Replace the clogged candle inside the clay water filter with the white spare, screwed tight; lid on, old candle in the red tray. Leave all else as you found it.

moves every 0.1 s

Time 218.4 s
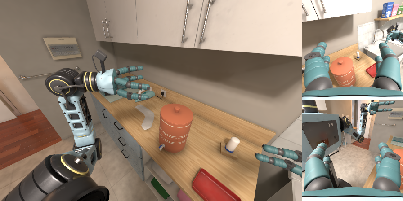C532 R567560270402507516516499599112t519434631i519566631m481566631r481434631e602601202 L491531331598507521520513403112t519566631i519434631m481434631r481566631e433603314 E537532

R500500499 L499499499
B503504505
B511513516
R498499501 L499501501 B522525531
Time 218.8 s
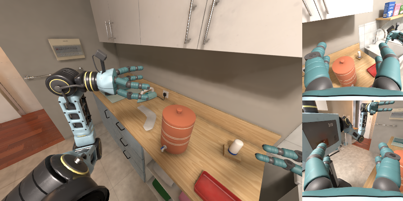C532 R567560271402506516516498599112t519434631i519566631m481566631r481434631e601602202 L491530332598507521520514403112t519566631i519434631m481434631r481566631e433603316 E537532

B530535544
B534541552
B535542553
L498499498 B532537548
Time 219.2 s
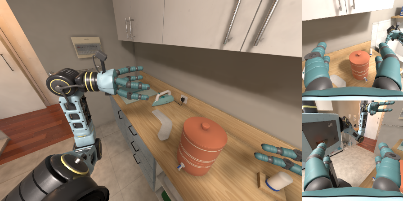C532 R566560270402507516516499599112t519434631i519566631m481566631r481434631e602601196 L491532332598507521520513403112t519566631i519434631m481434631r481566631e435603310 E537532

R499499492 B525529537
B514517522
hold
hold
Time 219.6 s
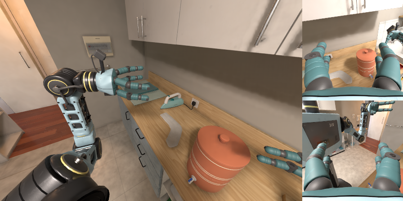C532 R567560268402507516516499599112t519434631i519566631m481566631r481434631e602601200 L491531330598507521520513403112t519566631i519434631m481434631r481566631e433603312 E537532

hold
hold
L498502506
hold
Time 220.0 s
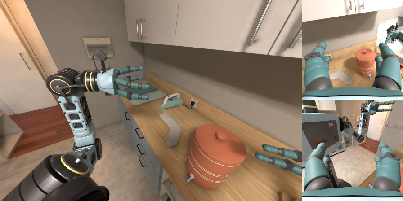C532 R567560270402507516516499599112t519434631i519566631m481566631r481434631e601601202 L491531332598507521520513403112t519566631i519434631m481434631r481566631e433603314 E537532

hold
hold
hold
hold
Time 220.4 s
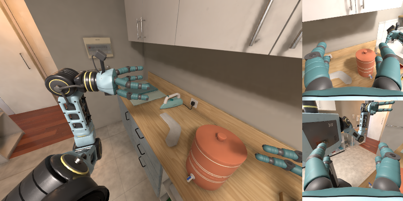C532 R566560270402507516516499599112t519434631i519566631m481566631r481434631e602601202 L491531331598507521520513403112t519566631i519434631m481434631r481566631e433603314 E537532

hold
hold
hold
hold
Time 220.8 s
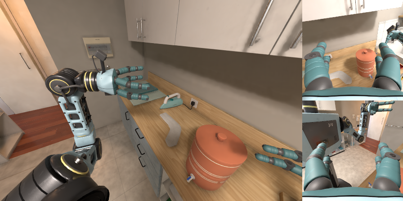C532 R566560270402507516516499599112t519434631i519566631m481566631r481434631e602601202 L491531331598507521520513403112t519566631i519434631m481434631r481566631e433603313 E537532

E488503
E464509
E432517
E399525
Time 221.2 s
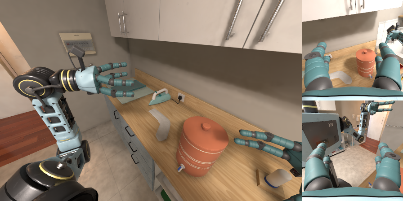C535 R558559281400507499499499600112t519434631i519566631m481566631r481434631e605600221 L473530329592507537536513408112t519566631i519434631m481434631r481566631e419602301 E527535

E373532
E358536
E354537
E362534
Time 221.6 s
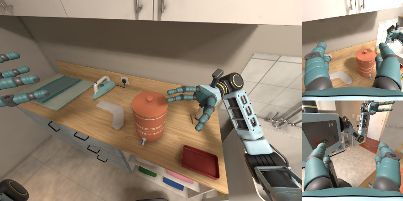C543 R518556307418507443443499582112t519434631i519566631m481566631r481434631e591597283 L421527299555507583582513444112t519566631i519434631m481434631r481566631e392599245 E493543

E381529
E411522
E447513
hold
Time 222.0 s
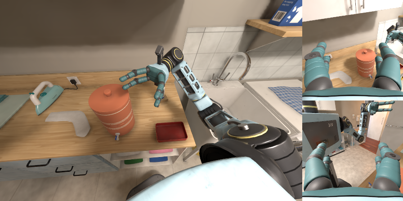C548 R489554310444507417417499556112t519434631i519566631m481566631r481434631e566596314 L402525267522507597597513478112t519566631i519434631m481434631r481566631e394597206 E471549

hold
hold
hold
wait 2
R503501499501501496500t500501500i500499500m500499500r500501500 L501502503498500500500t500499501i500502501m500502501r500498501
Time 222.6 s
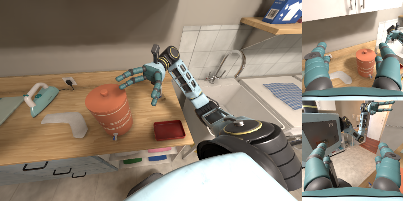C549 R488554310446507416416499554112t519434631i519566631m481566631r481434631e564596315 L401525265520507598597513479112t519566631i519434631m481434631r481566631e394597204 E470549

R505502499501502491500t500502500i500498500m500498500r500502500 L501506507496500500500t500497500i500502500m500502500r500498500
R508505500502503483500t500506502i500490503m500490503r500510503 L501512515491499499500t500493502i500510503m500510503r500490503
R511507501503505475500t500504500i500496500m500496500r500504500 L502518522487498499500t500496500i500504500m500504500r500496500
R515509501504509467500t500504499i500497499m500497499r500503499 L502524530483498499500t500497499i500503499m500503499r500497499
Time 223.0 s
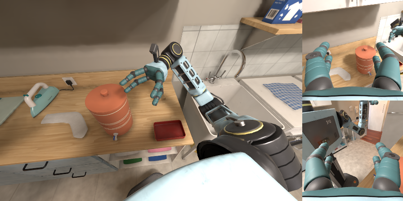C549 R490556310445520419419514558104t519439632i519560632m481560632r481440632e568592317 L401530271519517597597510479104t519561632i519440632m481440632r481560632e393596203 E470549

R518511501505513461500t500506501i500490502m500490502r500510502 L502528536481497499500i500501498m500501498r500499498
R519513501505517459500t500502499i500498499m500498499r500502499 L502531539479497499500t500497499i500502499m500502499r500498499
R519513500505520459500t500504500i500497499m500497499r500503499 L503532541478496499500t500495500i500504500m500504500r500496500
R519513500506523460500t500502499 L504533542477495499500t500495500i500505500m500505500r500495500e478462498
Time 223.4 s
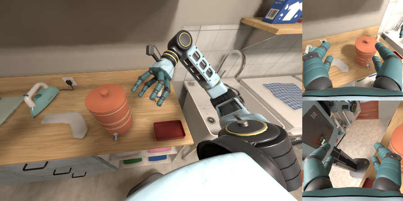C549 R496561311447549431445543572096t519444631i519556632m481556632r481444632e578581319 L402540284517539591598504480098t519557631i519442631m481442631r481558631e388588199 E470549

R519513501507526462500t500504500i500498499m500498499r500502499 L507533542478495499500t500495500i500505500m500505500r500495500e479459507
R518514505507528464500t500504500i500496500m500496500r500504500 L513533544478494500500t500495500i500505500m500505500r500495500e481462522
R517513510508531467500t500504500i500495500m500495500r500505500 L521533545479494500500t500495500i500505500m500505500r500495500e487469541
R514514518509533469500t500504500i500495500m500495500r500505500 L532532548479494501500t500495500i500505500m500505500r500495500e495478562
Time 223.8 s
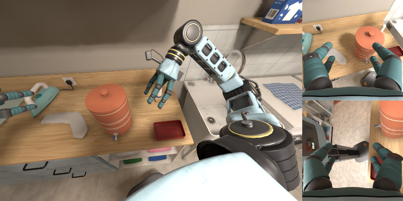C549 R501566313454575452490549586087t519448631i519552631m481552631r481448631e586570319 L406551299512560579599499486086t519551631i519448631m481448631r481552631e381576205 E470549

R511514527510535472500t500509500i500490500m500490500r500510500 L542531551479494501500t500495500i500505500m500505500r500495500e505485577
R509514535511537474500i500488501m500488501r500512501 L549531554480493501500t500495500i500505500m500505500r500495500
R507514542512539477500t500503500i500497500m500497500r500504500 L553530554480493502500t500495500i500505500m500505500r500495500
R506514545513540480500t500504500i500496500m500496500r500504500 L555530554480493502500t500495500i500505500m500505500r500495500
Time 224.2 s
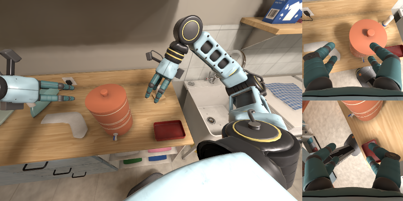C549 R504572325464591480540535585072t519455631i519543632m481543632r481457632e586564320 L421562316506577563600497494075t519545631i519454631m481454631r481546631e384571229 E470549

R505514545514541484500t500504499i500497499m500497499r500503499 L555529552481493503500t500495500i500505500m500505500r500495500
R505514545516541487500t500504500e494492505 L551527548482494503500t500495500i500505500m500505500r500495500
R504514544517541490500t500505500i500496500m500496500r500504500e496494504 L545524542485494503500t500495500i500505500m500505500r500495500
R504513541518538493500t500505500i500495500m500495500r500505500 L534518532489495502500i500505500m500505500r500495500
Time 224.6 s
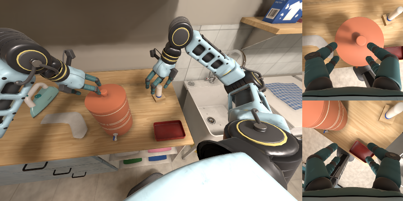C549 R506577341476597509578514561063t519461631i519540631m481540631r481460631e584561322 L436572331500589546600499502063t519539631i519459631m481459631r481541631e397565251 E470549

R503512536517534495500t500505500i500495500m500495500r500505500 L524513522492497501500i500502500m500502500r500498500
R501509527514526498500t500505500i500495500m500495500r500505500 L514507512496498501500t500492499i500511499m500511499r500489499
R500506518510519499500t500502500 Lt500499500i500501500m500501500r500499500
R500503509t500509499i500486498m500486498r500514498 Lt500495499i500510499m500510499r500490499
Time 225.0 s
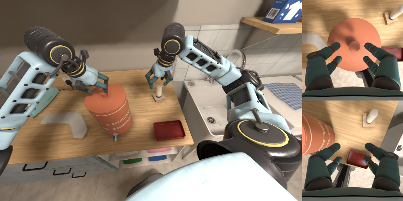C549 R507579351485595529593504537053t519466631i519535631m481535631r481465631e583561322 L440574336498591541600500504053t519534631i519465631m481465631r481535631e404563258 E470549

R500501503503505500500t500501500i500499500m500499500r500501500 Lt500503500i500498500m500498500r500502500
Rt500507499i500490498m500490498r500510498
Rt500497501i500504501m500504501r500496501
hold
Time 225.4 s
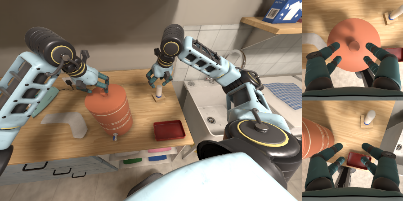C549 R507580352485594531594503534043t519469631i519529631m481529631r481471631e583562323 L441574336498591542600500504056t519536631i519464631m481464631r481536631e404563259 E470549

hold
Rt500499500
hold
R499499497 L499499497
hold
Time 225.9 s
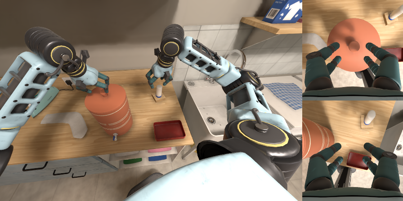C549 R507580352485594531594503535049t519467631i519533631m481533631r481468631e583562323 L441574336498591542600500504057t519536631i519464631m481464631r481536631e404563259 E470549

R499499497
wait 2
L500501499t500499500i500501500m500501500r500499500
L500504500
L501508502t500494500i500509499m500509499r500491499
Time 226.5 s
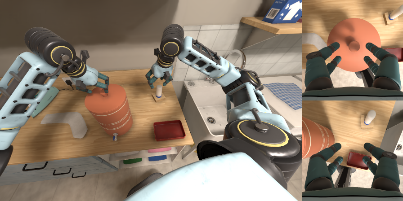C549 R507580351485594531594503535049t519467631i519533631m481533631r481468631e582562323 L441575336498591542600500504056t519536631i519464631m481464631r481536631e404563258 E470549

L502512504500500499500t500495500i500505500m500505500r500495500
L502515505t500495500i500505500m500505500r500495500
L502518505t500496500i500505500m500505500r500495500
L502519505t500490498i500516497m500516497r500484497
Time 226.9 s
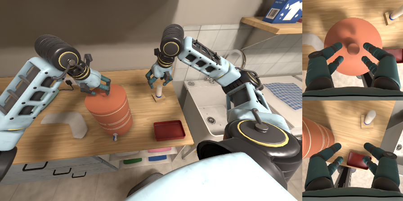C549 R507580351485594531594503535049t519467631i519533631m481533631r481468631e582562323 L441579338499591542600500504044t519530631i519470631m481470631r481530631e404565258 E470549

L501519504t500498500i500503500m500503500r500497500
L500516503t500493499i500511498m500511498r500489498
L500512501t500502502i500495502m500495502r500505502
L500507500t500501501
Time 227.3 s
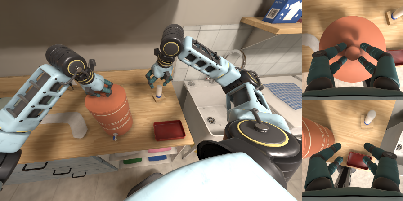C549 R507580351485594531594503535049t519467631i519533631m481533631r481468631e582562323 L442585339499591541600500504028t519524630i519479630m481479630r481521630e405567258 E470549

L500503499
hold
Lt500495500i500505500m500505500r500495500
hold
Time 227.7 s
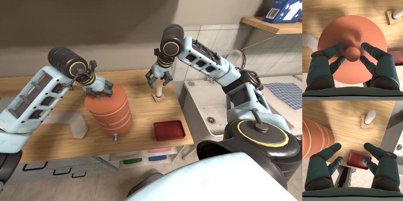C549 R507580351485594531594503535049t519467631i519533631m481533631r481468631e582562323 L442586340499591542600500504035t519525631i519474631m481474631r481526631e405568258 E470549

Lt500495500i500506500r500494500
Lt500495500i500506500m500506500r500494500
Lt500495500i500505500m500505500r500495500
Lt500495500i500506500m500505500r500494500
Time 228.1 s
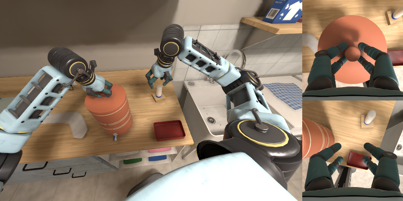C549 R507580351485594531594503535049t519467631i519533631m481533631r481468631e582562323 L442586340499591542600500504021t519519631i519482631m481481631r481518631e405568258 E470549

Lt500495500i500506500m500506500r500494500
Lt500495500i500505500m500506500r500494500
Lt500495500i500501500m500506500r500494500
Lt500501500m500506500r500494500
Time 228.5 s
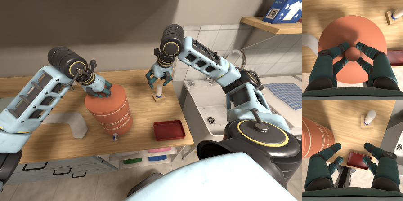C549 R507580351485594531594503535049t519467631i519533631m481533631r481468631e582562323 L442586340499591542600500504013t519514632i519485632m481486632r481513632e405568258 E470549

Lt500498499i500504499m500502499r500497499
Lt500491496i500517493m500514494r500487494
Lt500482492i500527486m500525486r500476486
Lt500479489i500532481m500531481r500469481
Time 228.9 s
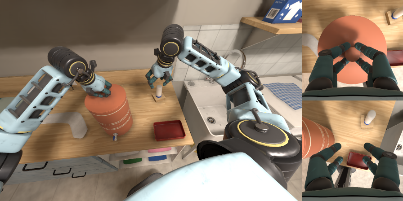C549 R507580351485594531594503535049t519467631i519533631m481533631r481468631e582562323 L442586340499591541600500504006t519511630i519488631m481489630r481510630e405568258 E470549

Lt500483492i500527485m500526486r500474485
Lt499488494i500522488m500521489r500478488
Lt499486493i500525486m500524486r500475486
Lt499488494i500523488m500522488r500477488
Lt499489495i500521489m500520490r500479489
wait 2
L499496498
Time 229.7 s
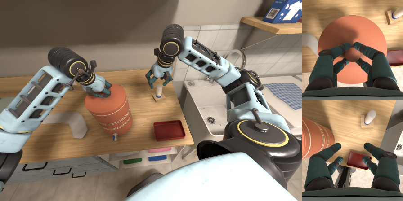C549 R507580351485594531594503535049t519467631i519533631m481533631r481468631e582562323 L442586339499591541600500504004t520509629i519489630m481489630r481510630e405568258 E470549

L499493498
L496487498t499488494i500522488m500522489r500478488
L492483497t499486493i500525486m500524487r500475486
L482481496501498500500t499485492i500528484m500527484r500473484
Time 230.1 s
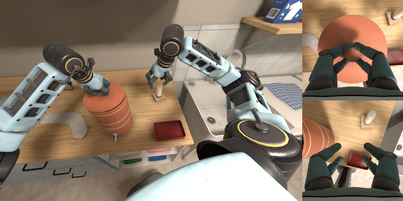C549 R507580351485594531594503535049t519467631i519533631m481533631r481468631e583562322 L440583339499591541600500504003t520509629i519489630m481489630r481510630e404566258 E470549

R499499497 L471482494500496500500t499484492i500529483m500528483r500471483
R495499497 L457486493500494500500
R489499496499501499500 L446491492500493500500r500471482
R478500494497501499500 L439495492500493500500
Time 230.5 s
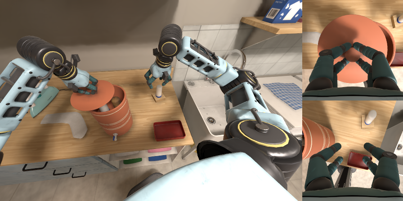C549 R505580351486594530594503534049t519467631i519533631m481533631r481468631e581562323 L426579338496591541599499510002t520508629i519490630m481490630r481510630e399564255 E470549

R466501492495502498500t500501500i500498500m500498500r500502500e464497517 L435497492500492500500
R452501490493503498500i500499500m500499500r500501500e455488520 L434498492500492500500
R442502488492504497500e447479520 L434499492500492500500
R436502487491504497500t500505499i500493499m500493499r500507499e439473518 L434499491500492500500e487499484
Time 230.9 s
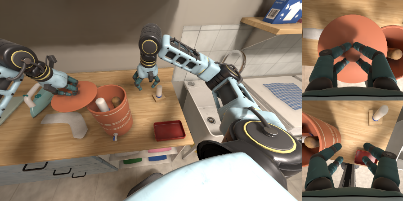C549 R490581348489597522595503531047t519468631i519532631m481532631r481469631e568560329 L405580336493591540598499519002t520508629i519490630m481490630r481510630e393564248 E470549

R433502487491504497500t500501500i500498500m500498500r500502500e435476513 L435498491500492501500
R432502486491504497500t500504499i500493499m500493499r500507499e432476508 L435498491501492501500
R432501486491505497500t500501500i500499500m500499500r500501500e429480501 L436498491501492501500e493496492
R432502486491505497500t500501500i500501500m500501500r500499500e427484494 L442498492501492501500e493493491
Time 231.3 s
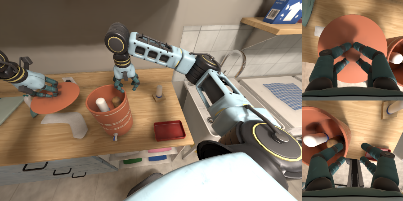C549 R468582344495599512597502526039t519472631i519527631m481527631r481474631e547552332 L384580334489591540596499528002t520508629i519490630m481490630r481510630e390563243 E470549

R433502487491505497500i500502500m500502500r500498500 L449498492500493501500
R439503487492504497500 L461498494500494501500
R446502489493503498500 L473497495
R459502491495503499500 L486497497
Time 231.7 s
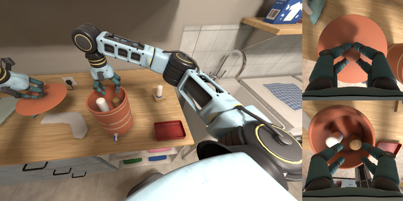C549 R448583341500600503598499521041t519471631i519529631m481529631r481472631e525548328 L371580333487591539594499533002t520508629i519490630m481490630r481510630e389561241 E470549

R472500493496502500500
R486500495
R495500497
hold
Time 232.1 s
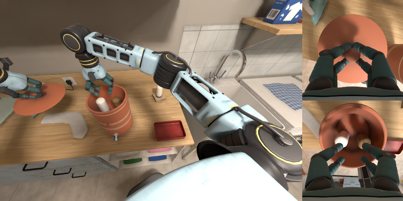C549 R442583339500600500598500520041t519471631i519529631m481529631r481472631e516547324 L370580333486591539594500534002t520508629i519490630m481490630r481510630e389560241 E470549

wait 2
R502499499
hold
L504497498
L505496499
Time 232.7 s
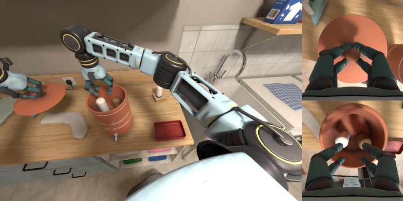C549 R442583339500600500598500520041t519471631i519529631m481529631r481472631e516547324 L370580333486591539594500533002t520508629i519490630m481490630r481510630e389560241 E470549

L505496499
hold
hold
hold
R506502499
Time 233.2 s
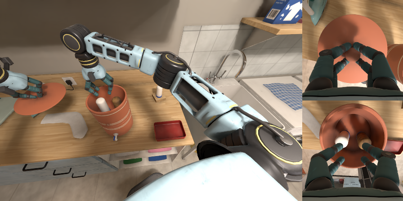C549 R442583339500600500598500520041t519471631i519529631m481529631r481472631e516547324 L371580333486591539594500533002t520508629i519490630m481490630r481510630e389560241 E470549

R511506499500499500500
R518513500
R524519501500498500500t500501500i500499500m500499500r500501500
R527523501500498500500
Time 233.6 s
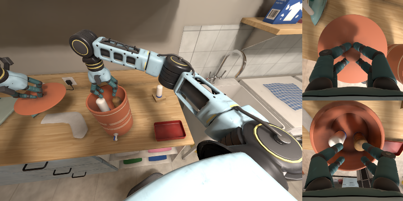C549 R447588340500600500598500521040t519472631i519528631m481528631r481472631e520550326 L371580333486591539594500533002t520508629i519490630m481490630r481510630e389560241 E470549

R526525501500497500500
R520524500t500504499i500494499m500494499r500506499
R513522500t500501500i500499500m500499500r500501500
R507519499t500504499i500494499m500494499r500506499
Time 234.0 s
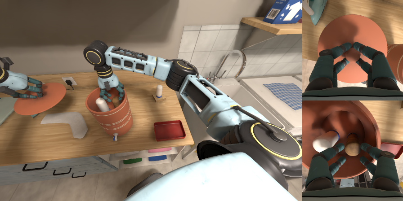C549 R453595340500600500597500523035t519474631i519525631m481525631r481475631e527555329 L370580333486591539594500533002t520508629i519490630m481490630r481510630e389560241 E470549

R504517499t500500501i500499500m500499500r500501500e503506500
R502513499i500501501m500501501r500499501e500502500
R502509499i500502501m500502501
hold
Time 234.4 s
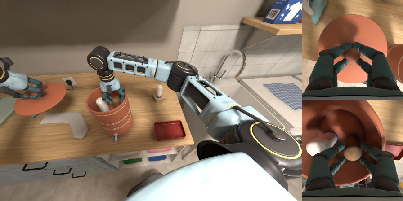C549 R453600340500600500597500523035t519474631i519525631m481524631r481475631e528557329 L371580333486591539594500534002t520508629i519490630m481490630r481510630e389560241 E470549

Rm500502500r500499500
hold
Rt500506500i500495500m500496500r500506500
Rr500505500
Rt500506500i500495500m500496501r500505500
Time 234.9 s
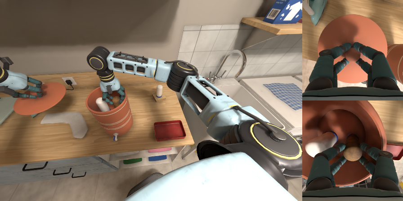C549 R453600340500600500597500523030t519477632i519523631m481522631r481477631e528557329 L371580333486591539594500533002t520508629i519490630m481490630r481510630e389560241 E470549

Rt500502499i500499499m500499500r500501499
Rt500514495i500481493m500482493r500519493
Rt500525489i500465482m500465482r500535482
Rt500533483i500455471m500456471r500544471
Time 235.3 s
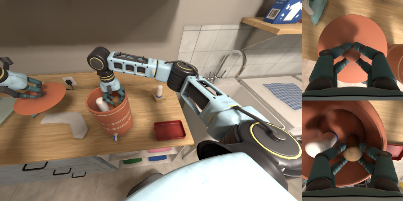C549 R453600340500600500597500523024t519480630i519521630m481519630r481481630e529557329 L371580333486591539594500533002t520508629i519490630m481490630r481510630e389560241 E470549

Rt500527487i500462479m500463479r500537479
Rt499522490i500467483m500469484r500531484
Rt499525488i500463479m500466480r500535480
Rt499528486i500460475m500462476r500539476
Rt499527487i500461477m500463478r500538478
Rt499522491i500467484m500469484r500531484
R503499499500496500500t499526487i500462477m500464478r500537478
R503499499500488500500t499529485i500458473m500460474r500540474
R503499499500477500500t499530484i500457471m500459472r500542472
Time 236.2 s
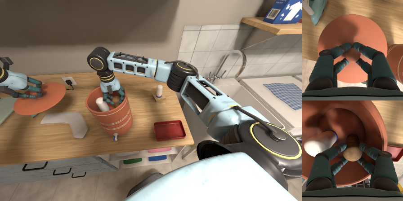C549 R453600340501600500595500530024t520480630i519521630m481518630r481481630e529557329 L371580333486591539594500533002t520508629i519490630m481490630r481510630e389560241 E470549

R502498499500467500500
R502498499500455500500m500460473
R502498499500444500500
R502498499500435501500
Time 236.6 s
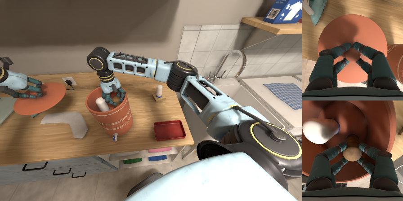C549 R453600340501600500569499573024t520481630i519521630m481518630r481482630e528557329 L370580333486591539594500533002t520508629i519490630m481490630r481510630e389560241 E470549

R502498499500430501500t498527486i501459475m501462476r501539476e501496500
R502498499499428500500t498528486i501458474m501461475r501539475
R502498499500428500500t498530485i501457472m501460473r501541473
R502498498500428500500m501460473r501541473
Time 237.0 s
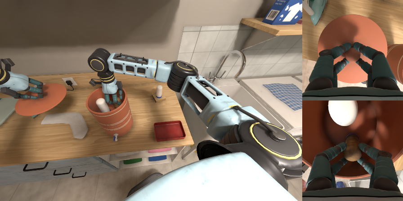C549 R453601340500600500496500600024t520481630i519521630m481518630r481482630e529557329 L371581333486591539594500533002t520508629i519490630m481490630r481510630e389561241 E470549

R502498498500428500500i501457472m501460473r501541473
R502498498499428500500e499495500
R502498498499428500500
R502498498500427500500
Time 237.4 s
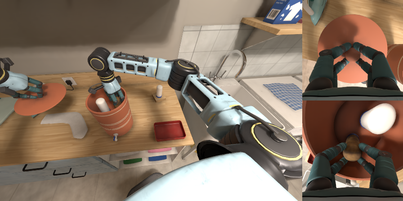C549 R453600340500600500425500566024t520481630i519521630m481518630r481482630e529555329 L371580332486591539594500534002t520508629i519490630m481490630r481510630e389560240 E470549

R502498497500427500500
R502498497500428499500
R502498497500428499500i501457472m501459473r501541473e496497499
R502498497500428499500i501457472m501459473r501541473
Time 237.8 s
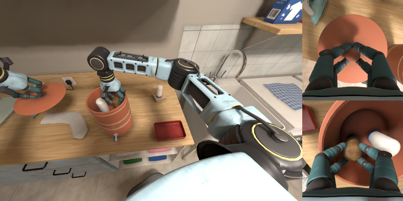C549 R453600340500600500400500491024t520481630i519521630m481518630r481482630e529554329 L371580332486591539594500533002t520508629i519490630m481490630r481510630e389560240 E470549

R503498497500428500500i501457472m501459473r501541473
R503498497500428500500i501457472m501459473r501541473
R503498497500428499500i501457472m501459473r501541473e496497499
R503498497500428499500t498529485i501457472m501459473r501541473
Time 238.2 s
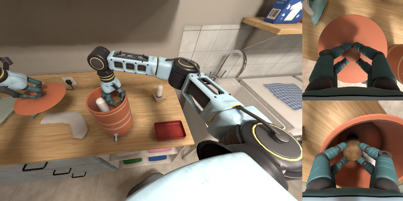C549 R453600340500600500438500422024t520480630i519521630m481518630r481482630e530554329 L371580332486591539594500533002t520508629i519490630m481490630r481510630e389560240 E470549

R503498497500427499500i501457472m501460473r501541473
R504498498500427500500i501457472m501460473r501541473
R504498498500428500500i501457472m501460473r502541473e498496500
R504498498500428500500i502457472m502460473r502541473
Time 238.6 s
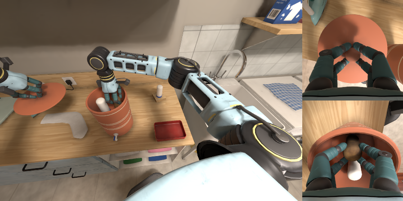C549 R453600340500600500514500401024t520480630i519521630m481518630r481482630e529553329 L371580332486591539594500534002t520508629i519490630m481490630r481510630e389560241 E470549

R504498498500428500500i502457472m502460473r502541473
R504498499500428500500i502457472m502460473r502541473
R504498499500428500500i502457471m502460472r502541473
R504498499501440500500i502457471m502460472r502541473e498496500
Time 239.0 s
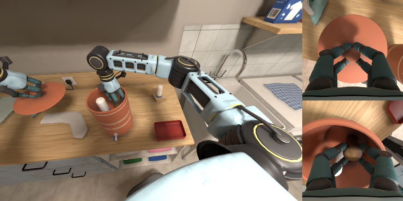C549 R453599340500600500581500441024t520480630i519521630m481518630r481482630e529552329 L371579333486591539594500533002t520508629i519490630m481490630r481510630e389560241 E470549

R504498499501461500500i502457471m502460472r502541473e498497499
Ri502457471m502460472r502541473
Ri502457471m502460472r502541473
Ri502457471m502460472r502541473
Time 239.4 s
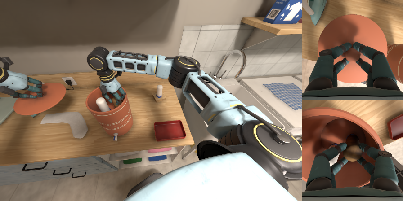C549 R453600340500600500593500463024t520480630i519521630m481518630r481482630e529552329 L371580333486591539594500533002t520508629i519490630m481490630r481510630e389560241 E470549

Ri502457471m502460472r502541473
Rt499523490i502465481m502467482r502533482
R503498499500499500500t499508498i501487496m501488496r501512496
Rt500499500i500501500m500501500r500499500
R503495500500506500500t500498500i500502500m500502500r500498500
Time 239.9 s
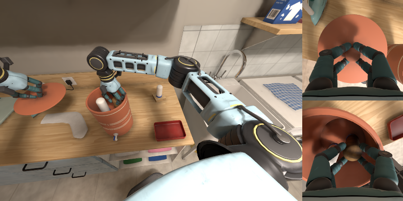C549 R453600340500600500593500464028t520478631i519522631m481520631r481479631e529552329 L371580333486591539594500533002t520508629i519490630m481490630r481510630e389560241 E470549

R503492500500517500500
R503491500500536500500
R503493500501554500500
R502497500501565500500r500502499e498500500
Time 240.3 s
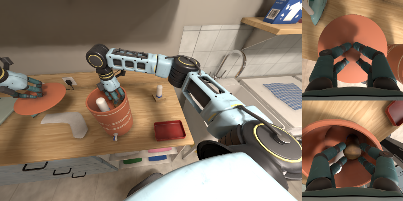C549 R453597340501600500571500429029t520478630i519523631m481521630r481478631e529552329 L371580333486591539594500533002t520508629i519490630m481490630r481510630e389560241 E470549

R502499499500570500500t500499500i500501500m500502500r500498500
R502500499500572501500t499498500i500502500m500503500r500497500
R502500499500573501500m500504500e498501500
R502500499500573500500t499498500r500497500
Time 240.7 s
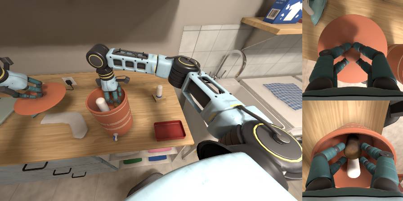C549 R453598340500600500498500400032t519476630i519524631m481524630r481476630e529552329 L371580333486591539594500533002t520508629i519490630m481490630r481510630e389560241 E470549

R502499498500573500500m500502501r500498501
R502499498500573500500
R502499499500573500500i500501500e498499500
R502499499500573500500
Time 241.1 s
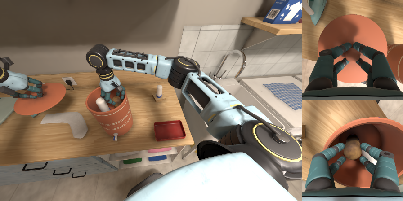C549 R453598340500600500426500433034t519475630i519525631m481525631r481475631e529552329 L370580333486591539594500534002t520508629i519490630m481490630r481510630e389560241 E470549

R502499499500573500500t500500501
R502499499500573500500
R502499499501573500500
R502499499501573500500e498502499
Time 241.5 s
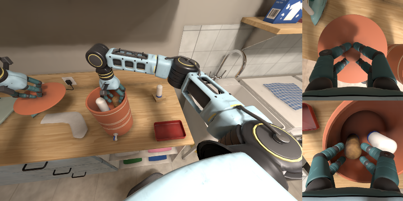C549 R453597340501600500400501509035t519475631i519526631m481525631r481475631e529552329 L370579333486591539594500533002t520508629i519490630m481490630r481510630e389560241 E470549

R502499499501572500500
R502499499500572501500
R502499499500573501500e498500500
R502499499500573501500
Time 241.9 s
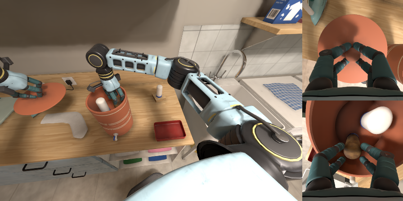C549 R453597340500600500438500579035t519475631i519526631m481525631r481475631e529553329 L370579333486591539594500534002t520508629i519490630m481490630r481510630e389560241 E470549

R502499499501573500500
R502500499501573500500
R502502498500570500500
R502504498500558501500
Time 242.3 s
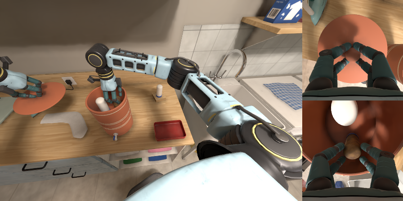C549 R453597340500600500513500599035t519475631i519526631m481525631r481475631e528553329 L370579333486591539594500533002t520508629i519490630m481490630r481510630e389560241 E470549

R502506498500543500500e498504499
R502505499500526500500e498502499
Rt500506500i500496501m500494500r500506500e499500499
R502500499501503500500
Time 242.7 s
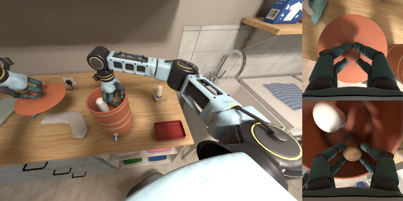C549 R453600340500600500542500591031t519477632i519524631m481523631r481477631e528555329 L371580333486591539594500533002t520508629i519490630m481490630r481510630e389560241 E470549

R502499499501496500500t500506500i500495501m500494500r500506500
R502499499500489500500t500502499i500499499m500498499r500502499
R502499499500479500500t500514495i500481493m500480493r500519493
R503499499500462500500t499525488i500464481m500464481r500536481
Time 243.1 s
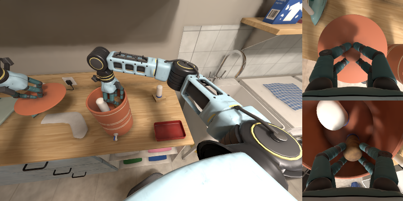C549 R453600340501600500528500596026t519480631i519522631m481521631r481480631e528555329 L370580333486591539594500533002t520508629i519490630m481490630r481510630e389560241 E470549

R502499499500445501500t499532482i500455470m500455469r500545470
R502498499500433501500t499531483i500456471m500456470e500497500
R502498499499428500500i500457472
R502498499500426500500t499529484m500457471r500542471
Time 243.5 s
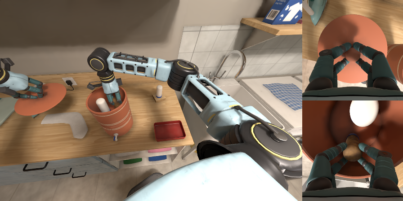C549 R453601340500600500458500591023t520481630i519520630m481519631r481481631e529556329 L371581333486591539594500533002t520508629i519490630m481490630r481510630e389561241 E470549

R502498499500426500500
R502498499499426500500e498495500
R502498499499426500500
R502498499499425500500
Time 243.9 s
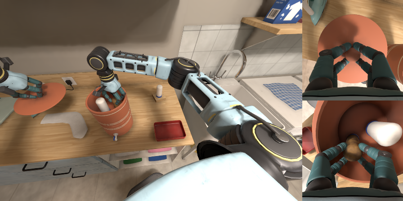C549 R453599340500600500405500530023t520482630i519520630m481519631r481481630e529553329 L370579333486591539594500534002t520508629i519490630m481490630r481510630e389560241 E470549

R502498498499425500500
R502498498500425500500
R502498498500426500500e497496500
R502498498500426499500
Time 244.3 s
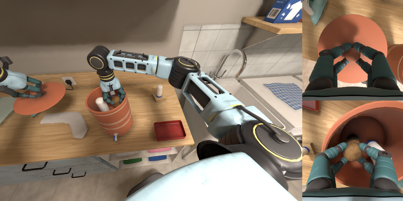C549 R453599340499600500414500449023t520482630i519520630m481519631r481481630e529553329 L371579333486591539594500533002t520508629i519490630m481490630r481510630e389560241 E470549

R503498498500426499500
R503498498500425499500
R503498498500425499500
R503498498500425499500e497496499 L503497498
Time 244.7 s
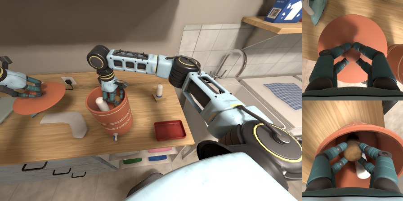C549 R453599340500600500480500402023t520482630i519520630m481519631r481481630e530552329 L371579333486591539594500533002t520508629i519490630m481490630r481510630e389560241 E470549

R503498498500426499500
R503498498500426500500
R503498499500426500500
R503498499500425500500
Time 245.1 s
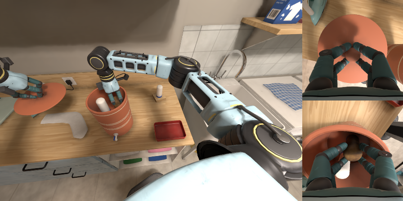C549 R453600340500600499559500420023t520482630i519520630m481519631r481481630e529552329 L371580333486591539594500533002t520508629i519490630m481490630r481510630e389560241 E470549

R503498499501429500500
R503498499501449500500e498497500
R503498499501471500500
hold
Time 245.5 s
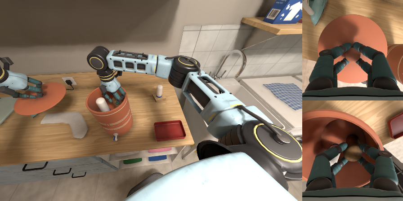C549 R453600340500600500593500462023t520482630i519520630m481519631r481481630e529552329 L371580333486591539594500533002t520508629i519490630m481490630r481510630e389560241 E470549

hold
Rt498528485i501457471m501457470r501542471
hold
R503498499500499500500t499515494i501475489m501475489r501524489
R503498499500498500500t501500500i500501500m500500501r500501500
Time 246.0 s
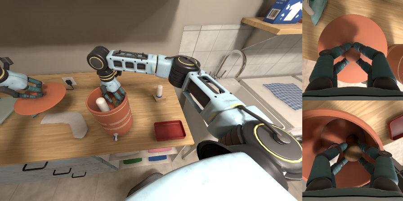C549 R453599340500600500593500464024t520481630i519521630m481520631r481481631e529552329 L371580333486591539594500533002t520508629i519490630m481490630r481510630e389560241 E470549

R503496499501502500500t500498500i500502500m500502500r500498500
R503492499501510500500t500498500i500502500m500502500r500498500
R503491499501526500500m500501499
R502492499500545500500
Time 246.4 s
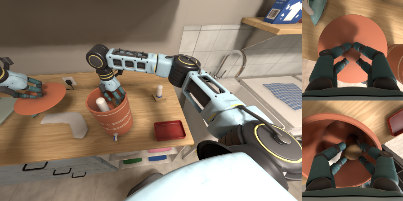C549 R453597340500600500587500450029t520478630i519523631m481523631r481478631e529551329 L371580333486591539594500533002t520508629i519490630m481490630r481510630e389560241 E470549

R502496499500560500500t500501500i500499500
R502499499500568500500t499500500m500501500r500499500e498501500
R502499499501572500500t499497500i500502500m500503500r500497500
R502499499501573500500
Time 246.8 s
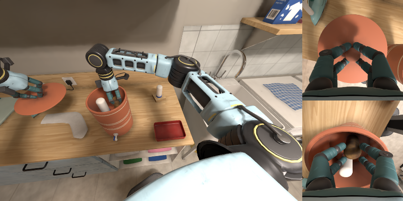C549 R453597340501600500529500404030t520477630i519523631m481524631r481476631e529552329 L371580333486591539594500533002t520508629i519490630m481490630r481510630e389560241 E470549

R502499499501573500500t499497500e498500500
R502500498500573501500t499498500
R502500498500573501500t499499501r500499500
R502499499500573501500i500501500
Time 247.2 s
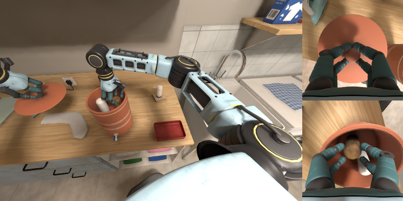C549 R453598340500600500450500414034t519475631i519525631m481525631r481475631e529552329 L371580333486591539594500533002t520508629i519490630m481490630r481510630e389560241 E470549

R502499499500573500500e498500500
R502499499500573500500
R502499499500573500500
R502499499500573500500
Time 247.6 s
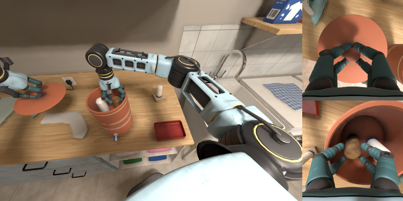C549 R453597340500600500402500478035t518475631i519526631m481525631r481475631e529552329 L371580333486591539594500534002t520508629i519490630m481490630r481510630e389560241 E470549

R502499499500573500500e498499500
R502499499500573500500
R502499499501573500500
R502499499501573500500
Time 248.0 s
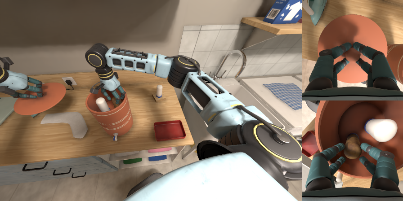C549 R453597340501600500417501556035t518475631i519526631m481525631r481475631e528552329 L371580333486591539594500533002t520508629i519490630m481490630r481510630e389560241 E470549

R502500498501573501500
R502500498500573501500e498501500
R502500499500573501500
R502500499500573500500
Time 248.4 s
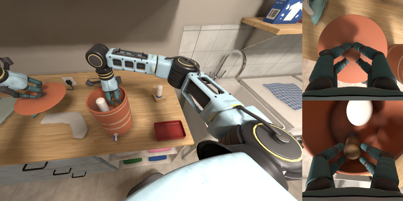C549 R453597340500600500485500599035t518475631i519526631m481525631r481475631e529553329 L371580333486591539594500533002t520508629i519490630m481490630r481510630e389560241 E470549

R502502499501565500500
R502505499501551500500
R502505499501534500500
hold
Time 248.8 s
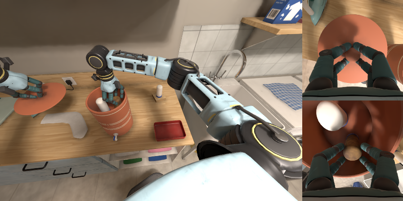C549 R453599340501600500539499592035t518475631i519526631m481525631r481475631e528554329 L371580333486591539594500533002t520508629i519490630m481490630r481510630e389560241 E470549

Rt500505500i500496500m500496500r500505500
R502500499500500501500
R502500499500493501500t500505500i500496500
R502500499500485500500t500500499i500501500m500501500r500501500
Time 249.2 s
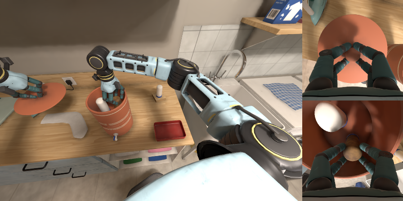C549 R453599340500600500538500592029t518478632i519523631m481523631r481478631e529554329 L371580333486591539594500533002t520508629i519490630m481490630r481510630e389560241 E470549

R502500499500471500500t500512495i500483494m500483494r500517494
R502499499500453500500t500524489i500466483m500466483r500534483e497495500
R502499499500438500500t500531484i500455472m500456472r500544472
R502498499500430500500i500457473
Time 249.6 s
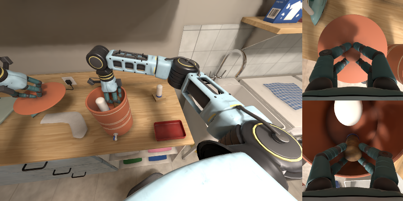C549 R453599340500600500487500599023t519481629i519520630m481520630r481481630e529553329 L370579333486591539594500534002t520508629i519490630m481490630r481510630e389560241 E470549

R502498499500427500500m500458473
R502498499499426500500
R502498499499426500500e498496500
R502498499499426500500
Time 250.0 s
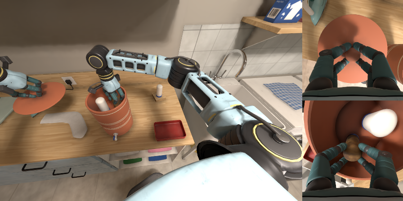C549 R453598340500600500418500558023t520481629i519520630m481519630r481481630e529553329 L371579333486591539594500533002t520508629i519490630m481490630r481510630e389560241 E470549

R502498498500425500500
R502498498500425500500
R502498498500425500500
R502498498499426500500e497496500
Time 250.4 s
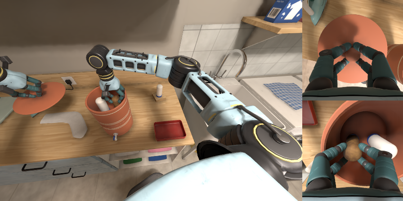C549 R453598340500600501402500478023t520481629i519520630m481519630r481481630e529552329 L371579333486591539594500533002t520508629i519490630m481490630r481510630e389560241 E470549

R502498498499426499500
R502498498500426499500
R502498498500425500500
R503498498500425500500
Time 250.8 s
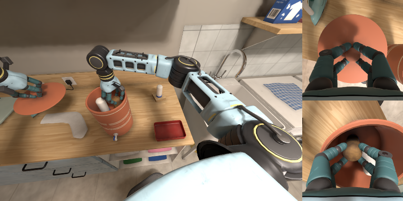C549 R453599340500600500451500413023t520481629i519520630m481519630r481481630e529552329 L371579333486591539594500533002t520508629i519490630m481490630r481510630e389560241 E470549

R503498498500425500500e497497500
R503498498500426499500
R503498498500426499500
R503498498500426500500
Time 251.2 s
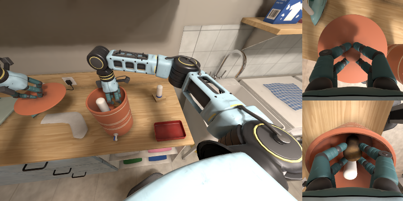C549 R453599340500600500531500405023t520481629i519520630m481519630r481481630e529552329 L371580333486591539594500533002t520508629i519490630m481490630r481510630e389560241 E470549

R503498499500425500500t498528486i501459473m501459473r501541472
R503498499500425500500e497499500
R503498499501438500500
R503498499501460500500
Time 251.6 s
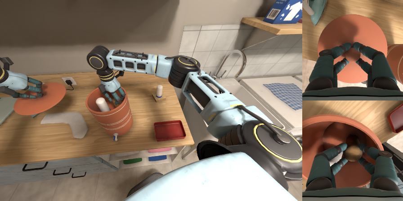C549 R453599340500600500589500454023t519481630i519520630m481519630r481481630e529552329 L371580333486591539594500533002t520508629i519490630m481490630r481510630e389560241 E470549

hold
hold
hold
hold
R503498499500499500500t499522491i501467482m501467482r501533481
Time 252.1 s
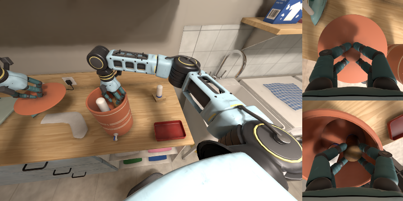C549 R453599340500600500593500463023t519481630i519520630m481519630r481481630e529552329 L371580333486591539594500533002t520508629i519490630m481490630r481510630e389560241 E470549

Rt500508498i500488496m500488496r500512496
R503494499500505500500t500499500i500501500m500501500r500499500
R502491499501516500500t500499500i500501500m500501500r500499500
R502491499501534500500
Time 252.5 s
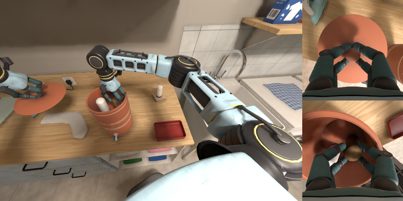C549 R453598340501600500591499459028t520478630i519522630m481522630r481478631e529551329 L371580333486591539594500533002t520508629i519490630m481490630r481510630e389560241 E470549

R502493499501550500500e497497499
R502497498500561500500e498499498
R502499499500565501500t499497500i500502500m500502500r500497500
R502500499500567501500t499497501i500503501m500503501
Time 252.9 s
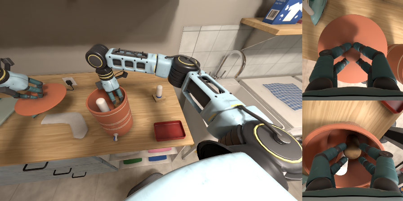C549 R453597340500600500551500414027t519479630i519522630m481521630r481479630e529551330 L371580333486591539594500533002t520508629i519490630m481490630r481510630e389561241 E470549

R502500499500568500500t499496501m500504501r500496501e498500499 Le502500503
R502500499500568500500
R502499499500568500500i500502500
R502498499500567500500
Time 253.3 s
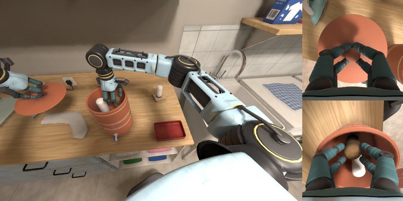C549 R453597340500600500478500402033t518475631i519525631m481525631r481475631e529551329 L371580333486591539594500533002t520508629i519490630m481490630r481510630e389561241 E470549

R502499499500567500500i500501500e497500500
R502499499500567500500
R502500499500568500500
R502499499501568500500
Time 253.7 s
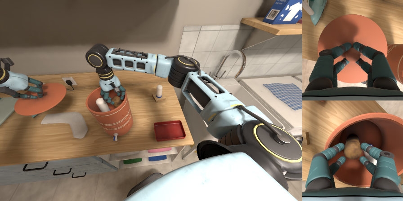C549 R453597340500600500417500444035t518475631i519526631m481525631r481475631e529552329 L371580333486591539594500533002t520508629i519490630m481490630r481510630e389561241 E470549

R502499498501568500500e498501500
R502499498500568500500
R502499498500567501500
R502499499500567501500e499500500
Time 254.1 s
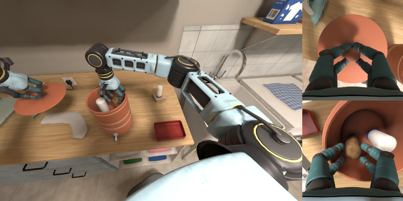C549 R453597340501600500401501517035t518475631i519526631m481525631r481475631e528552329 L371580333486591539594500534002t520508629i519490630m481490630r481510630e389560241 E470549

R502499499500567500500
R502499499500568500500
R502500499501568500500
R502500499501568500500e499500500
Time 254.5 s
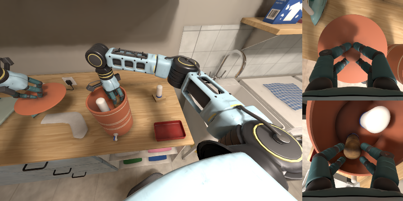C549 R453597340501600500440500580035t518475631i519526631m481525631r481475631e528552329 L371580333486591539594500533002t520508629i519490630m481490630r481510630e389560241 E470549

R502501499501565500500
R502503499500555501500
R503506499500541501500
R503505499500525501500
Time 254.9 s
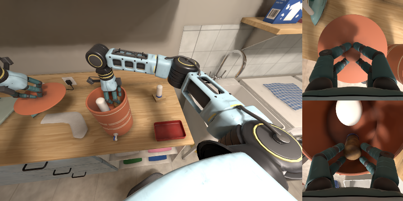C549 R453598340500600500500500600035t518475631i519526631m481525631r481475631e529552329 L371580333486591539594500533002t520508629i519490630m481490630r481510630e389560241 E470549

R502503499500512500500t500505500i500495500m500495500r500505500
R502500499500503500500
R502499498500497500500m500495500r500506500
R502499499500489500500t500501500i500499500m500499500r500502500
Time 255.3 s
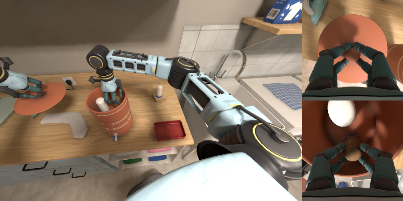C549 R453599340500600500510500600030t518477631i519523631m481523631r481478632e529553329 L371580333486591539594500533002t520508629i519490630m481490630r481510630e389560241 E470549

R502499499500479500500t500512496i500481493m500481493r500519493
R502499499500463500500t500524489i500464481m500464481r500535481
R502499499500448500500t500531483i500455471m500456471r500544470
R502499499500438500500t500525488i500463479m500463479r500537478e499496500
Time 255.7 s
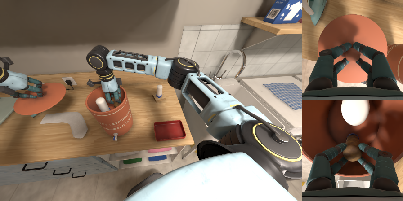C549 R453599340501600500475500597024t519480630i519521630m481519630r481481630e529553329 L371580333486591539594500533002t520508629i519490630m481490630r481510630e389560241 E470549

R502498499500433501500t499523489i500464480m500465480r500535480
R501498499500432500500t499525487i500460476m500462476r500538476
R501498498500431500500t499528485i500457472m500458472r500542472
R502498498500431500500
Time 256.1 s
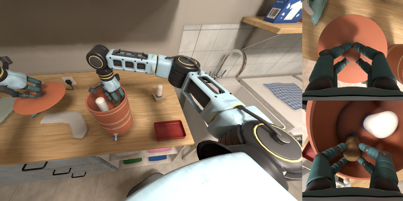C549 R453598340500600501416500554024t519480630i519521630m481519630r481481630e529552329 L371579333486591539594500533002t520508629i519490630m481490630r481510630e389560241 E470549

R502498498499431500500t499528486m500459473e498497500
R502498498499431500500
R502498498500431500500
R502498498500431500500
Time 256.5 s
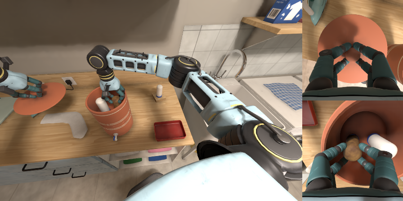C549 R453599340500600500402500480024t520481630i519521630m481519630r481481630e529552329 L371579333486591539594500533002t520508629i519490630m481490630r481510630e389560241 E470549

R502498498500431499500
R502498498500431499500e496497499
R503498498500430499500
R503498498500430500500
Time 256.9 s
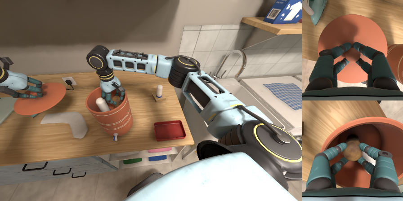C549 R453599340500600500445500417024t520481630i519521630m481519630r481481630e529552329 L371580333486591539594500533002t520508629i519490630m481490630r481510630e389560241 E470549

R503498498500431500500
R503497498500431500500
R503497498500431500500e496498500
R503496498500431500500
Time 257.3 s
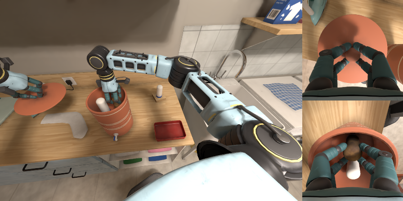C549 R453599340500600500519500402024t520481630i519521630m481519630r481481630e529552329 L371580333486591539594500533002t520508629i519490630m481490630r481510630e389560241 E470549

R503496499500431500500
R503496499501431500500
R503495499501434500500e497497500
R503497499501452500500e498497499
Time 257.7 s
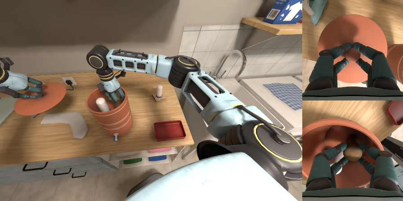C549 R453598340500600500582500443024t520481630i519521630m481519630r481482630e529552329 L371580333486591539594500533002t520508629i519490630m481490630r481510630e389561241 E470549

hold
hold
R502499499500497500500t499526488i501460475m501461476r501539476
Rt499520492i501467483m501468483r501531483
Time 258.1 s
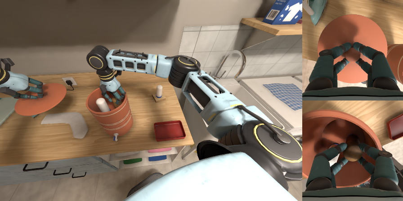C549 R453599340500600500593500463024t520481630i519521630m481519630r481481630e529552329 L371581333486591539594500534002t520508629i519490630m481490630r481510630e389561241 E470549

Rt499519492i501467483m501469484r501530484
Ri501467483m501469484r501531484
R502497499i501467483m501469484r501531484
R502495499i501467483m501469484r501531484
R503487498501502501500t498521491i501465481m501467482r501533482
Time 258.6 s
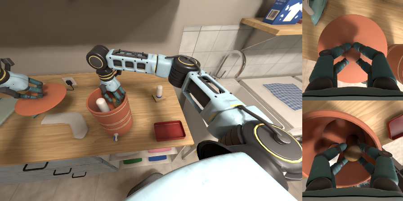C549 R453598340500600500593500463024t520480630i519521630m481519630r481481630e529551329 L371581333486591539594500533002t520508629i519490630m481490630r481510630e389561241 E470549

R505477497502506502500t498520492i502467483m502469484r502531484
R507463495503512504500t499521491i502465481m502467482r502533482
R509450493504518507500t499520492i502467483m502469484r502531484
R512438491505525510500i502467483m502469484r502531484e518475502
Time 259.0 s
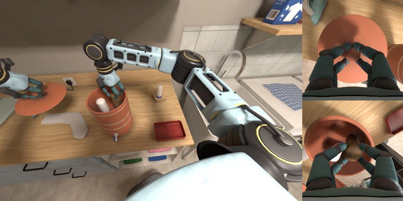C549 R454586339495600504587506451024t519480630i519521630m481519630r481481630e532548330 L371581333486591539594500533002t520508629i519490630m481490630r481510630e389561241 E470549

R516430489505532513500t499523490i502463479m502465480r502535480e523471501
R522433488502538515500t499525488i502460475m502462476r502538476
R529443488496542516500t499528486i501457471m501458472r501541472
R539460489488546517500i501457471m502459472r502541472
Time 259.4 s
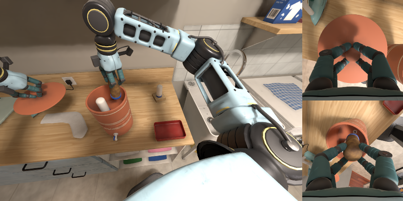C549 R461565336482598510557519420024t519480630i519521630m481519630r481481630e541539331 L371579333486591539594500533002t520508629i519490630m481490630r481510630e389560241 E470549

R549478490480550517500i502457471m502459472r502541472
R557493491473553516500i502457472m502459473r502541473e570516498
R562502491468555514500i502457472m502459473r502541473
R565509490463555511500i502457472m502459473r502541473
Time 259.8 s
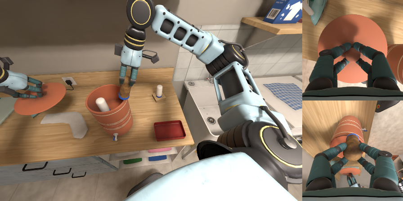C549 R477563333466594498500497400024t519480630i519521630m481519630r481481630e562543330 L370580333486591539594500533002t520508629i519490630m481490630r481510630e389560241 E470549

R564515490460555509500i502457472m502459473r502541473
R562524491457553506500i502457472m502459473r502541473
R559534493455552503500i502457471m502459472r502541472
R556545495453550500500i502457471m502459472r502541472
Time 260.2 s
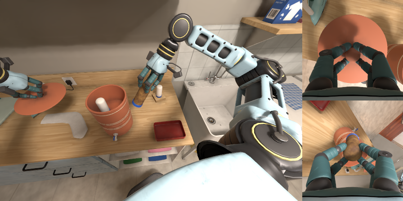C549 R496571331452585479448453429024t519480630i519521630m481519630r481481630e588550320 L370580333486591539594500533002t520508629i519490630m481490630r481510630e388560241 E470549

R553555496451548498500i502457471m502459472r502541472
R551562497450546496500i502457471m502459472r502541472
R550566498449544493500i502457471m502459472r502541472
R550567498447541491500i502457471m502459472r502541472
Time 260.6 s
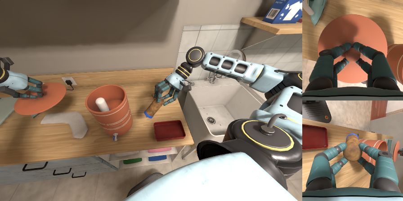C549 R512591330440570462425434497024t519480630i519521630m481519630r481481630e604551304 L370580333486591539594500533002t520508629i519490630m481490630r481510630e388560242 E470549

R550568498446539488500i502457471m502459472r502541472
R549567498445535487500i502457471m502459472r502541472
R548567497446531485500i502457471m502459472r502541472
R544566497450526485500i502457471m502459472r502541472
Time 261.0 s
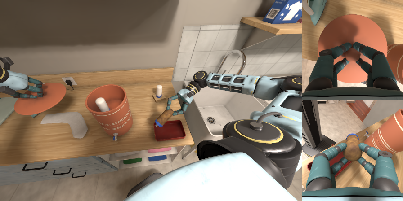C549 R527612330431551449429464561024t519480630i519521630m481519630r481482630e607552300 L370580333486591539594500533002t520508629i519490630m481490630r481510630e388560242 E470549

R537564497457520486500i502457471m502459472r502541472
R527559497468514489500i502457471m502459472r502541472
R517551497480509493500i502457471m502459472r502541472
R509540497490505496500i502457471m502459472r502541472
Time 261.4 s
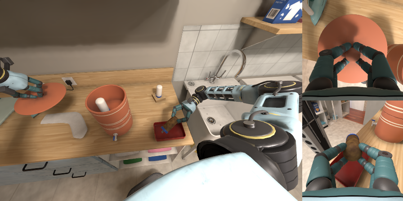C549 R536631329427539444438497579024t519480630i519521630m481519630r481482630e602559305 L370580333486591539594500533002t520508629i519490630m481490630r481510630e388560241 E470549

R503528497496502498500i502457471m502459472r502541472
R501517497i502457471m502459472r502541472e491508509
Ri502457471m502459472r502541472
Ri502457471m502459472r502541472
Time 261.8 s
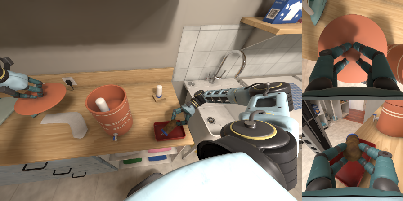C549 R537637329427539444439500579024t519480630i519521630m481519630r481482630e600563308 L370580333486591539594500533002t520508629i519490630m481490630r481510630e388560241 E470549

R500500499i502457471m502459472r502541472
Ri502457471m502459472r502541472
Ri502457471m502459472r503541472
Rt498528486i502457471m503459472r503541472
Ri503457471m503459472r503541472
R500500498i503457471m503459473r503541473
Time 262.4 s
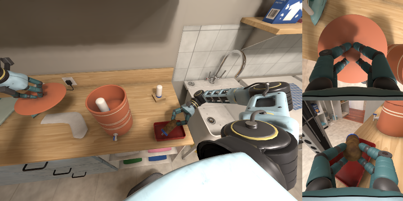C549 R537638329427539444439500579024t519480630i519521630m481519630r481482630e599563308 L370580333486591539594500534002t520508629i519490630m481490630r481510630e388560241 E470549

R500502499i503457471m503459473r503541473
R500505500i503457471m503459473r503541473
R500509501i503457471m503459473r503541473
R500513502500499500500i503457471m503459473r503541473
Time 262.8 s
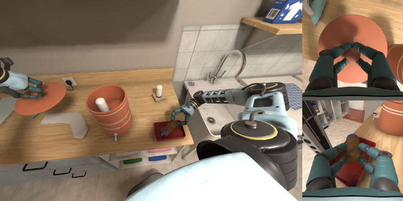C549 R536640330427539444439500579024t519480630i519521630m481519630r481482630e598564309 L370580333486591539594500533002t520508629i519490630m481490630r481510630e388560241 E470549

R500515502i503457471m503459473r503541473
R500514502i503457471m503459473r503541473
R500511501i503457471m503459473r503541473
R500507500t499515494i502475489m502476489r502523489
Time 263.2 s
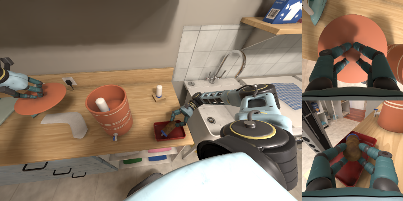C549 R537645331428539443438500579024t519480630i519521630m481519630r481481630e596568311 L370580333486591539594500533002t520508629i519490630m481490630r481510630e388560241 E470549

Rt501500500i500501500m500500499r500501500
Rt500498500i500502500m500502500r500498500
Rt500496500i500504500m500504500r500497500
Rt499489500i500510500m500510500r500488500
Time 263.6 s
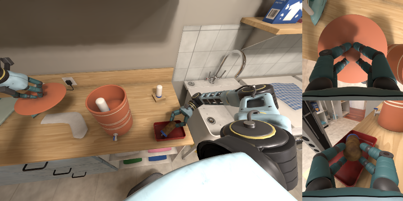C549 R536645331428539443438500579032t519477630i519524631m481523630r481478631e595568311 L370580333486591539594500534002t520508629i519490630m481490630r481510630e388560241 E470549

Rt499486500i500513500m500514500r500485500
Rt500490501i500510500r500487500
Rt500496501i500504500m500507500r500493500
Rm500501500r500499500
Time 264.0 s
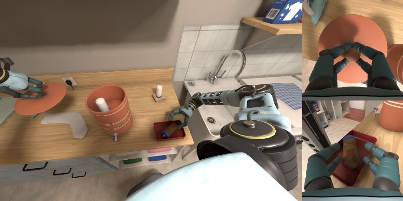C549 R536645331428539443438500579053t519465631i519534631m481535630r481465631e595568311 L370580333486591539594500533002t520508629i519490630m481490630r481510630e388560241 E470549

hold
hold
Rm500499501
hold
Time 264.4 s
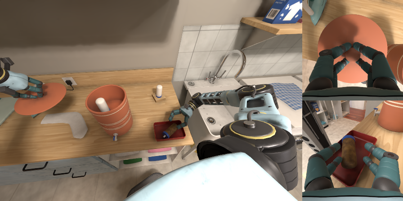C549 R536645331428539443438500579052t519466631i519534631m481534631r481465631e595568311 L370580333486591539594500533002t520508629i519490630m481490630r481510630e388560241 E470549

hold
hold
hold
R501499499
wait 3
R501494498
R500488499
R499479503503499500500
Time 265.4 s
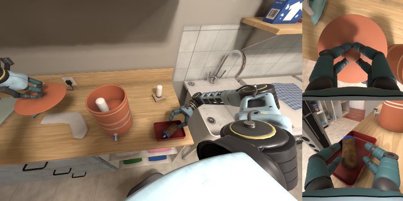C549 R537644331428539443438500579052t519466631i519534631m481534631r481465631e596567311 L370580333486591539594500533002t520508629i519490630m481490630r481510630e388560241 E470549

R497471508507497500500t500501500i500498500m500498500r500502500
R493464519515494499500i500499501m500500499r500501501
R489460531523490498500i500499500m500499500r500501500
R484461545533485496500
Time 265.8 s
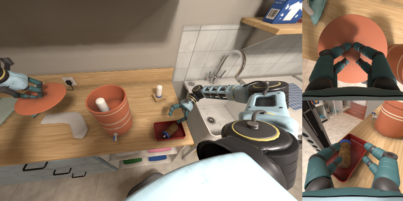C549 R535634337431548445434490574051t519466631i519533631m481533631r481466631e598562310 L370580333486591539594500534002t520508629i519490630m481490630r481510630e388560241 E470549

R481463556540480494500t500501500i500498500m500498500r500502500
R478465564543475493500i500499500m500499500r500501500
R477466567543472491500m500499500
R475468568542468489500t500501500e460492533
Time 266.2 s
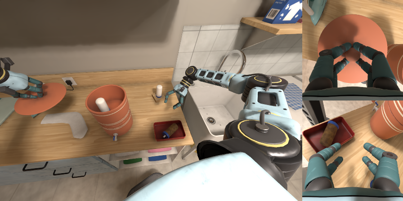C549 R529623356448574458417468545049t519467631i519532631m481532631r481468631e593560315 L370580333486591539594500534002t520508629i519490630m481490630r481510630e388560241 E470549

R475470568540466487500i500499500m500499500r500501500
R475476569538463484500t500501500
R475484568535462482500m500499500
R477493563530463481500t500501500
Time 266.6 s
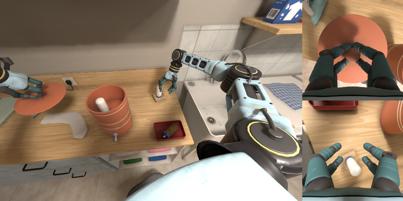C549 R522616380474594479404473495047t519468631i519531631m481531631r481468631e577557326 L370580333486591539594500534002t520508629i519490630m481490630r481510630e388560241 E470549

R479500555525467481500
R484504542519474484500
R489505529513481487500
R495504515508488492500
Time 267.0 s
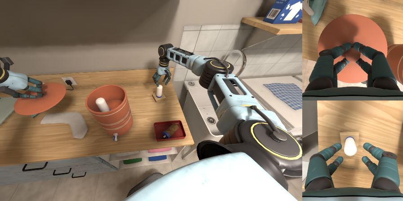C549 R516617396496600496408495460047t519468631i519531631m481531631r481468631e559556331 L371580333486591539594500533002t520508629i519490630m481490630r481510630e389560241 E470549

hold
hold
hold
R501500498
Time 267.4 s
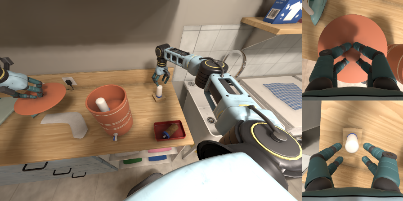C549 R516617398500600500411500455047t519468631i519531631m481531631r481468631e556556332 L370580333486591539594500534002t520508629i519490630m481490630r481510630e388560241 E470549

hold
hold
R500503499t500501500r500501500
R500507500i500499500m500499500
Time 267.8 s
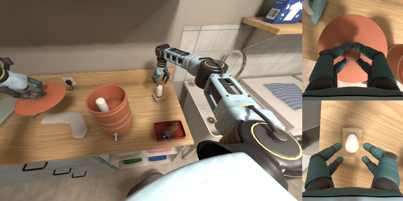C549 R516618398500600500411500455047t519469631i519531631m481531631r481468631e555556332 L370580333486591539594500533002t520508629i519490630m481490630r481510630e389560241 E470549

R500514501t500505499i500493499m500493499r500507499
R500519502t500503500i500497500m500497500r500503500
R499522502t500506499i500491499m500491499r500509499
R499521502t500500501i500500501m500500501r500500501
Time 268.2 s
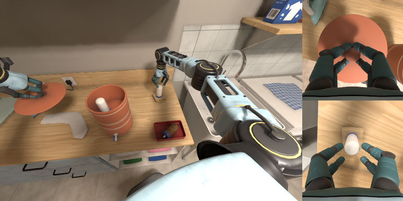C549 R515623400500600499411500455038t519473631i519527631m481527631r481473631e552559332 L370580333486591539594500534002t520508629i519490630m481490630r481510630e388560241 E470549

R500519500t500503499i500495499m500494499r500505499
R501515499501500500500t500500501i500502500m500502500r500499500
R502512497i500501500r500499500
R502508497
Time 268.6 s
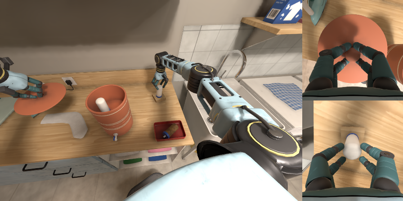C549 R515629400500600500411500455035t519474631i519525630m481525631r481475631e549562331 L371580333486591539594500533002t520508629i519490630m481490630r481510630e389560241 E470549

hold
R501501497
hold
Rt500506499i500496500m500496500r500505500
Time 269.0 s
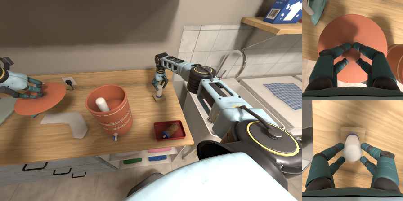C549 R515631400500600500411500455036t519474632i519526631m481526631r481474631e549562331 L370580333486591539594500533002t520508629i519490630m481490630r481510630e389560241 E470549

hold
Rt500506499i500496500m500496500
Rt500499500i500501500m500496500r500504500
Rm500496500r500504500
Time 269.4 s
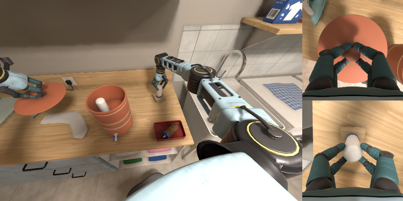C549 R515631400500600500411500455032t519477631i519525631m481522631r481479631e549562331 L370580333486591539594500533002t520508629i519490630m481490630r481510630e388560241 E470549

Rm500501500r500505500
Rt500512496i500483495m500485495r500515495
Rt500521492i500470488m500472488r500527487
Rt500524490i500465483m500467483r500532482
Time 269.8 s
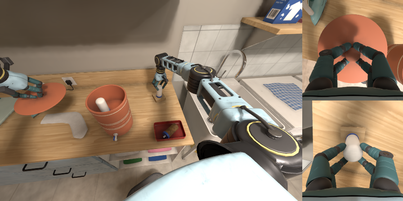C549 R515631400500600500411500455027t519479630i519523631m481519630r481482630e549562331 L370580333486591539594500533002t520508629i519490630m481490630r481510630e388560241 E470549

Rt500522491i500466484m500469484r500531483
Rr500530484
hold
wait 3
R502497496
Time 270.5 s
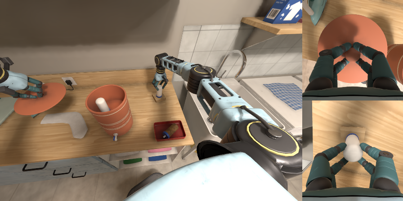C549 R515631400500600500411500455026t520480630i519523630m481519630r481483630e549562331 L370580333486591539594500533002t520508629i519490630m481490630r481510630e389560241 E470549

hold
hold
hold
hold
R501495497
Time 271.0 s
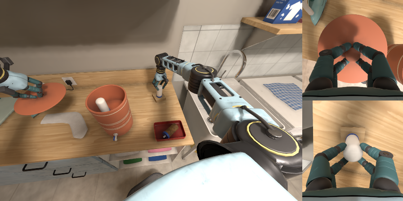C549 R515630400500600500411500455026t520480630i519523630m481519630r481483630e550562331 L370580333486591539594500533002t520508629i519490630m481490630r481510630e388560241 E470549

R501491496
R501484496
R500478495501499500500i501466483m501472486r501527485
R496469491502494501500e514484500
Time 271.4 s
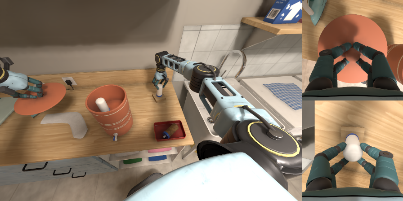C549 R515627400500600500411500455026t520480630i519523630m481517630r481484630e552560331 L371580333486591539594500533002t520508629i519490630m481490630r481510630e389560241 E470549

R492461484504489502500t498522491i501464481m501471484r501529484e526480499
R486454473507480504500t498525488i501460477m501467480r501533480
R480450463509473505500t498528486i501457473m501463476r501536476
R474446455512466505500t498529485i501455471m501462475r501538474
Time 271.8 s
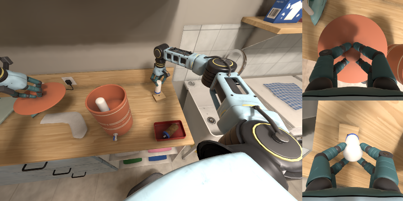C549 R511613393496600507420501440026t520480630i519523630m481517629r481484629e564553330 L370579333486591539594500533002t520508629i519490630m481490630r481510630e389560241 E470549

R471444451515462505500i501456472m501462475r501538475
R469442448517460504500i501456472m501462475r501537475
R468442447518460503500
R467442447519460501500e515483493
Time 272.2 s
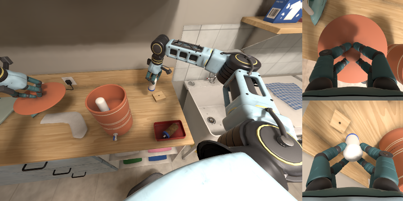C549 R501595378486597521452512413026t520480630i519523630m481517629r481485629e575548327 L370579333486591539594500533002t520508629i519490630m481490630r481510630e388560241 E470549

R467443447520460499500
R467443448521460497500
R466445447521461496500
R463450447519460494500t498528486i501456471m501462475r501537475
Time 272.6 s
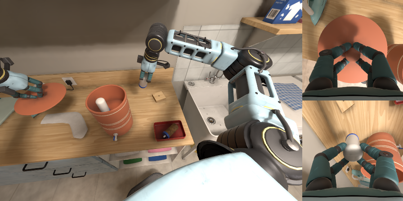C549 R490578362476591535493534406026t520480630i519523630m481517629r481485629e577543326 L370580333486591539594500533002t520508629i519490630m481490630r481510630e388560241 E470549

R460456447517458491500
R454464447513455488500e461478509
R450473447509454485500i501456471m501462475r501537475e452477509
R450486452504455484500i501456471m501462475r501537475e446481508
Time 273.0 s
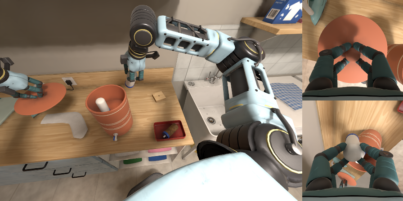C549 R475565346469588536541546421026t520480630i519523630m481517629r481485629e566537328 L370580333486591539594500534002t520508629i519490630m481490630r481510630e388560241 E470549

R452498460500458483500i501456471m501462475r501537475e443488506
R458514474495464482500i501456471m501462475r501537475e444496504
R465528487492471481500i501456471m502462475r502537475
R472540500489477481500i501456471m502462475r502537475
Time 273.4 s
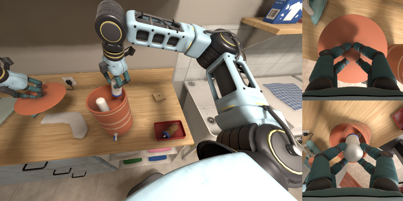C549 R461568336477595521578531446026t520480630i519523630m481517629r481485629e549534330 L370580333486591539594500534002t520508629i519490630m481490630r481510630e389560241 E470549

R477549508488482481500i502456471m502462475r502537476
R482550511488487483500i502456471m502462475r502537476
R487548511490490485500i502456471m502462475r502537476
R492540508493493490500i502456471m502462475r502537476
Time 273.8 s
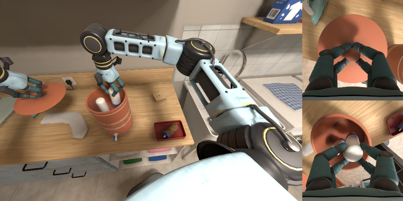C549 R454584338495600504591507459026t520480630i519522630m481517629r481485629e533540329 L371580333486591539594500534002t520508629i519490630m481490630r481510630e389560241 E470549

R496533505496496494500i502456471m502462475r502537476
R500523502498498497500i502456471m502462475r502537476
R502514500i502456471m502462476r502537476
R503507500i502456471m502462476r502537476
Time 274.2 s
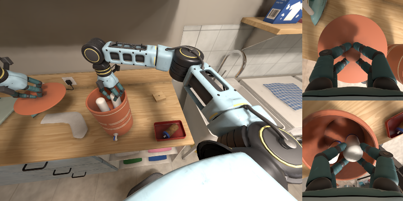C549 R452593340501600500593499463026t520480630i519522630m481517629r481485629e529544329 L371580333486591539594500533002t520508629i519490630m481490630r481510630e389560241 E470549

Ri502456470m502462475r502537476
R502500499i502456470m502462475r502537476
Ri502456470m502462475r502537476
Ri502456471m502462476r502537476
Ri502456470m502462475r502537476
Ri502456470m502462475r502537476
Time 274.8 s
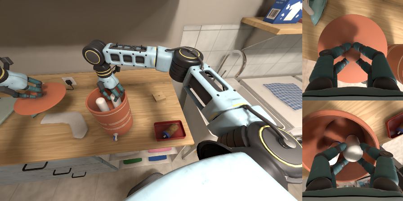C549 R452594340501600500593499463026t520480630i519522630m481517629r481485629e529544329 L371580333486591539594500533002t520508629i519490630m481490630r481510630e389560241 E470549

R502499499i502456470m502462475r502537476
R503500500i502456470m502462475r502537476
Rt497528486i502456470m502462475r502537476
Ri502456470m503462475r503537476
Ri502456470m503462475r503537476
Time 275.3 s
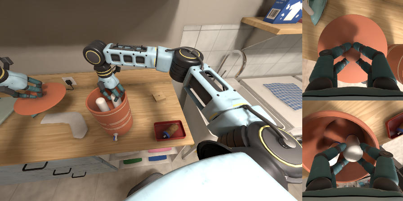C549 R453594340501600500593499463026t519480630i519522630m481517629r481485629e529545329 L371580333486591539594500533002t520508629i519490630m481490630r481510630e389560241 E470549

Ri502456470m503462475r503537476
Ri502456470m503462475r503537476
Ri502456470m503462475r503536476
R502500499i502456470m503462475r503536476
R502502499i503456470m503462475r503536476
R503504499i503456470m503462475r503536476e498501500
R503505499i503456470m503462476r503536477e498501500
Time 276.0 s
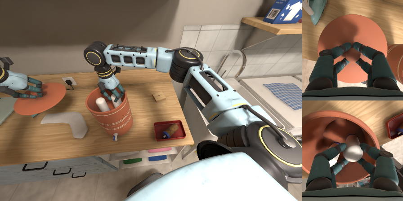C549 R453596340501600500593499463026t519480630i519522630m481517629r481485629e529545329 L371580333486591539594500533002t520508629i519490630m481490630r481510630e389560241 E470549

R502506499i503456470m503462476r503536477e499500499
R502506499i503456470m503462476r503536477
R502506499i503456469m503462475r503536476
R502505499i503456469m503462475r503536476
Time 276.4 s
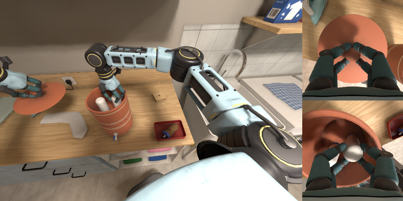C549 R453597340501600500593499463026t519480630i519522630m481517630r481485629e529544329 L371579333486591539594500534002t520508629i519490630m481490630r481510630e389560241 E470549

R502506499i503456470m503462476r503536477
R502506499i503456470m503462476r503536477
R502506499i503456470m503462476r503536477
Ri503456470m503462476r503536477
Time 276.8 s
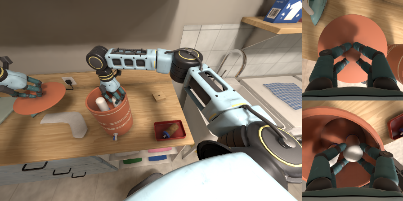C549 R452599340501600500593499463026t519480630i519522630m481517630r481485630e529545329 L371579333486591539594500533001t520508629i519490630m481490630r481510630e389560241 E470549

Ri503456470m503462476r503537477
R503499499i503456470m503462476r503537477
Ri503456470m503462476r503537477
Ri503456469m503463475r503537476
Ri503456469m503463475r503537476
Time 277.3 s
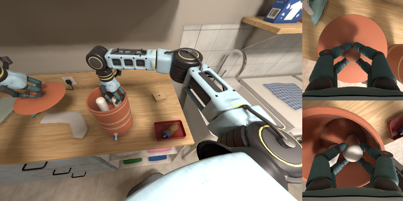C549 R453599340501600500593499463026t519480630i519522630m481517629r481484630e529545329 L371579333486591539594500533001t520508629i519490630m481490630r481510630e389560241 E470549

Ri503456470m503463476r503537477
Ri503456470m503463476r503537477
R503499500500505501500i503456469m503463476r503537476
R503499500500518501500i503456469m503463476r503537476
R503499500501535501500i503456469m503463476r503537476
R503499500501552500500i503456469m503463476r503537476
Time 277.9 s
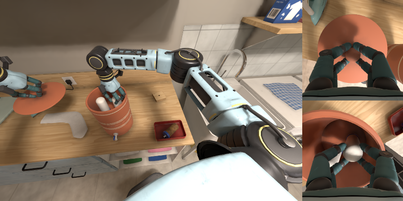C549 R453599340500600500586500449026t519480630i519522630m481517629r481484630e529546329 L371579333486591539594500533001t520508629i519490630m481490630r481510630e389560241 E470549

R503499499501563500500i503456469m503463476r503537476e498498499
R503499499500570500500i503456469m503463476r503537476
R504499499501573501500i503456469m503463476r503537476
R504499498501574501500i503456469m503463476r503537476e499499500
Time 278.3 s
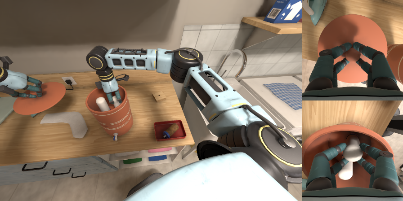C549 R453599340500600500530500404026t519480630i519522630m481517629r481484630e530545329 L371579333486591539594500533001t520508629i519490630m481490630r481510630e389560241 E470549

R504499498501574500500i503456469m503463476r503537476e498498499
R504499497500574500500i503456469m503463476r503537476e496497499
R503499497500574500500i503456469m503463476r503537476e497496498
R503499497500574500500i503456469m503463476r504537476
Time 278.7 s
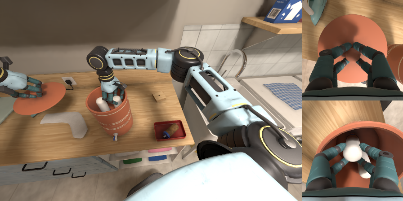C549 R453599340500600500450500413026t519480630i519522630m481517629r481484630e530544329 L371579332486591539594500533001t520508629i519490630m481490630r481510630e389560241 E470549

R503499497501573500500i503456469m503463476r504537476
R502499496501573500500i503456469m504463476r504537476
R502499496501574500500i503456469m504463476r504537476e497498499
R502499496500574500500i503456469m504463476r504537476e497498499
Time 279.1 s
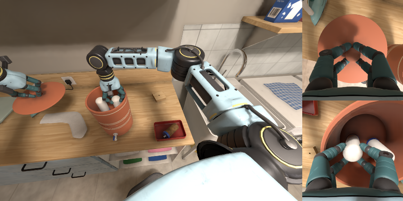C549 R453599340500600500403500477026t519480630i519522630m481517629r481484630e529543329 L371579332486591539594500533001t520508629i519490630m481490630r481510630e389560241 E470549

R501499496500574500500i503456469m504463476r504537476e497495498
R501499496500574500500i503456469m504463476r504537476e496498499
R500499496500574500500i503456469m504463476r504537476e496496498
R500499496500574500500i503456469m504463476r504537476
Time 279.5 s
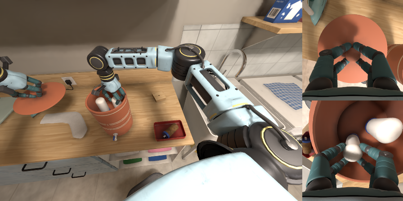C549 R453599340500600500417500556026t519480630i519522630m481517629r481484630e529542329 L371579333486591539594500533001t520508629i519490630m481490630r481510630e388560241 E470549

R499499497501573500500i503456469m504463476r504537476
R499499497500573500500i503456469m504463476r504537476
R499499497500574500500i503456469m504463476r504537476e496495498
R498499498500574501500i503456469m504463476r504537476
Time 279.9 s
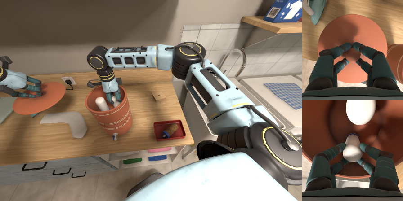C549 R453599340500600500485500599026t519480630i519522630m481517629r481484630e529541329 L370578333486591539594500534001t520508629i519490630m481490630r481510630e388560242 E470549

R498499498501574500500i503456469m504463476r504537476
R498499499501574500500i503456469m504463476r504537476
R499499499500574500500i503456469m504463476r504537476e496496498
R499499500500574501500i503456469m504463476r504537476
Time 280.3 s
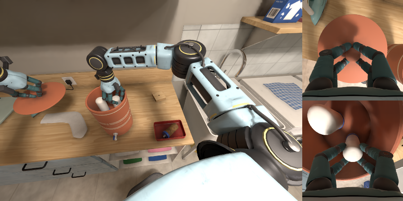C549 R453599340501600500562499578026t519480630i519522630m481517629r481484630e529540329 L370579333486591539594500533001t520508629i519490630m481490630r481510630e388560242 E470549

R500499500500565501500i503456469m504463476r504537476
R500499500501544501500i503456469m504463476r504537476
R500499500500523500500i503456469m504463476r504537476
Ri504456469m504463476r504537476
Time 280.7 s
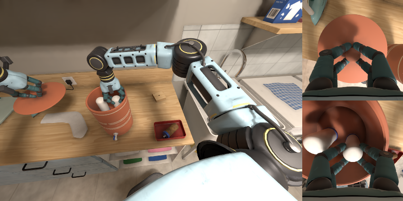C549 R453599340500600500594499533026t519480630i519522630m481517629r481484630e529539329 L370579333486591539594500533001t520508629i519490630m481490630r481510630e389560242 E470549

Ri504456469m504463476r504537476
Ri504456469m504463476r504537476
R502499499i504456469m504463476r504537476
Ri504456469m504463476r504537476
Ri504456469m504463477r504537477
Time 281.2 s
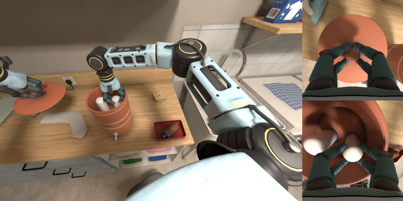C549 R453599340501600500595499530026t519480630i519522630m481517629r481484630e529539329 L370579333486591539594500533001t520508629i519490630m481490630r481510630e389560242 E470549

Ri504456469m504463477r504537477
Ri504456469m504463477r504537477
Ri504456468m504463476r504537476
Ri504456468m504463476r504537476
Ri504456468m504463476r504537476
Ri504456469m504463477r504537477
Ri504456469m504463477r504537477
Ri504456468m504463476r504537476
Ri504456468m504463476r504537476
Ri504456468m504463476r504537476
Rt499520492i502468483m502474487r502526487
R501499500500502500500t500505499i501492498m501493498r501507498
R501498501500501500500t500498500i500501500m500502500r500498500
R502493502500494500500i500501500m500501500
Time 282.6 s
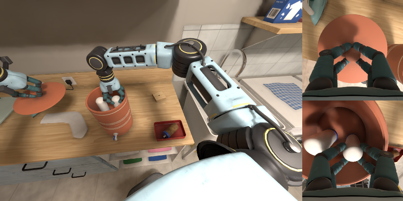C549 R453599340501600500596499530029t520478630i519524630m481518630r481483630e529539328 L370579333486591539594500533001t520508629i519490630m481490630r481510630e389560242 E470549

R503489502500481501500
R503489502500461501500
R503491501500444501500r500502499
R503495500500433500500t500502500m500498499e498503500
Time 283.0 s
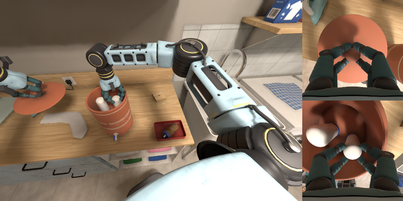C549 R453597340500600500580500560031t520477630i519524630m481519630r481481630e530539328 L371579333486591539594500533001t520508629i519490630m481490630r481510630e389560241 E470549

R502498499500429500500t500501500i500499500m500500499r500501500e496504500
R502499499500428500500t500499500m500504500r500495500
R502500499500428500500t499498501i500500501m500505501r500494501
R502500499500428500500t499497501i500501501m500505502r500494501e498505500
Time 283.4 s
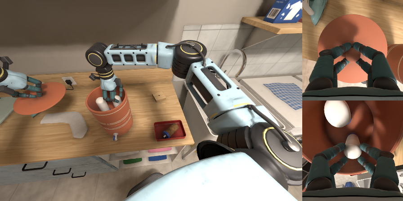C549 R453596341500600500512500599030t519477630i519524630m481521630r481479630e530540329 L371579333486591539594500533001t520508629i519490630m481490630r481510630e389560241 E470549

R502500499500428500500i500502501m500504501r500496501
R502499499500428500500
R502499499500427500500t500499500e498504500
R502499499500427500500
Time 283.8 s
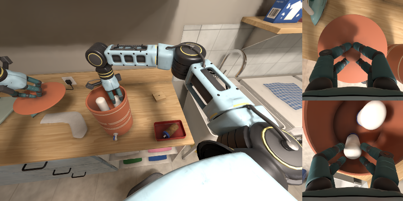C549 R453596341500600500437500577034t519475631i519525631m481525631r481475631e530541329 L371579333486591539594500533001t520508629i519490630m481490630r481510630e389560241 E470549

R502499499499427500500r500499500
R502499498499428500500e496504500
R502499499500428500500
R502499499500428500500
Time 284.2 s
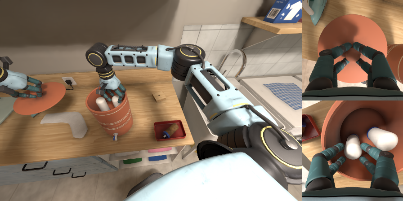C549 R453597341500600500400500507034t519475631i519525631m481525631r481475631e530543329 L371579333486591539594500533001t520508629i519490630m481490630r481510630e389560241 E470549

R502500499500428500500e499502499
R502500498500427500500
R502500499500427500500
R502500499500427500500
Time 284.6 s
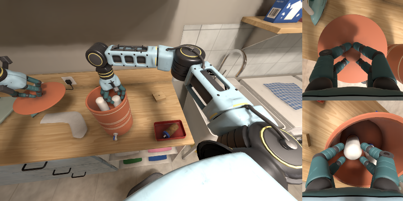C549 R453596341500600500427500432034t519475631i519525631m481525631r481474631e530543329 L371579333486591539594500534001t520508629i519490630m481490630r481510630e389560241 E470549

R502501499500432500500e496504500
R502504499500445500500
R502505499500461500500
R502505498500478500500
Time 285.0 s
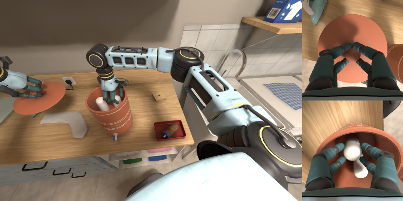C549 R453598341500600500484500401034t519475631i519525631m481525631r481474631e530545329 L371579333486591539594500533001t520508629i519490630m481490630r481510630e389560241 E470549

Rt500505500i500495500m500496500r500505500
R502500499500498500500
R502499499500505500500i500495500m500496500r500502500
R502499499500513500500t500499500i500495500m500501500r500499500
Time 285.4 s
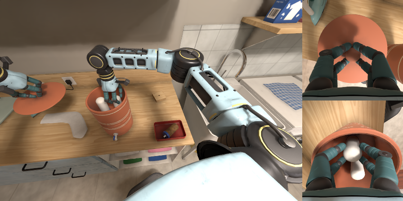C549 R453599341501600500491500400028t519478631i519522631m481524631r481476631e530545329 L371579333486591539594500533001t520508629i519490630m481490630r481510630e389560241 E470549

R502499498500524500500t500508497i500488496m500488496r500513496
R502499499501542500500t500520492i500471486m500470487r500531486e498498499
R502499499501558500500t500523490i500468483m500465483r500536482
R502499499501568500500t500522491i500468483r500536482e497497499
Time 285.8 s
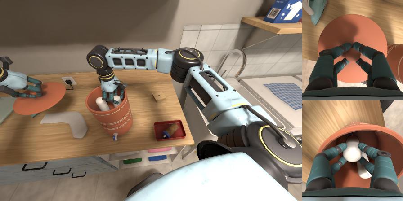C549 R453599340501600500453500412021t519481630i519519630m481521630r481479630e530545329 L371579333486591539594500533001t520508629i519490630m481490630r481510630e389560241 E470549

R502499499500572501500t499523489i500464478m500463479r500538478
R502499499500574501500t499526487i500460474m500459475r500542474e498495499
R503499499500574500500t499527486i500458472m500457473r500544472
R503499499500575500500
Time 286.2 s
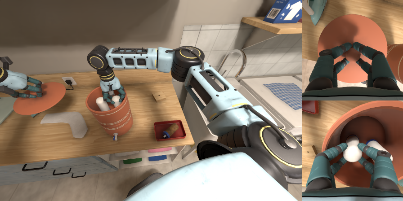C549 R453599340500600500404500473020t519482629i519518630m481520630r481479630e530544329 L371579333486591539594500534001t520508629i519490630m481490630r481510630e389560241 E470549

R503499499500575500500m500458472
R503499499500575500500e498498499
R503499499500574500500
R503498499500574500500
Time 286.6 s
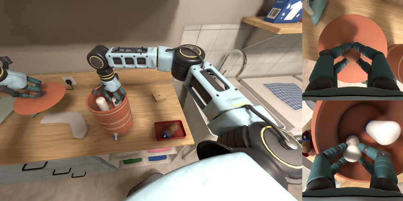C549 R453599340500600500416500554020t519482629i519518630m481520630r481479630e530543329 L371579333486591539594500533001t520507629i519490630m481490630r481510630e389560241 E470549

R503498499500574500500e496497499
R504499499500575500500
R504499499500575500500
R504499498500575500500e498497499
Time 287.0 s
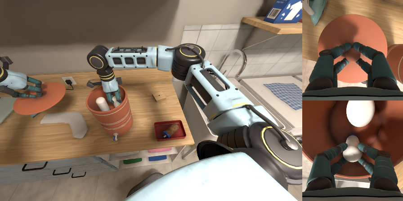C549 R453599341500600500483500599020t519482629i519518630m481520630r481480630e530542329 L371579333486591539594500533001t520507629i519490630m481490630r481510630e389560241 E470549

R504498498500574500500e498494498
R504498498500574500500
R504499498500574500500
R504498498500575500500
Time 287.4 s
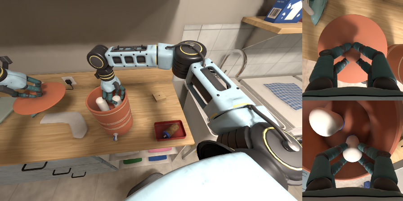C549 R453599340500600500562500579020t519482629i519518630m481520630r481479630e530540328 L371579333486591539594500533001t520507629i519490630m481490630r481510630e389560241 E470549

R504498498500568500500e497497499
R503498497500547500500e498495498
hold
R503498497
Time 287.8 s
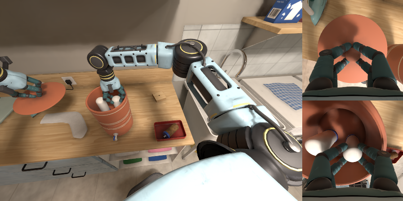C549 R453599340500600500595500530020t519482629i519518630m481520630r481479630e530539328 L371579332486591539594500533001t520507629i519490630m481490630r481510630e389560241 E470549

hold
hold
R503499498500500500500
hold
hold
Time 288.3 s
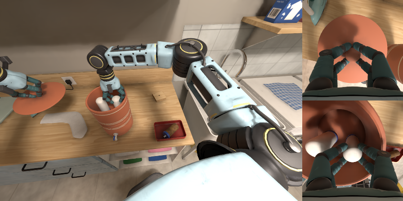C549 R453599341500600500596500527020t519482629i519518630m481520630r481479630e530539328 L371579333486591539594500533001t520507629i519490630m481490630r481510630e389560241 E470549

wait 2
R503499498500501500500t499514494i500476489m500476489r500525489
R503498497t500499500i500501500m500499500r500501500
R503494497500494500500t500498500i500502500m500502500r500498500
R503491498500483500500
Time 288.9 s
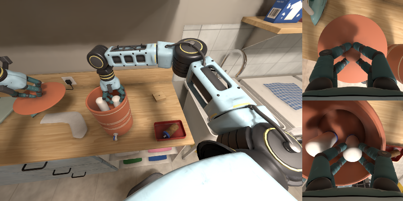C549 R453599341500600500596500527024t520480630i519520631m481522631r481477631e530539328 L371579333486591539594500533001t520507629i519490630m481490630r481510630e389560241 E470549

R503491498500463500500
R502493498500446500500
R502497498500434500500m500499500e496505500
R502499499500429500500t500498500i500503500m500501500r500499500
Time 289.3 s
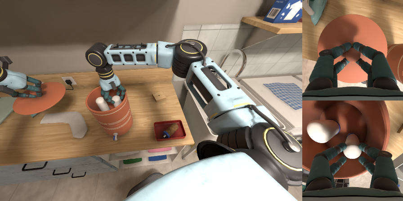C549 R453596341501600500571499571025t519480629i519521631m481522630r481477631e529539329 L371579333486591539594500534001t520507629i519490630m481490630r481510630e389560242 E470549

R502500500500428500500t500497501i500504500m500502500
R502500500499427500500t499497501r500498500e499504500
R502500499499427500500t499497501
R502499499500427500500m500502501
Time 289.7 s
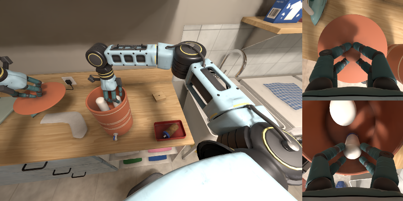C549 R453597341501600500497500600031t519477630i519524631m481524630r481475631e529541329 L371579333486591539594500533001t520507629i519490630m481490630r481510630e389560241 E470549

R502499498500427501500t500498501
R502499499500427500500i500501501e497505500
R502500499499427500500
R502499499500427500500e497503500
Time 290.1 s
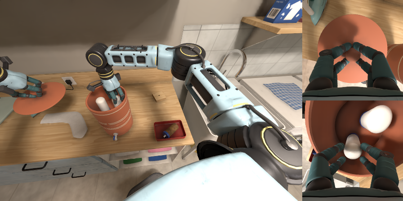C549 R453597341501600500425500566035t519475631i519525631m481526631r481475631e529542329 L370579333486591539594500533001t520507629i519490630m481490630r481510630e389560241 E470549

R502499499500427500500
R502499499500427500500
R502499499500427500500e498501499
R502499499500427500500
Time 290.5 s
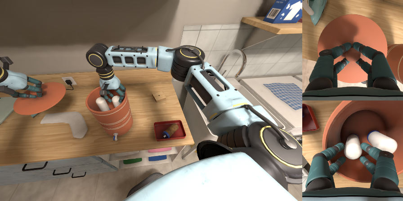C549 R453597341500600500400500490035t519475631i519526632m481526631r481475631e530544329 L371579333486591539594500534001t520507629i519490630m481490630r481510630e389560241 E470549

R502499499500427500500
R502499498500427500500
R502499498500427500500e497503500
R502500499500427500500
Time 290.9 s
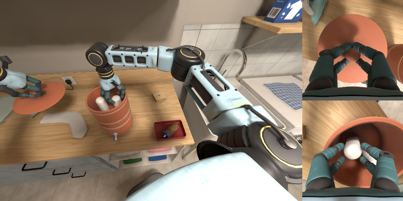C549 R453596341500600500439500421035t519475631i519526632m481526631r481475631e530544329 L371579333486591539594500533001t520507629i519490630m481490630r481510630e389560241 E470549

R502500499500427500500
R502502499500429500500e497504500
R502504499500441500500
R502506499500457500500
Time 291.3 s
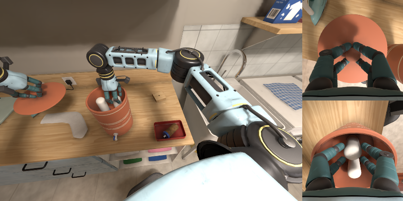C549 R453598341500600500513500401035t519475631i519526632m481526631r481475631e530546329 L371579333486591539594500533001t520507629i519490630m481490630r481510630e389560241 E470549

R502505499500475500500
Rt500505500i500494500m500495500r500504501
R502500498500497500500
R502499498500503500500t500506500i500494500m500495500r500504501
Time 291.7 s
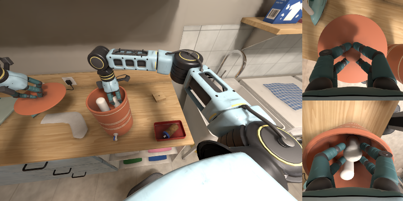C549 R453599341500600500534500406028t519478631i519522632m481524631r481476631e530547329 L371580333486591539594500533001t520507629i519490630m481490630r481510630e389560241 E470549

R502499498500511500500t500501500m500500499r500500499
R502499499501521500500t500512495i500481493m500481493r500519493
R502500499501538500500t500524489i500465482m500464482r500536482e496499499
R502499499501555500500t500525488i500464479m500462480r500538480
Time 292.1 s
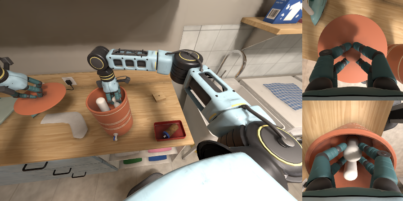C549 R453599341500600500514500401022t519481630i519519631m481521631r481479631e530547329 L371580333486591539594500534001t520507629i519490630m481490630r481510630e389560241 E470549

R502499499500567500500t499521491i500467482m500467483r500534483e498495498
R502499499500572500500t499523489i500464479m500464480r500537479
R502498499500574500500t499526487i500461475m500460476r500541475
R502498499501574500500t499528485i500458471m500457472r500544471
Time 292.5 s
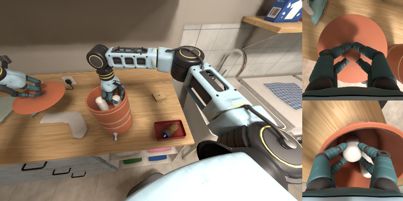C549 R453598341500600500441500419021t519482630i519518631m481520630r481479631e530544329 L371578333486591539594500534001t520507629i519490630m481490630r481510630e389559242 E470549

R502498499501574500500
R502498500501575500500e498497499
R503498500500575500500
R503498500500575500500
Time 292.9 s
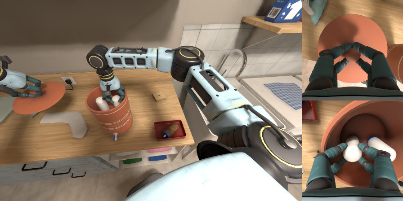C549 R453599341500600500401500489020t519482630i519518631m481520630r481480631e530544329 L371579333486591539594500533001t520507629i519490630m481490630r481510630e389560242 E470549

R503498500500574500500e497497499
R503498499500574500500
R503498499500574500500
R503498499500575500500e497497499
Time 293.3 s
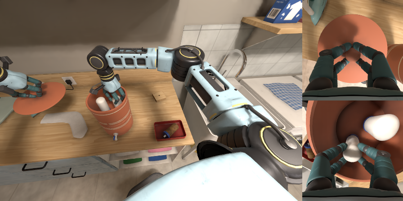C549 R453599341500600500425500566020t519482630i519518631m481520630r481480631e530544329 L371579333486591539594500533001t520507629i519490630m481490630r481510630e389560241 E470549

R503498499500575500500
R503498499500575500500e499494498
R504498499500575500500
R504498499500574500500
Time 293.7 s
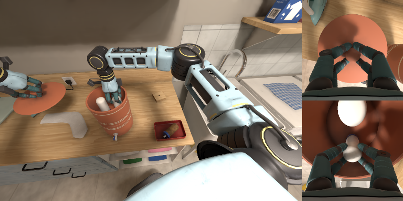C549 R453599341500600500499500600020t519482630i519518631m481520630r481480631e530542329 L371579333486591539594500534001t520507629i519490630m481490630r481510630e389560241 E470549

R504498499500574500500
R503498498500574500500e498495498
R503498498501575500500
R503498498501571500500
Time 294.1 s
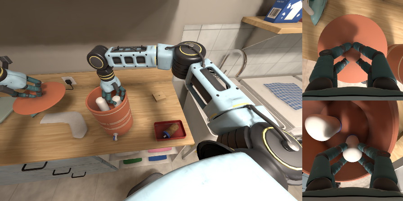C549 R453599341501600500573500568020t519482630i519518631m481520630r481480631e530540328 L371579333486591539594500533001t520507629i519490630m481490630r481510630e389560241 E470549

R503498498500552500500
hold
hold
hold
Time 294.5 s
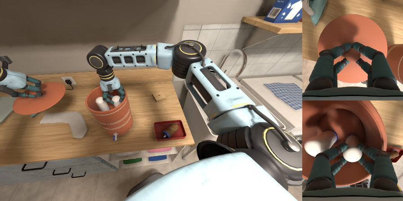C549 R453599341501600500596499529020t519482630i519518631m481520630r481480631e529540328 L371579333486591539594500533001t520507629i519490630m481490630r481510630e389560241 E470549

hold
hold
R503498498501502501500t499515494i500476488m500476489r500525489
Rt500500499i500499500m500499500r500499500
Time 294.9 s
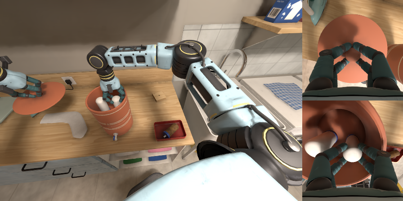C549 R453599341500600500596500527021t519481630i519519631m481521630r481479631e530540328 L371579333486591539594500533001t520507629i519490630m481490630r481510630e389560241 E470549

R503494498500494500500t500498500i500502500m500502500r500498500
R503491498500483500500i500502500m500502500r500498500
R502491498500465500500e497499499
R502493498500449500500e498500499
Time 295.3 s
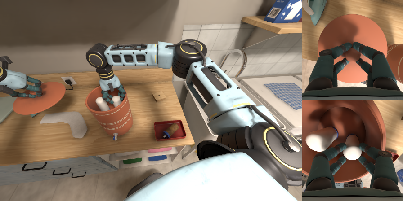C549 R453597340500600500588500548026t520479630i519522631m481523631r481476631e530540328 L371579333486591539594500533001t520507629i519490630m481490630r481510630e389560241 E470549

R502497499500438500500m500499500r500501500e497501499
R502499499500433500500t500497501i500503500m500502500r500499500
R502500500500431500500t499496501i500504500
R502500499500430500500r500498500
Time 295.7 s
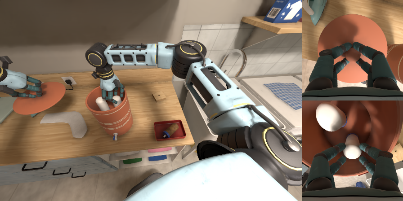C549 R453597341501600500532499595031t519477630i519524631m481524631r481476631e529540329 L370579333486591539594500534001t520507629i519490630m481490630r481510630e389560242 E470549

R502500499499430500500m500502500e498505500
R502499499499430500500t500498500
R502499499500431500500
R502499499500431500500
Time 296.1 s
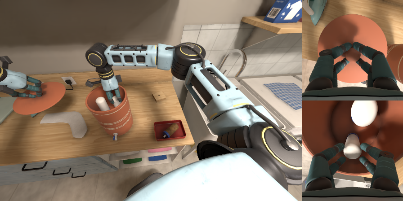C549 R453597341500600500455500590034t519475631i519525631m481526631r481475631e529542329 L371579333486591539594500533001t520507629i519490630m481490630r481510630e389560242 E470549

R502500499500431500500e498504500
R502499499500430500500
R502499499500430500500
R502499499499430500500e498502499
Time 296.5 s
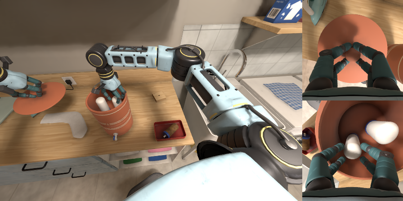C549 R453597341500600501405500532035t519474631i519525631m481526631r481475631e530543329 L371579333486591539594500533001t520507629i519490630m481490630r481510630e389560241 E470549

R502499499499431500500
R502499499500431500500
R502499499500431500500
R502499498500431500500e497504500
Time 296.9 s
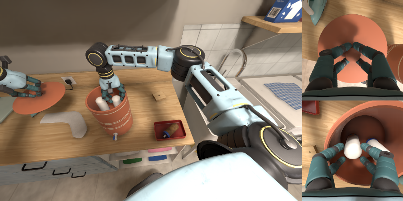C549 R453596341500600500410500456035t519474631i519525631m481526631r481475631e530543329 L371578333486591539594500533001t520507629i519490630m481490630r481510630e389560242 E470549

R502499499500431500500
R502500499500430500500e496502500
R502500499500430500500
R502501499500433500500
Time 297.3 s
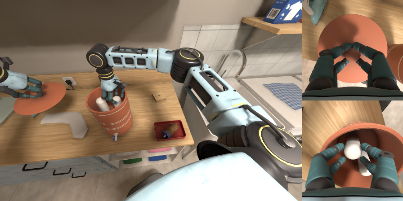C549 R453598341500600500467500406035t519474631i519525631m481526631r481475631e529545329 L371580333486591539594500533001t520507629i519490630m481490630r481510630e389560241 E470549

R502504499500444500500
R502506499500458500500e499502499
R502505498500475500500
Rt500504500i500495500m500496500r500504500
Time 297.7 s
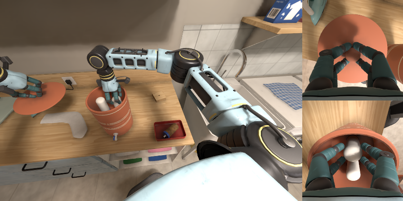C549 R453599341501600500512500401035t519474631i519525631m481526631r481475631e529546329 L370579333486591539594500534001t520507629i519490630m481490630r481510630e389560241 E470549

R502500499500497500500
R502499499500503500500m500496500r500504500
R502499499500511500500t500504500i500501500m500501500r500499500
R502499499500521500500t499500500i500498500m500499500r500501500
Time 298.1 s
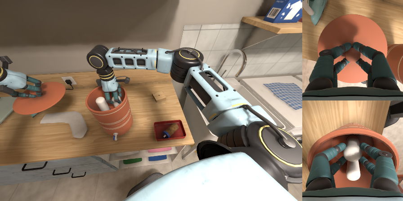C549 R453599341501600500507500400028t519478631i519523631m481524631r481477631e529545329 L371579333486591539594500533001t520507629i519490630m481490630r481510630e389560242 E470549

R502500499500538500500t500511496i500480493m500481493r500519493
R502500499501553501500t500522491i500464482m500464483r500535483
R502499499501564501500e498499500
R502499499501568500500t500523490i500464480m500464481r500536481
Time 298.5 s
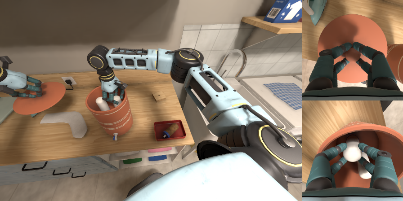C549 R453599341500600500451500413022t519481630i519519631m481521630r481479630e530546330 L371579333486591539594500533001t520507629i519490630m481490630r481510630e389560242 E470549

R502499500500570500500t499525488i500461476m500461477r500540477
R502499500500571500500t499527486i500458472m500458473r500543473e496498499
R502499500500571500500
R502499500501571500500r500542472
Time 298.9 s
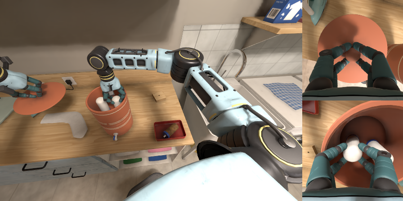C549 R453599341500600500404500473021t519482629i519519630m481520630r481480630e529545330 L370579333486591539594500534001t520507629i519490630m481490630r481510630e389560242 E470549

R502499500501571500500i500458471e497497499
R502499500501571500500
R503499500500571500500
R503499500500571501500e500495499
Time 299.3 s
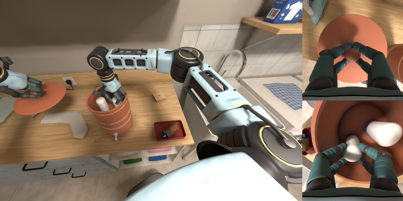C549 R453600341501600500413500550021t519482629i519519630m481520630r481480630e529545329 L371579333486591539594500533001t520507629i519490630m481490630r481510630e389560242 E470549

R503499500500571501500
R503498500500571500500
R503499500500571500500
R503499500500571500500e497498499
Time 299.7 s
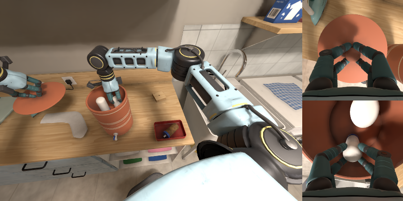C549 R453599341500600500475500597021t519482629i519519630m481520630r481480630e530543329 L371579333486591539594500533001t520507629i519490630m481490630r481510630e389560242 E470549

R503499499501571500500
R503499499501570500500
R503498499500561500500e497497499
R503498499500551501500
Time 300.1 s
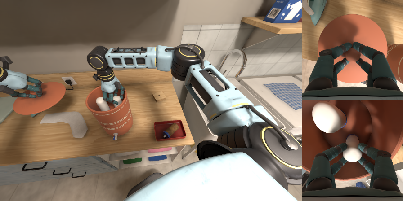C549 R453599341501600500547500588021t519482629i519519630m481520630r481480630e530542329 L371579333486591539594500533001t520507629i519490630m481490630r481510630e389560241 E470549

R503498499500540501500
R503498499500533500500
R503498499500526500500
R503498499500522500500
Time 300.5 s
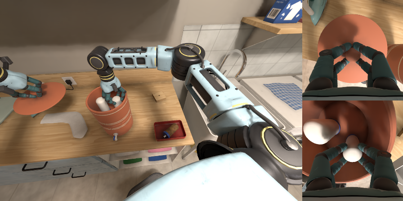C549 R453600341500600500576500565021t519482629i519519630m481520630r481480630e530542329 L371579333486591539594500533001t520507629i519490630m481490630r481510630e389560241 E470549

R503498499501519500500
R503498499501517500500
R503498499500515500500e498496498
R503498499500513500500
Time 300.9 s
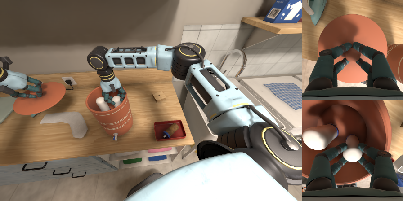C549 R453599341501600500586500551021t519481629i519519630m481520630r481480630e530541329 L371579333486591539594500534001t520507629i519490630m481490630r481510630e389560241 E470549

R503498499500511500500
R503498499500508501500
R503498499500507501500
R503499499500498500500i500459473m500457472
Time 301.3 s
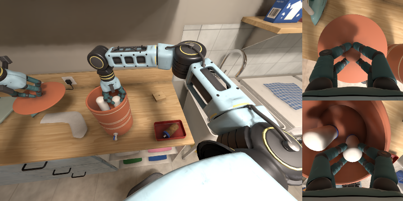C549 R453599341500600500590500545021t519481629i519519630m481520630r481480630e530540329 L371579333486591539594500534001t520507629i519490630m481490630r481510630e389560242 E470549

hold
R503499500
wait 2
Rt499514495i500476490m500476490r500524490
Rt500501500i500501500m500501500r500501500
Rt500498500i500502500m500502500r500498500
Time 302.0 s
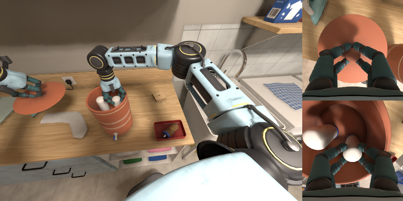C549 R453599341501600500588500547024t519480630i519520631m481522631r481478631e530541329 L371579333486591539594500533001t520507629i519490630m481490630r481510630e389560242 E470549

hold
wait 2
R503497500m500501500
R503494500
R504487500t500499500i500501500m500503500r500499500
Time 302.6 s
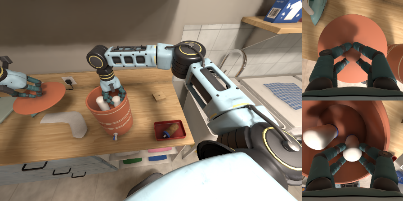C549 R453598341501600500588499547027t519478630i519521631m481523631r481476631e529540329 L371579333486591539594500533001t520507629i519490630m481490630r481510630e389560242 E470549

R505478500
R512472500502499501500t500498500i500503500m500503500r500499500
R521471501503497502500t500497500i500504500
R535473504505495502500t499495501i500506500m500504500r500496500 L504497498
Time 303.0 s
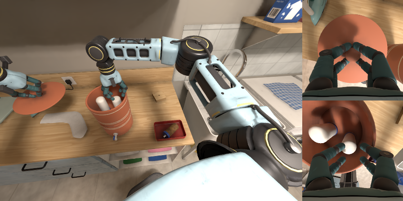C549 R457590341500600502587499549032t519476630i519524631m481525630r481475631e533537329 L371579333486591539594500533001t520507629i519490630m481490630r481510630e389560242 E470549

R548478507507493502500t499495501r500496500e549489505 L507497499
R559482509509492503500t499494501i500506500m500507500r500494500e560491503 L514497500500501500500
R566486510510491503500e568494499 L524497501499503500500
R569488510510491503500t500495500i500506500m500505500r500495500 L537497501499504500500
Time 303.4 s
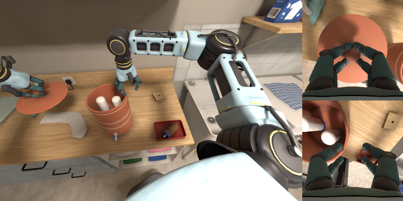C549 R475584345495599512583497556044t518470631i519530631m481531630r481469631e551534330 L375579333487591539595500532001t520507629i519490630m481490630r481510630e389560242 E470549

R570489510510490502500 L550497503499506500500
R570489510511490502500t500495500i500505500m500505500r500495500 L559497504499507500500
R570489511511491501500 L564497504499508500500
R567489510511491501500t500496500i500504500m500504500r500496500 L567497504499508500500
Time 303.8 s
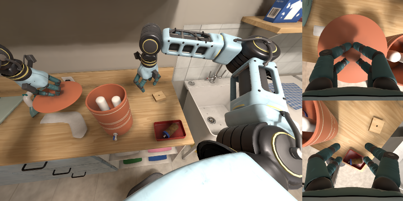C549 R496581349490597524577492564054t518465631i519535631m481535630r481465631e575536325 L393578335490592539597501525001t520507629i519490630m481490630r481510630e391562244 E470549

R561491509510492500500 L568497504499508500500
R550492507508493500500t500498500m500502500r500497500 L568497504499508500500
R538494505506495500500 L567497504499508500500e521503523
R524496503 L566498504499508499500
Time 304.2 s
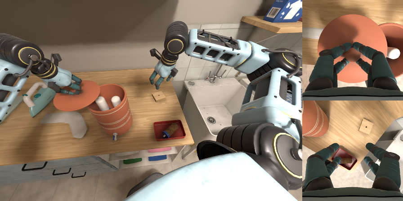C549 R512578352487594531572487568058t518463631i519537631m481537630r481462631e591541317 L415578337493592538599501516001t520507629i519490630m481490630r481510630e395562250 E470549

L566498504499509499500
R505499499 L563498504499508499500
R501499498 L557497503499507500500
L547497502500506500500
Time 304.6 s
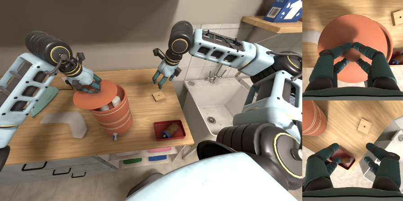C549 R514578353487594532571486569058t518463631i519537631m481537630r481462631e593543315 L435578339496593537600501507001t520507629i519490630m481490630r481510630e403562258 E470549

L536497500500505500500
L523497499
hold
hold
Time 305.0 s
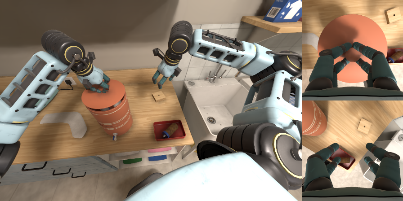C549 R514578353487594532571486569058t518463631i519537631m481537630r481462631e593542315 L442578340497593537600501504001t520507629i519490630m481490630r481510630e407562261 E470549

hold
hold
hold
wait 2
R499499497 L499498497
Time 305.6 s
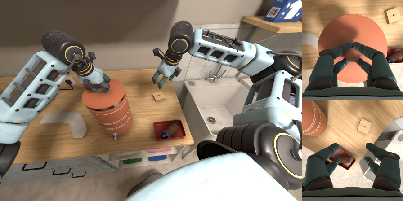C549 R514578353487594532571486569058t518463631i519537631m481537630r481462631e593543315 L443578340498593537600501504001t520507629i519490630m481490630r481510630e407562261 E470549

R498499497 L498498497
L498498497
L498498497
hold
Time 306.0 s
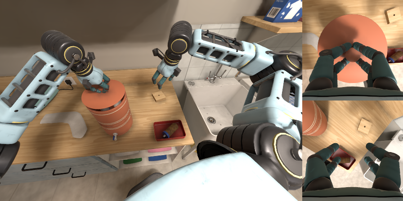C549 R513578352487594532571486569058t518463631i519537631m481537630r481462631e593542315 L442578340498593537600501504001t520507629i519490630m481490630r481510630e407562261 E470549

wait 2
L500500497500500499500
L500503497
L499507497
L499510497
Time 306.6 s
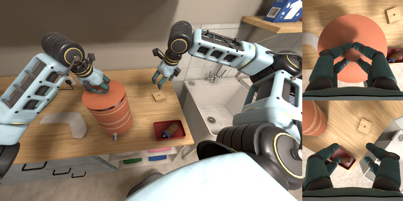C549 R513578352487594532571486569058t518463631i519537631m481537630r481462631e593542315 L442580339498593537600500504001t520507629i519490630m481490630r481510630e406563260 E470549

L499511497
L500509497
L500507498
L500506498i500527483
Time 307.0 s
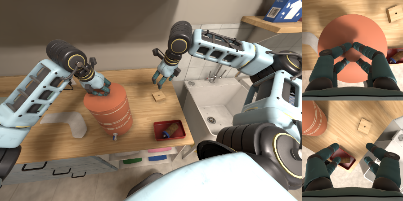C549 R513578352487594532571486569058t518463631i519537631m481537630r481462631e593542315 L442584339498593537600500504001t520507629i519490630m481490630r481510630e406565259 E470549

Lt499493496i500518490m500518490r500481489
Lt499508501i500499498m500499498r500500498
Lt499518502i500485501m500485501r500515500
Lt499519502i500482501m500482501r500517501
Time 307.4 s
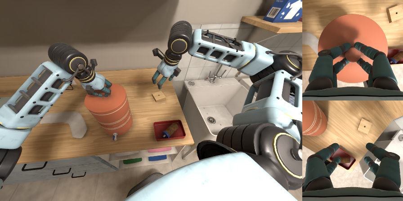C549 R513578352487594532571486569058t518463631i519537631m481537630r481462631e593542315 L442585339499593538600500504010t520514630i519487630m481487630r481514630e406565259 E470549

Lt499518501i500481501m500481501r500518501
R499499498 Lt499507501i500490501m500491501r500509501
Lt499501500i500497500m500497500r500502500
Li500501500m500501500
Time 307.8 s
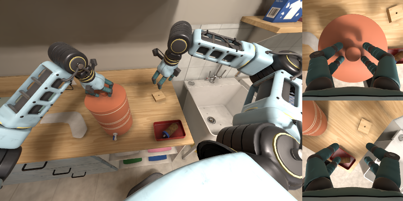C549 R513578353487594532571486569058t518463631i519537631m481537630r481462631e592542316 L442585340498593537600500504042t519529631i519471631m481471631r481529631e406565260 E470549

Lt500498500
hold
Li500501500
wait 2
L499497498t500501500i500499500
L499493497t500503500i500497500m500497500r500503500
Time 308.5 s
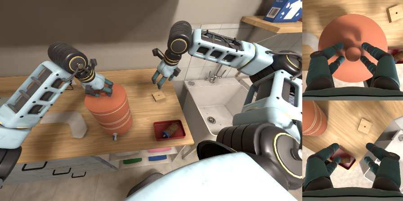C549 R513578352487594532571486569058t518463631i519537631m481537630r481462631e592542316 L442584339498593537600500504039t519528631i519472631m481472631r481528631e406565259 E470549

L500487496
L499482494t500505500i500495500m500495500r500505500e501494502
L497478490
L494477483t500505500i500495500m500494500r500506500e492490496
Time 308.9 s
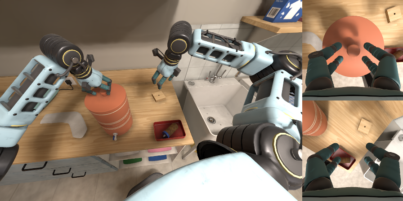C549 R513578352487594532571486569058t518463631i519537631m481537630r481462631e592542315 L441579338498593537600500504048t519532631i519468631m481468631r481532631e405563260 E470549

L488478474500500501500i500496500m500496500r500504500e481484488
L482480465499499502500t500505500i500494500m500494500r500506500e471479478
L477484455498499502500i500496500m500496500r500504500e464475469
L473487449497499502500t500505500i500494500m500495500r500505500e461471461
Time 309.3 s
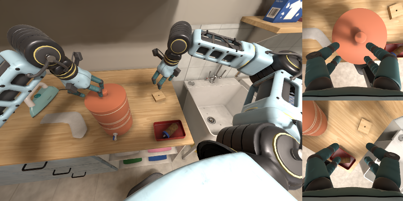C549 R513578352487594532571486569058t518463631i519537631m481537630r481462631e592542315 L436573327496593537600502505058t519537631i519463631m481463631r481537631e397558254 E470549

Re499501501 L470489445497500502500i500496500m500496500r500504500e462472455
L470489444497500502500t500504500i500495500m500495500r500505500e466475452
L472490447497499502500t500503500i500497500
L476492453497499502500t500503500i500497500m500497500
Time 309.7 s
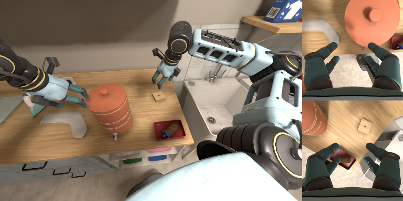C549 R513578353487594532571486569058t518463631i519537631m481537630r481462631e593543316 L427569310494593536600505505067t519542631i519458631m481458631r481542631e386550239 E470549

L481494464
L486495474498500502500e490494477
L492497485498500501500e495493487
hold
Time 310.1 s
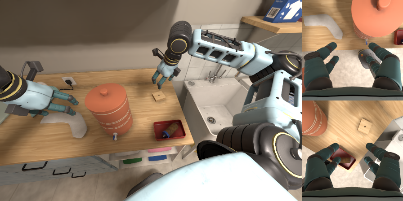C549 R513578353487594532571486569058t518463631i519537631m481537630r481462631e593543316 L422568302492594534600507505070t519543631i519457631m481457631r481542631e382548231 E470549

hold
hold
L500500498
hold
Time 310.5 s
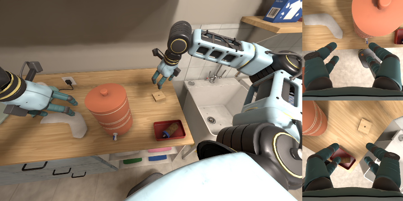C549 R513578353487594532571486569058t518463631i519537631m481537630r481462631e593543316 L422568302492594533600507505070t519543631i519457631m481457631r481542631e382547230 E470549

hold
hold
hold
hold
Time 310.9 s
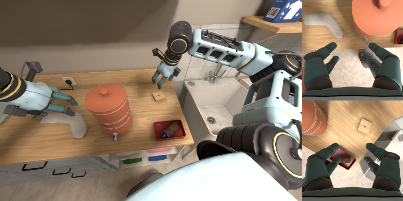C549 R513578353487594532571486569058t518463631i519537631m481537630r481462631e593543316 L422568302492594533600507505070t519543631i519457631m481457631r481542631e382547230 E470549

hold
hold
hold
hold
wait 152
done
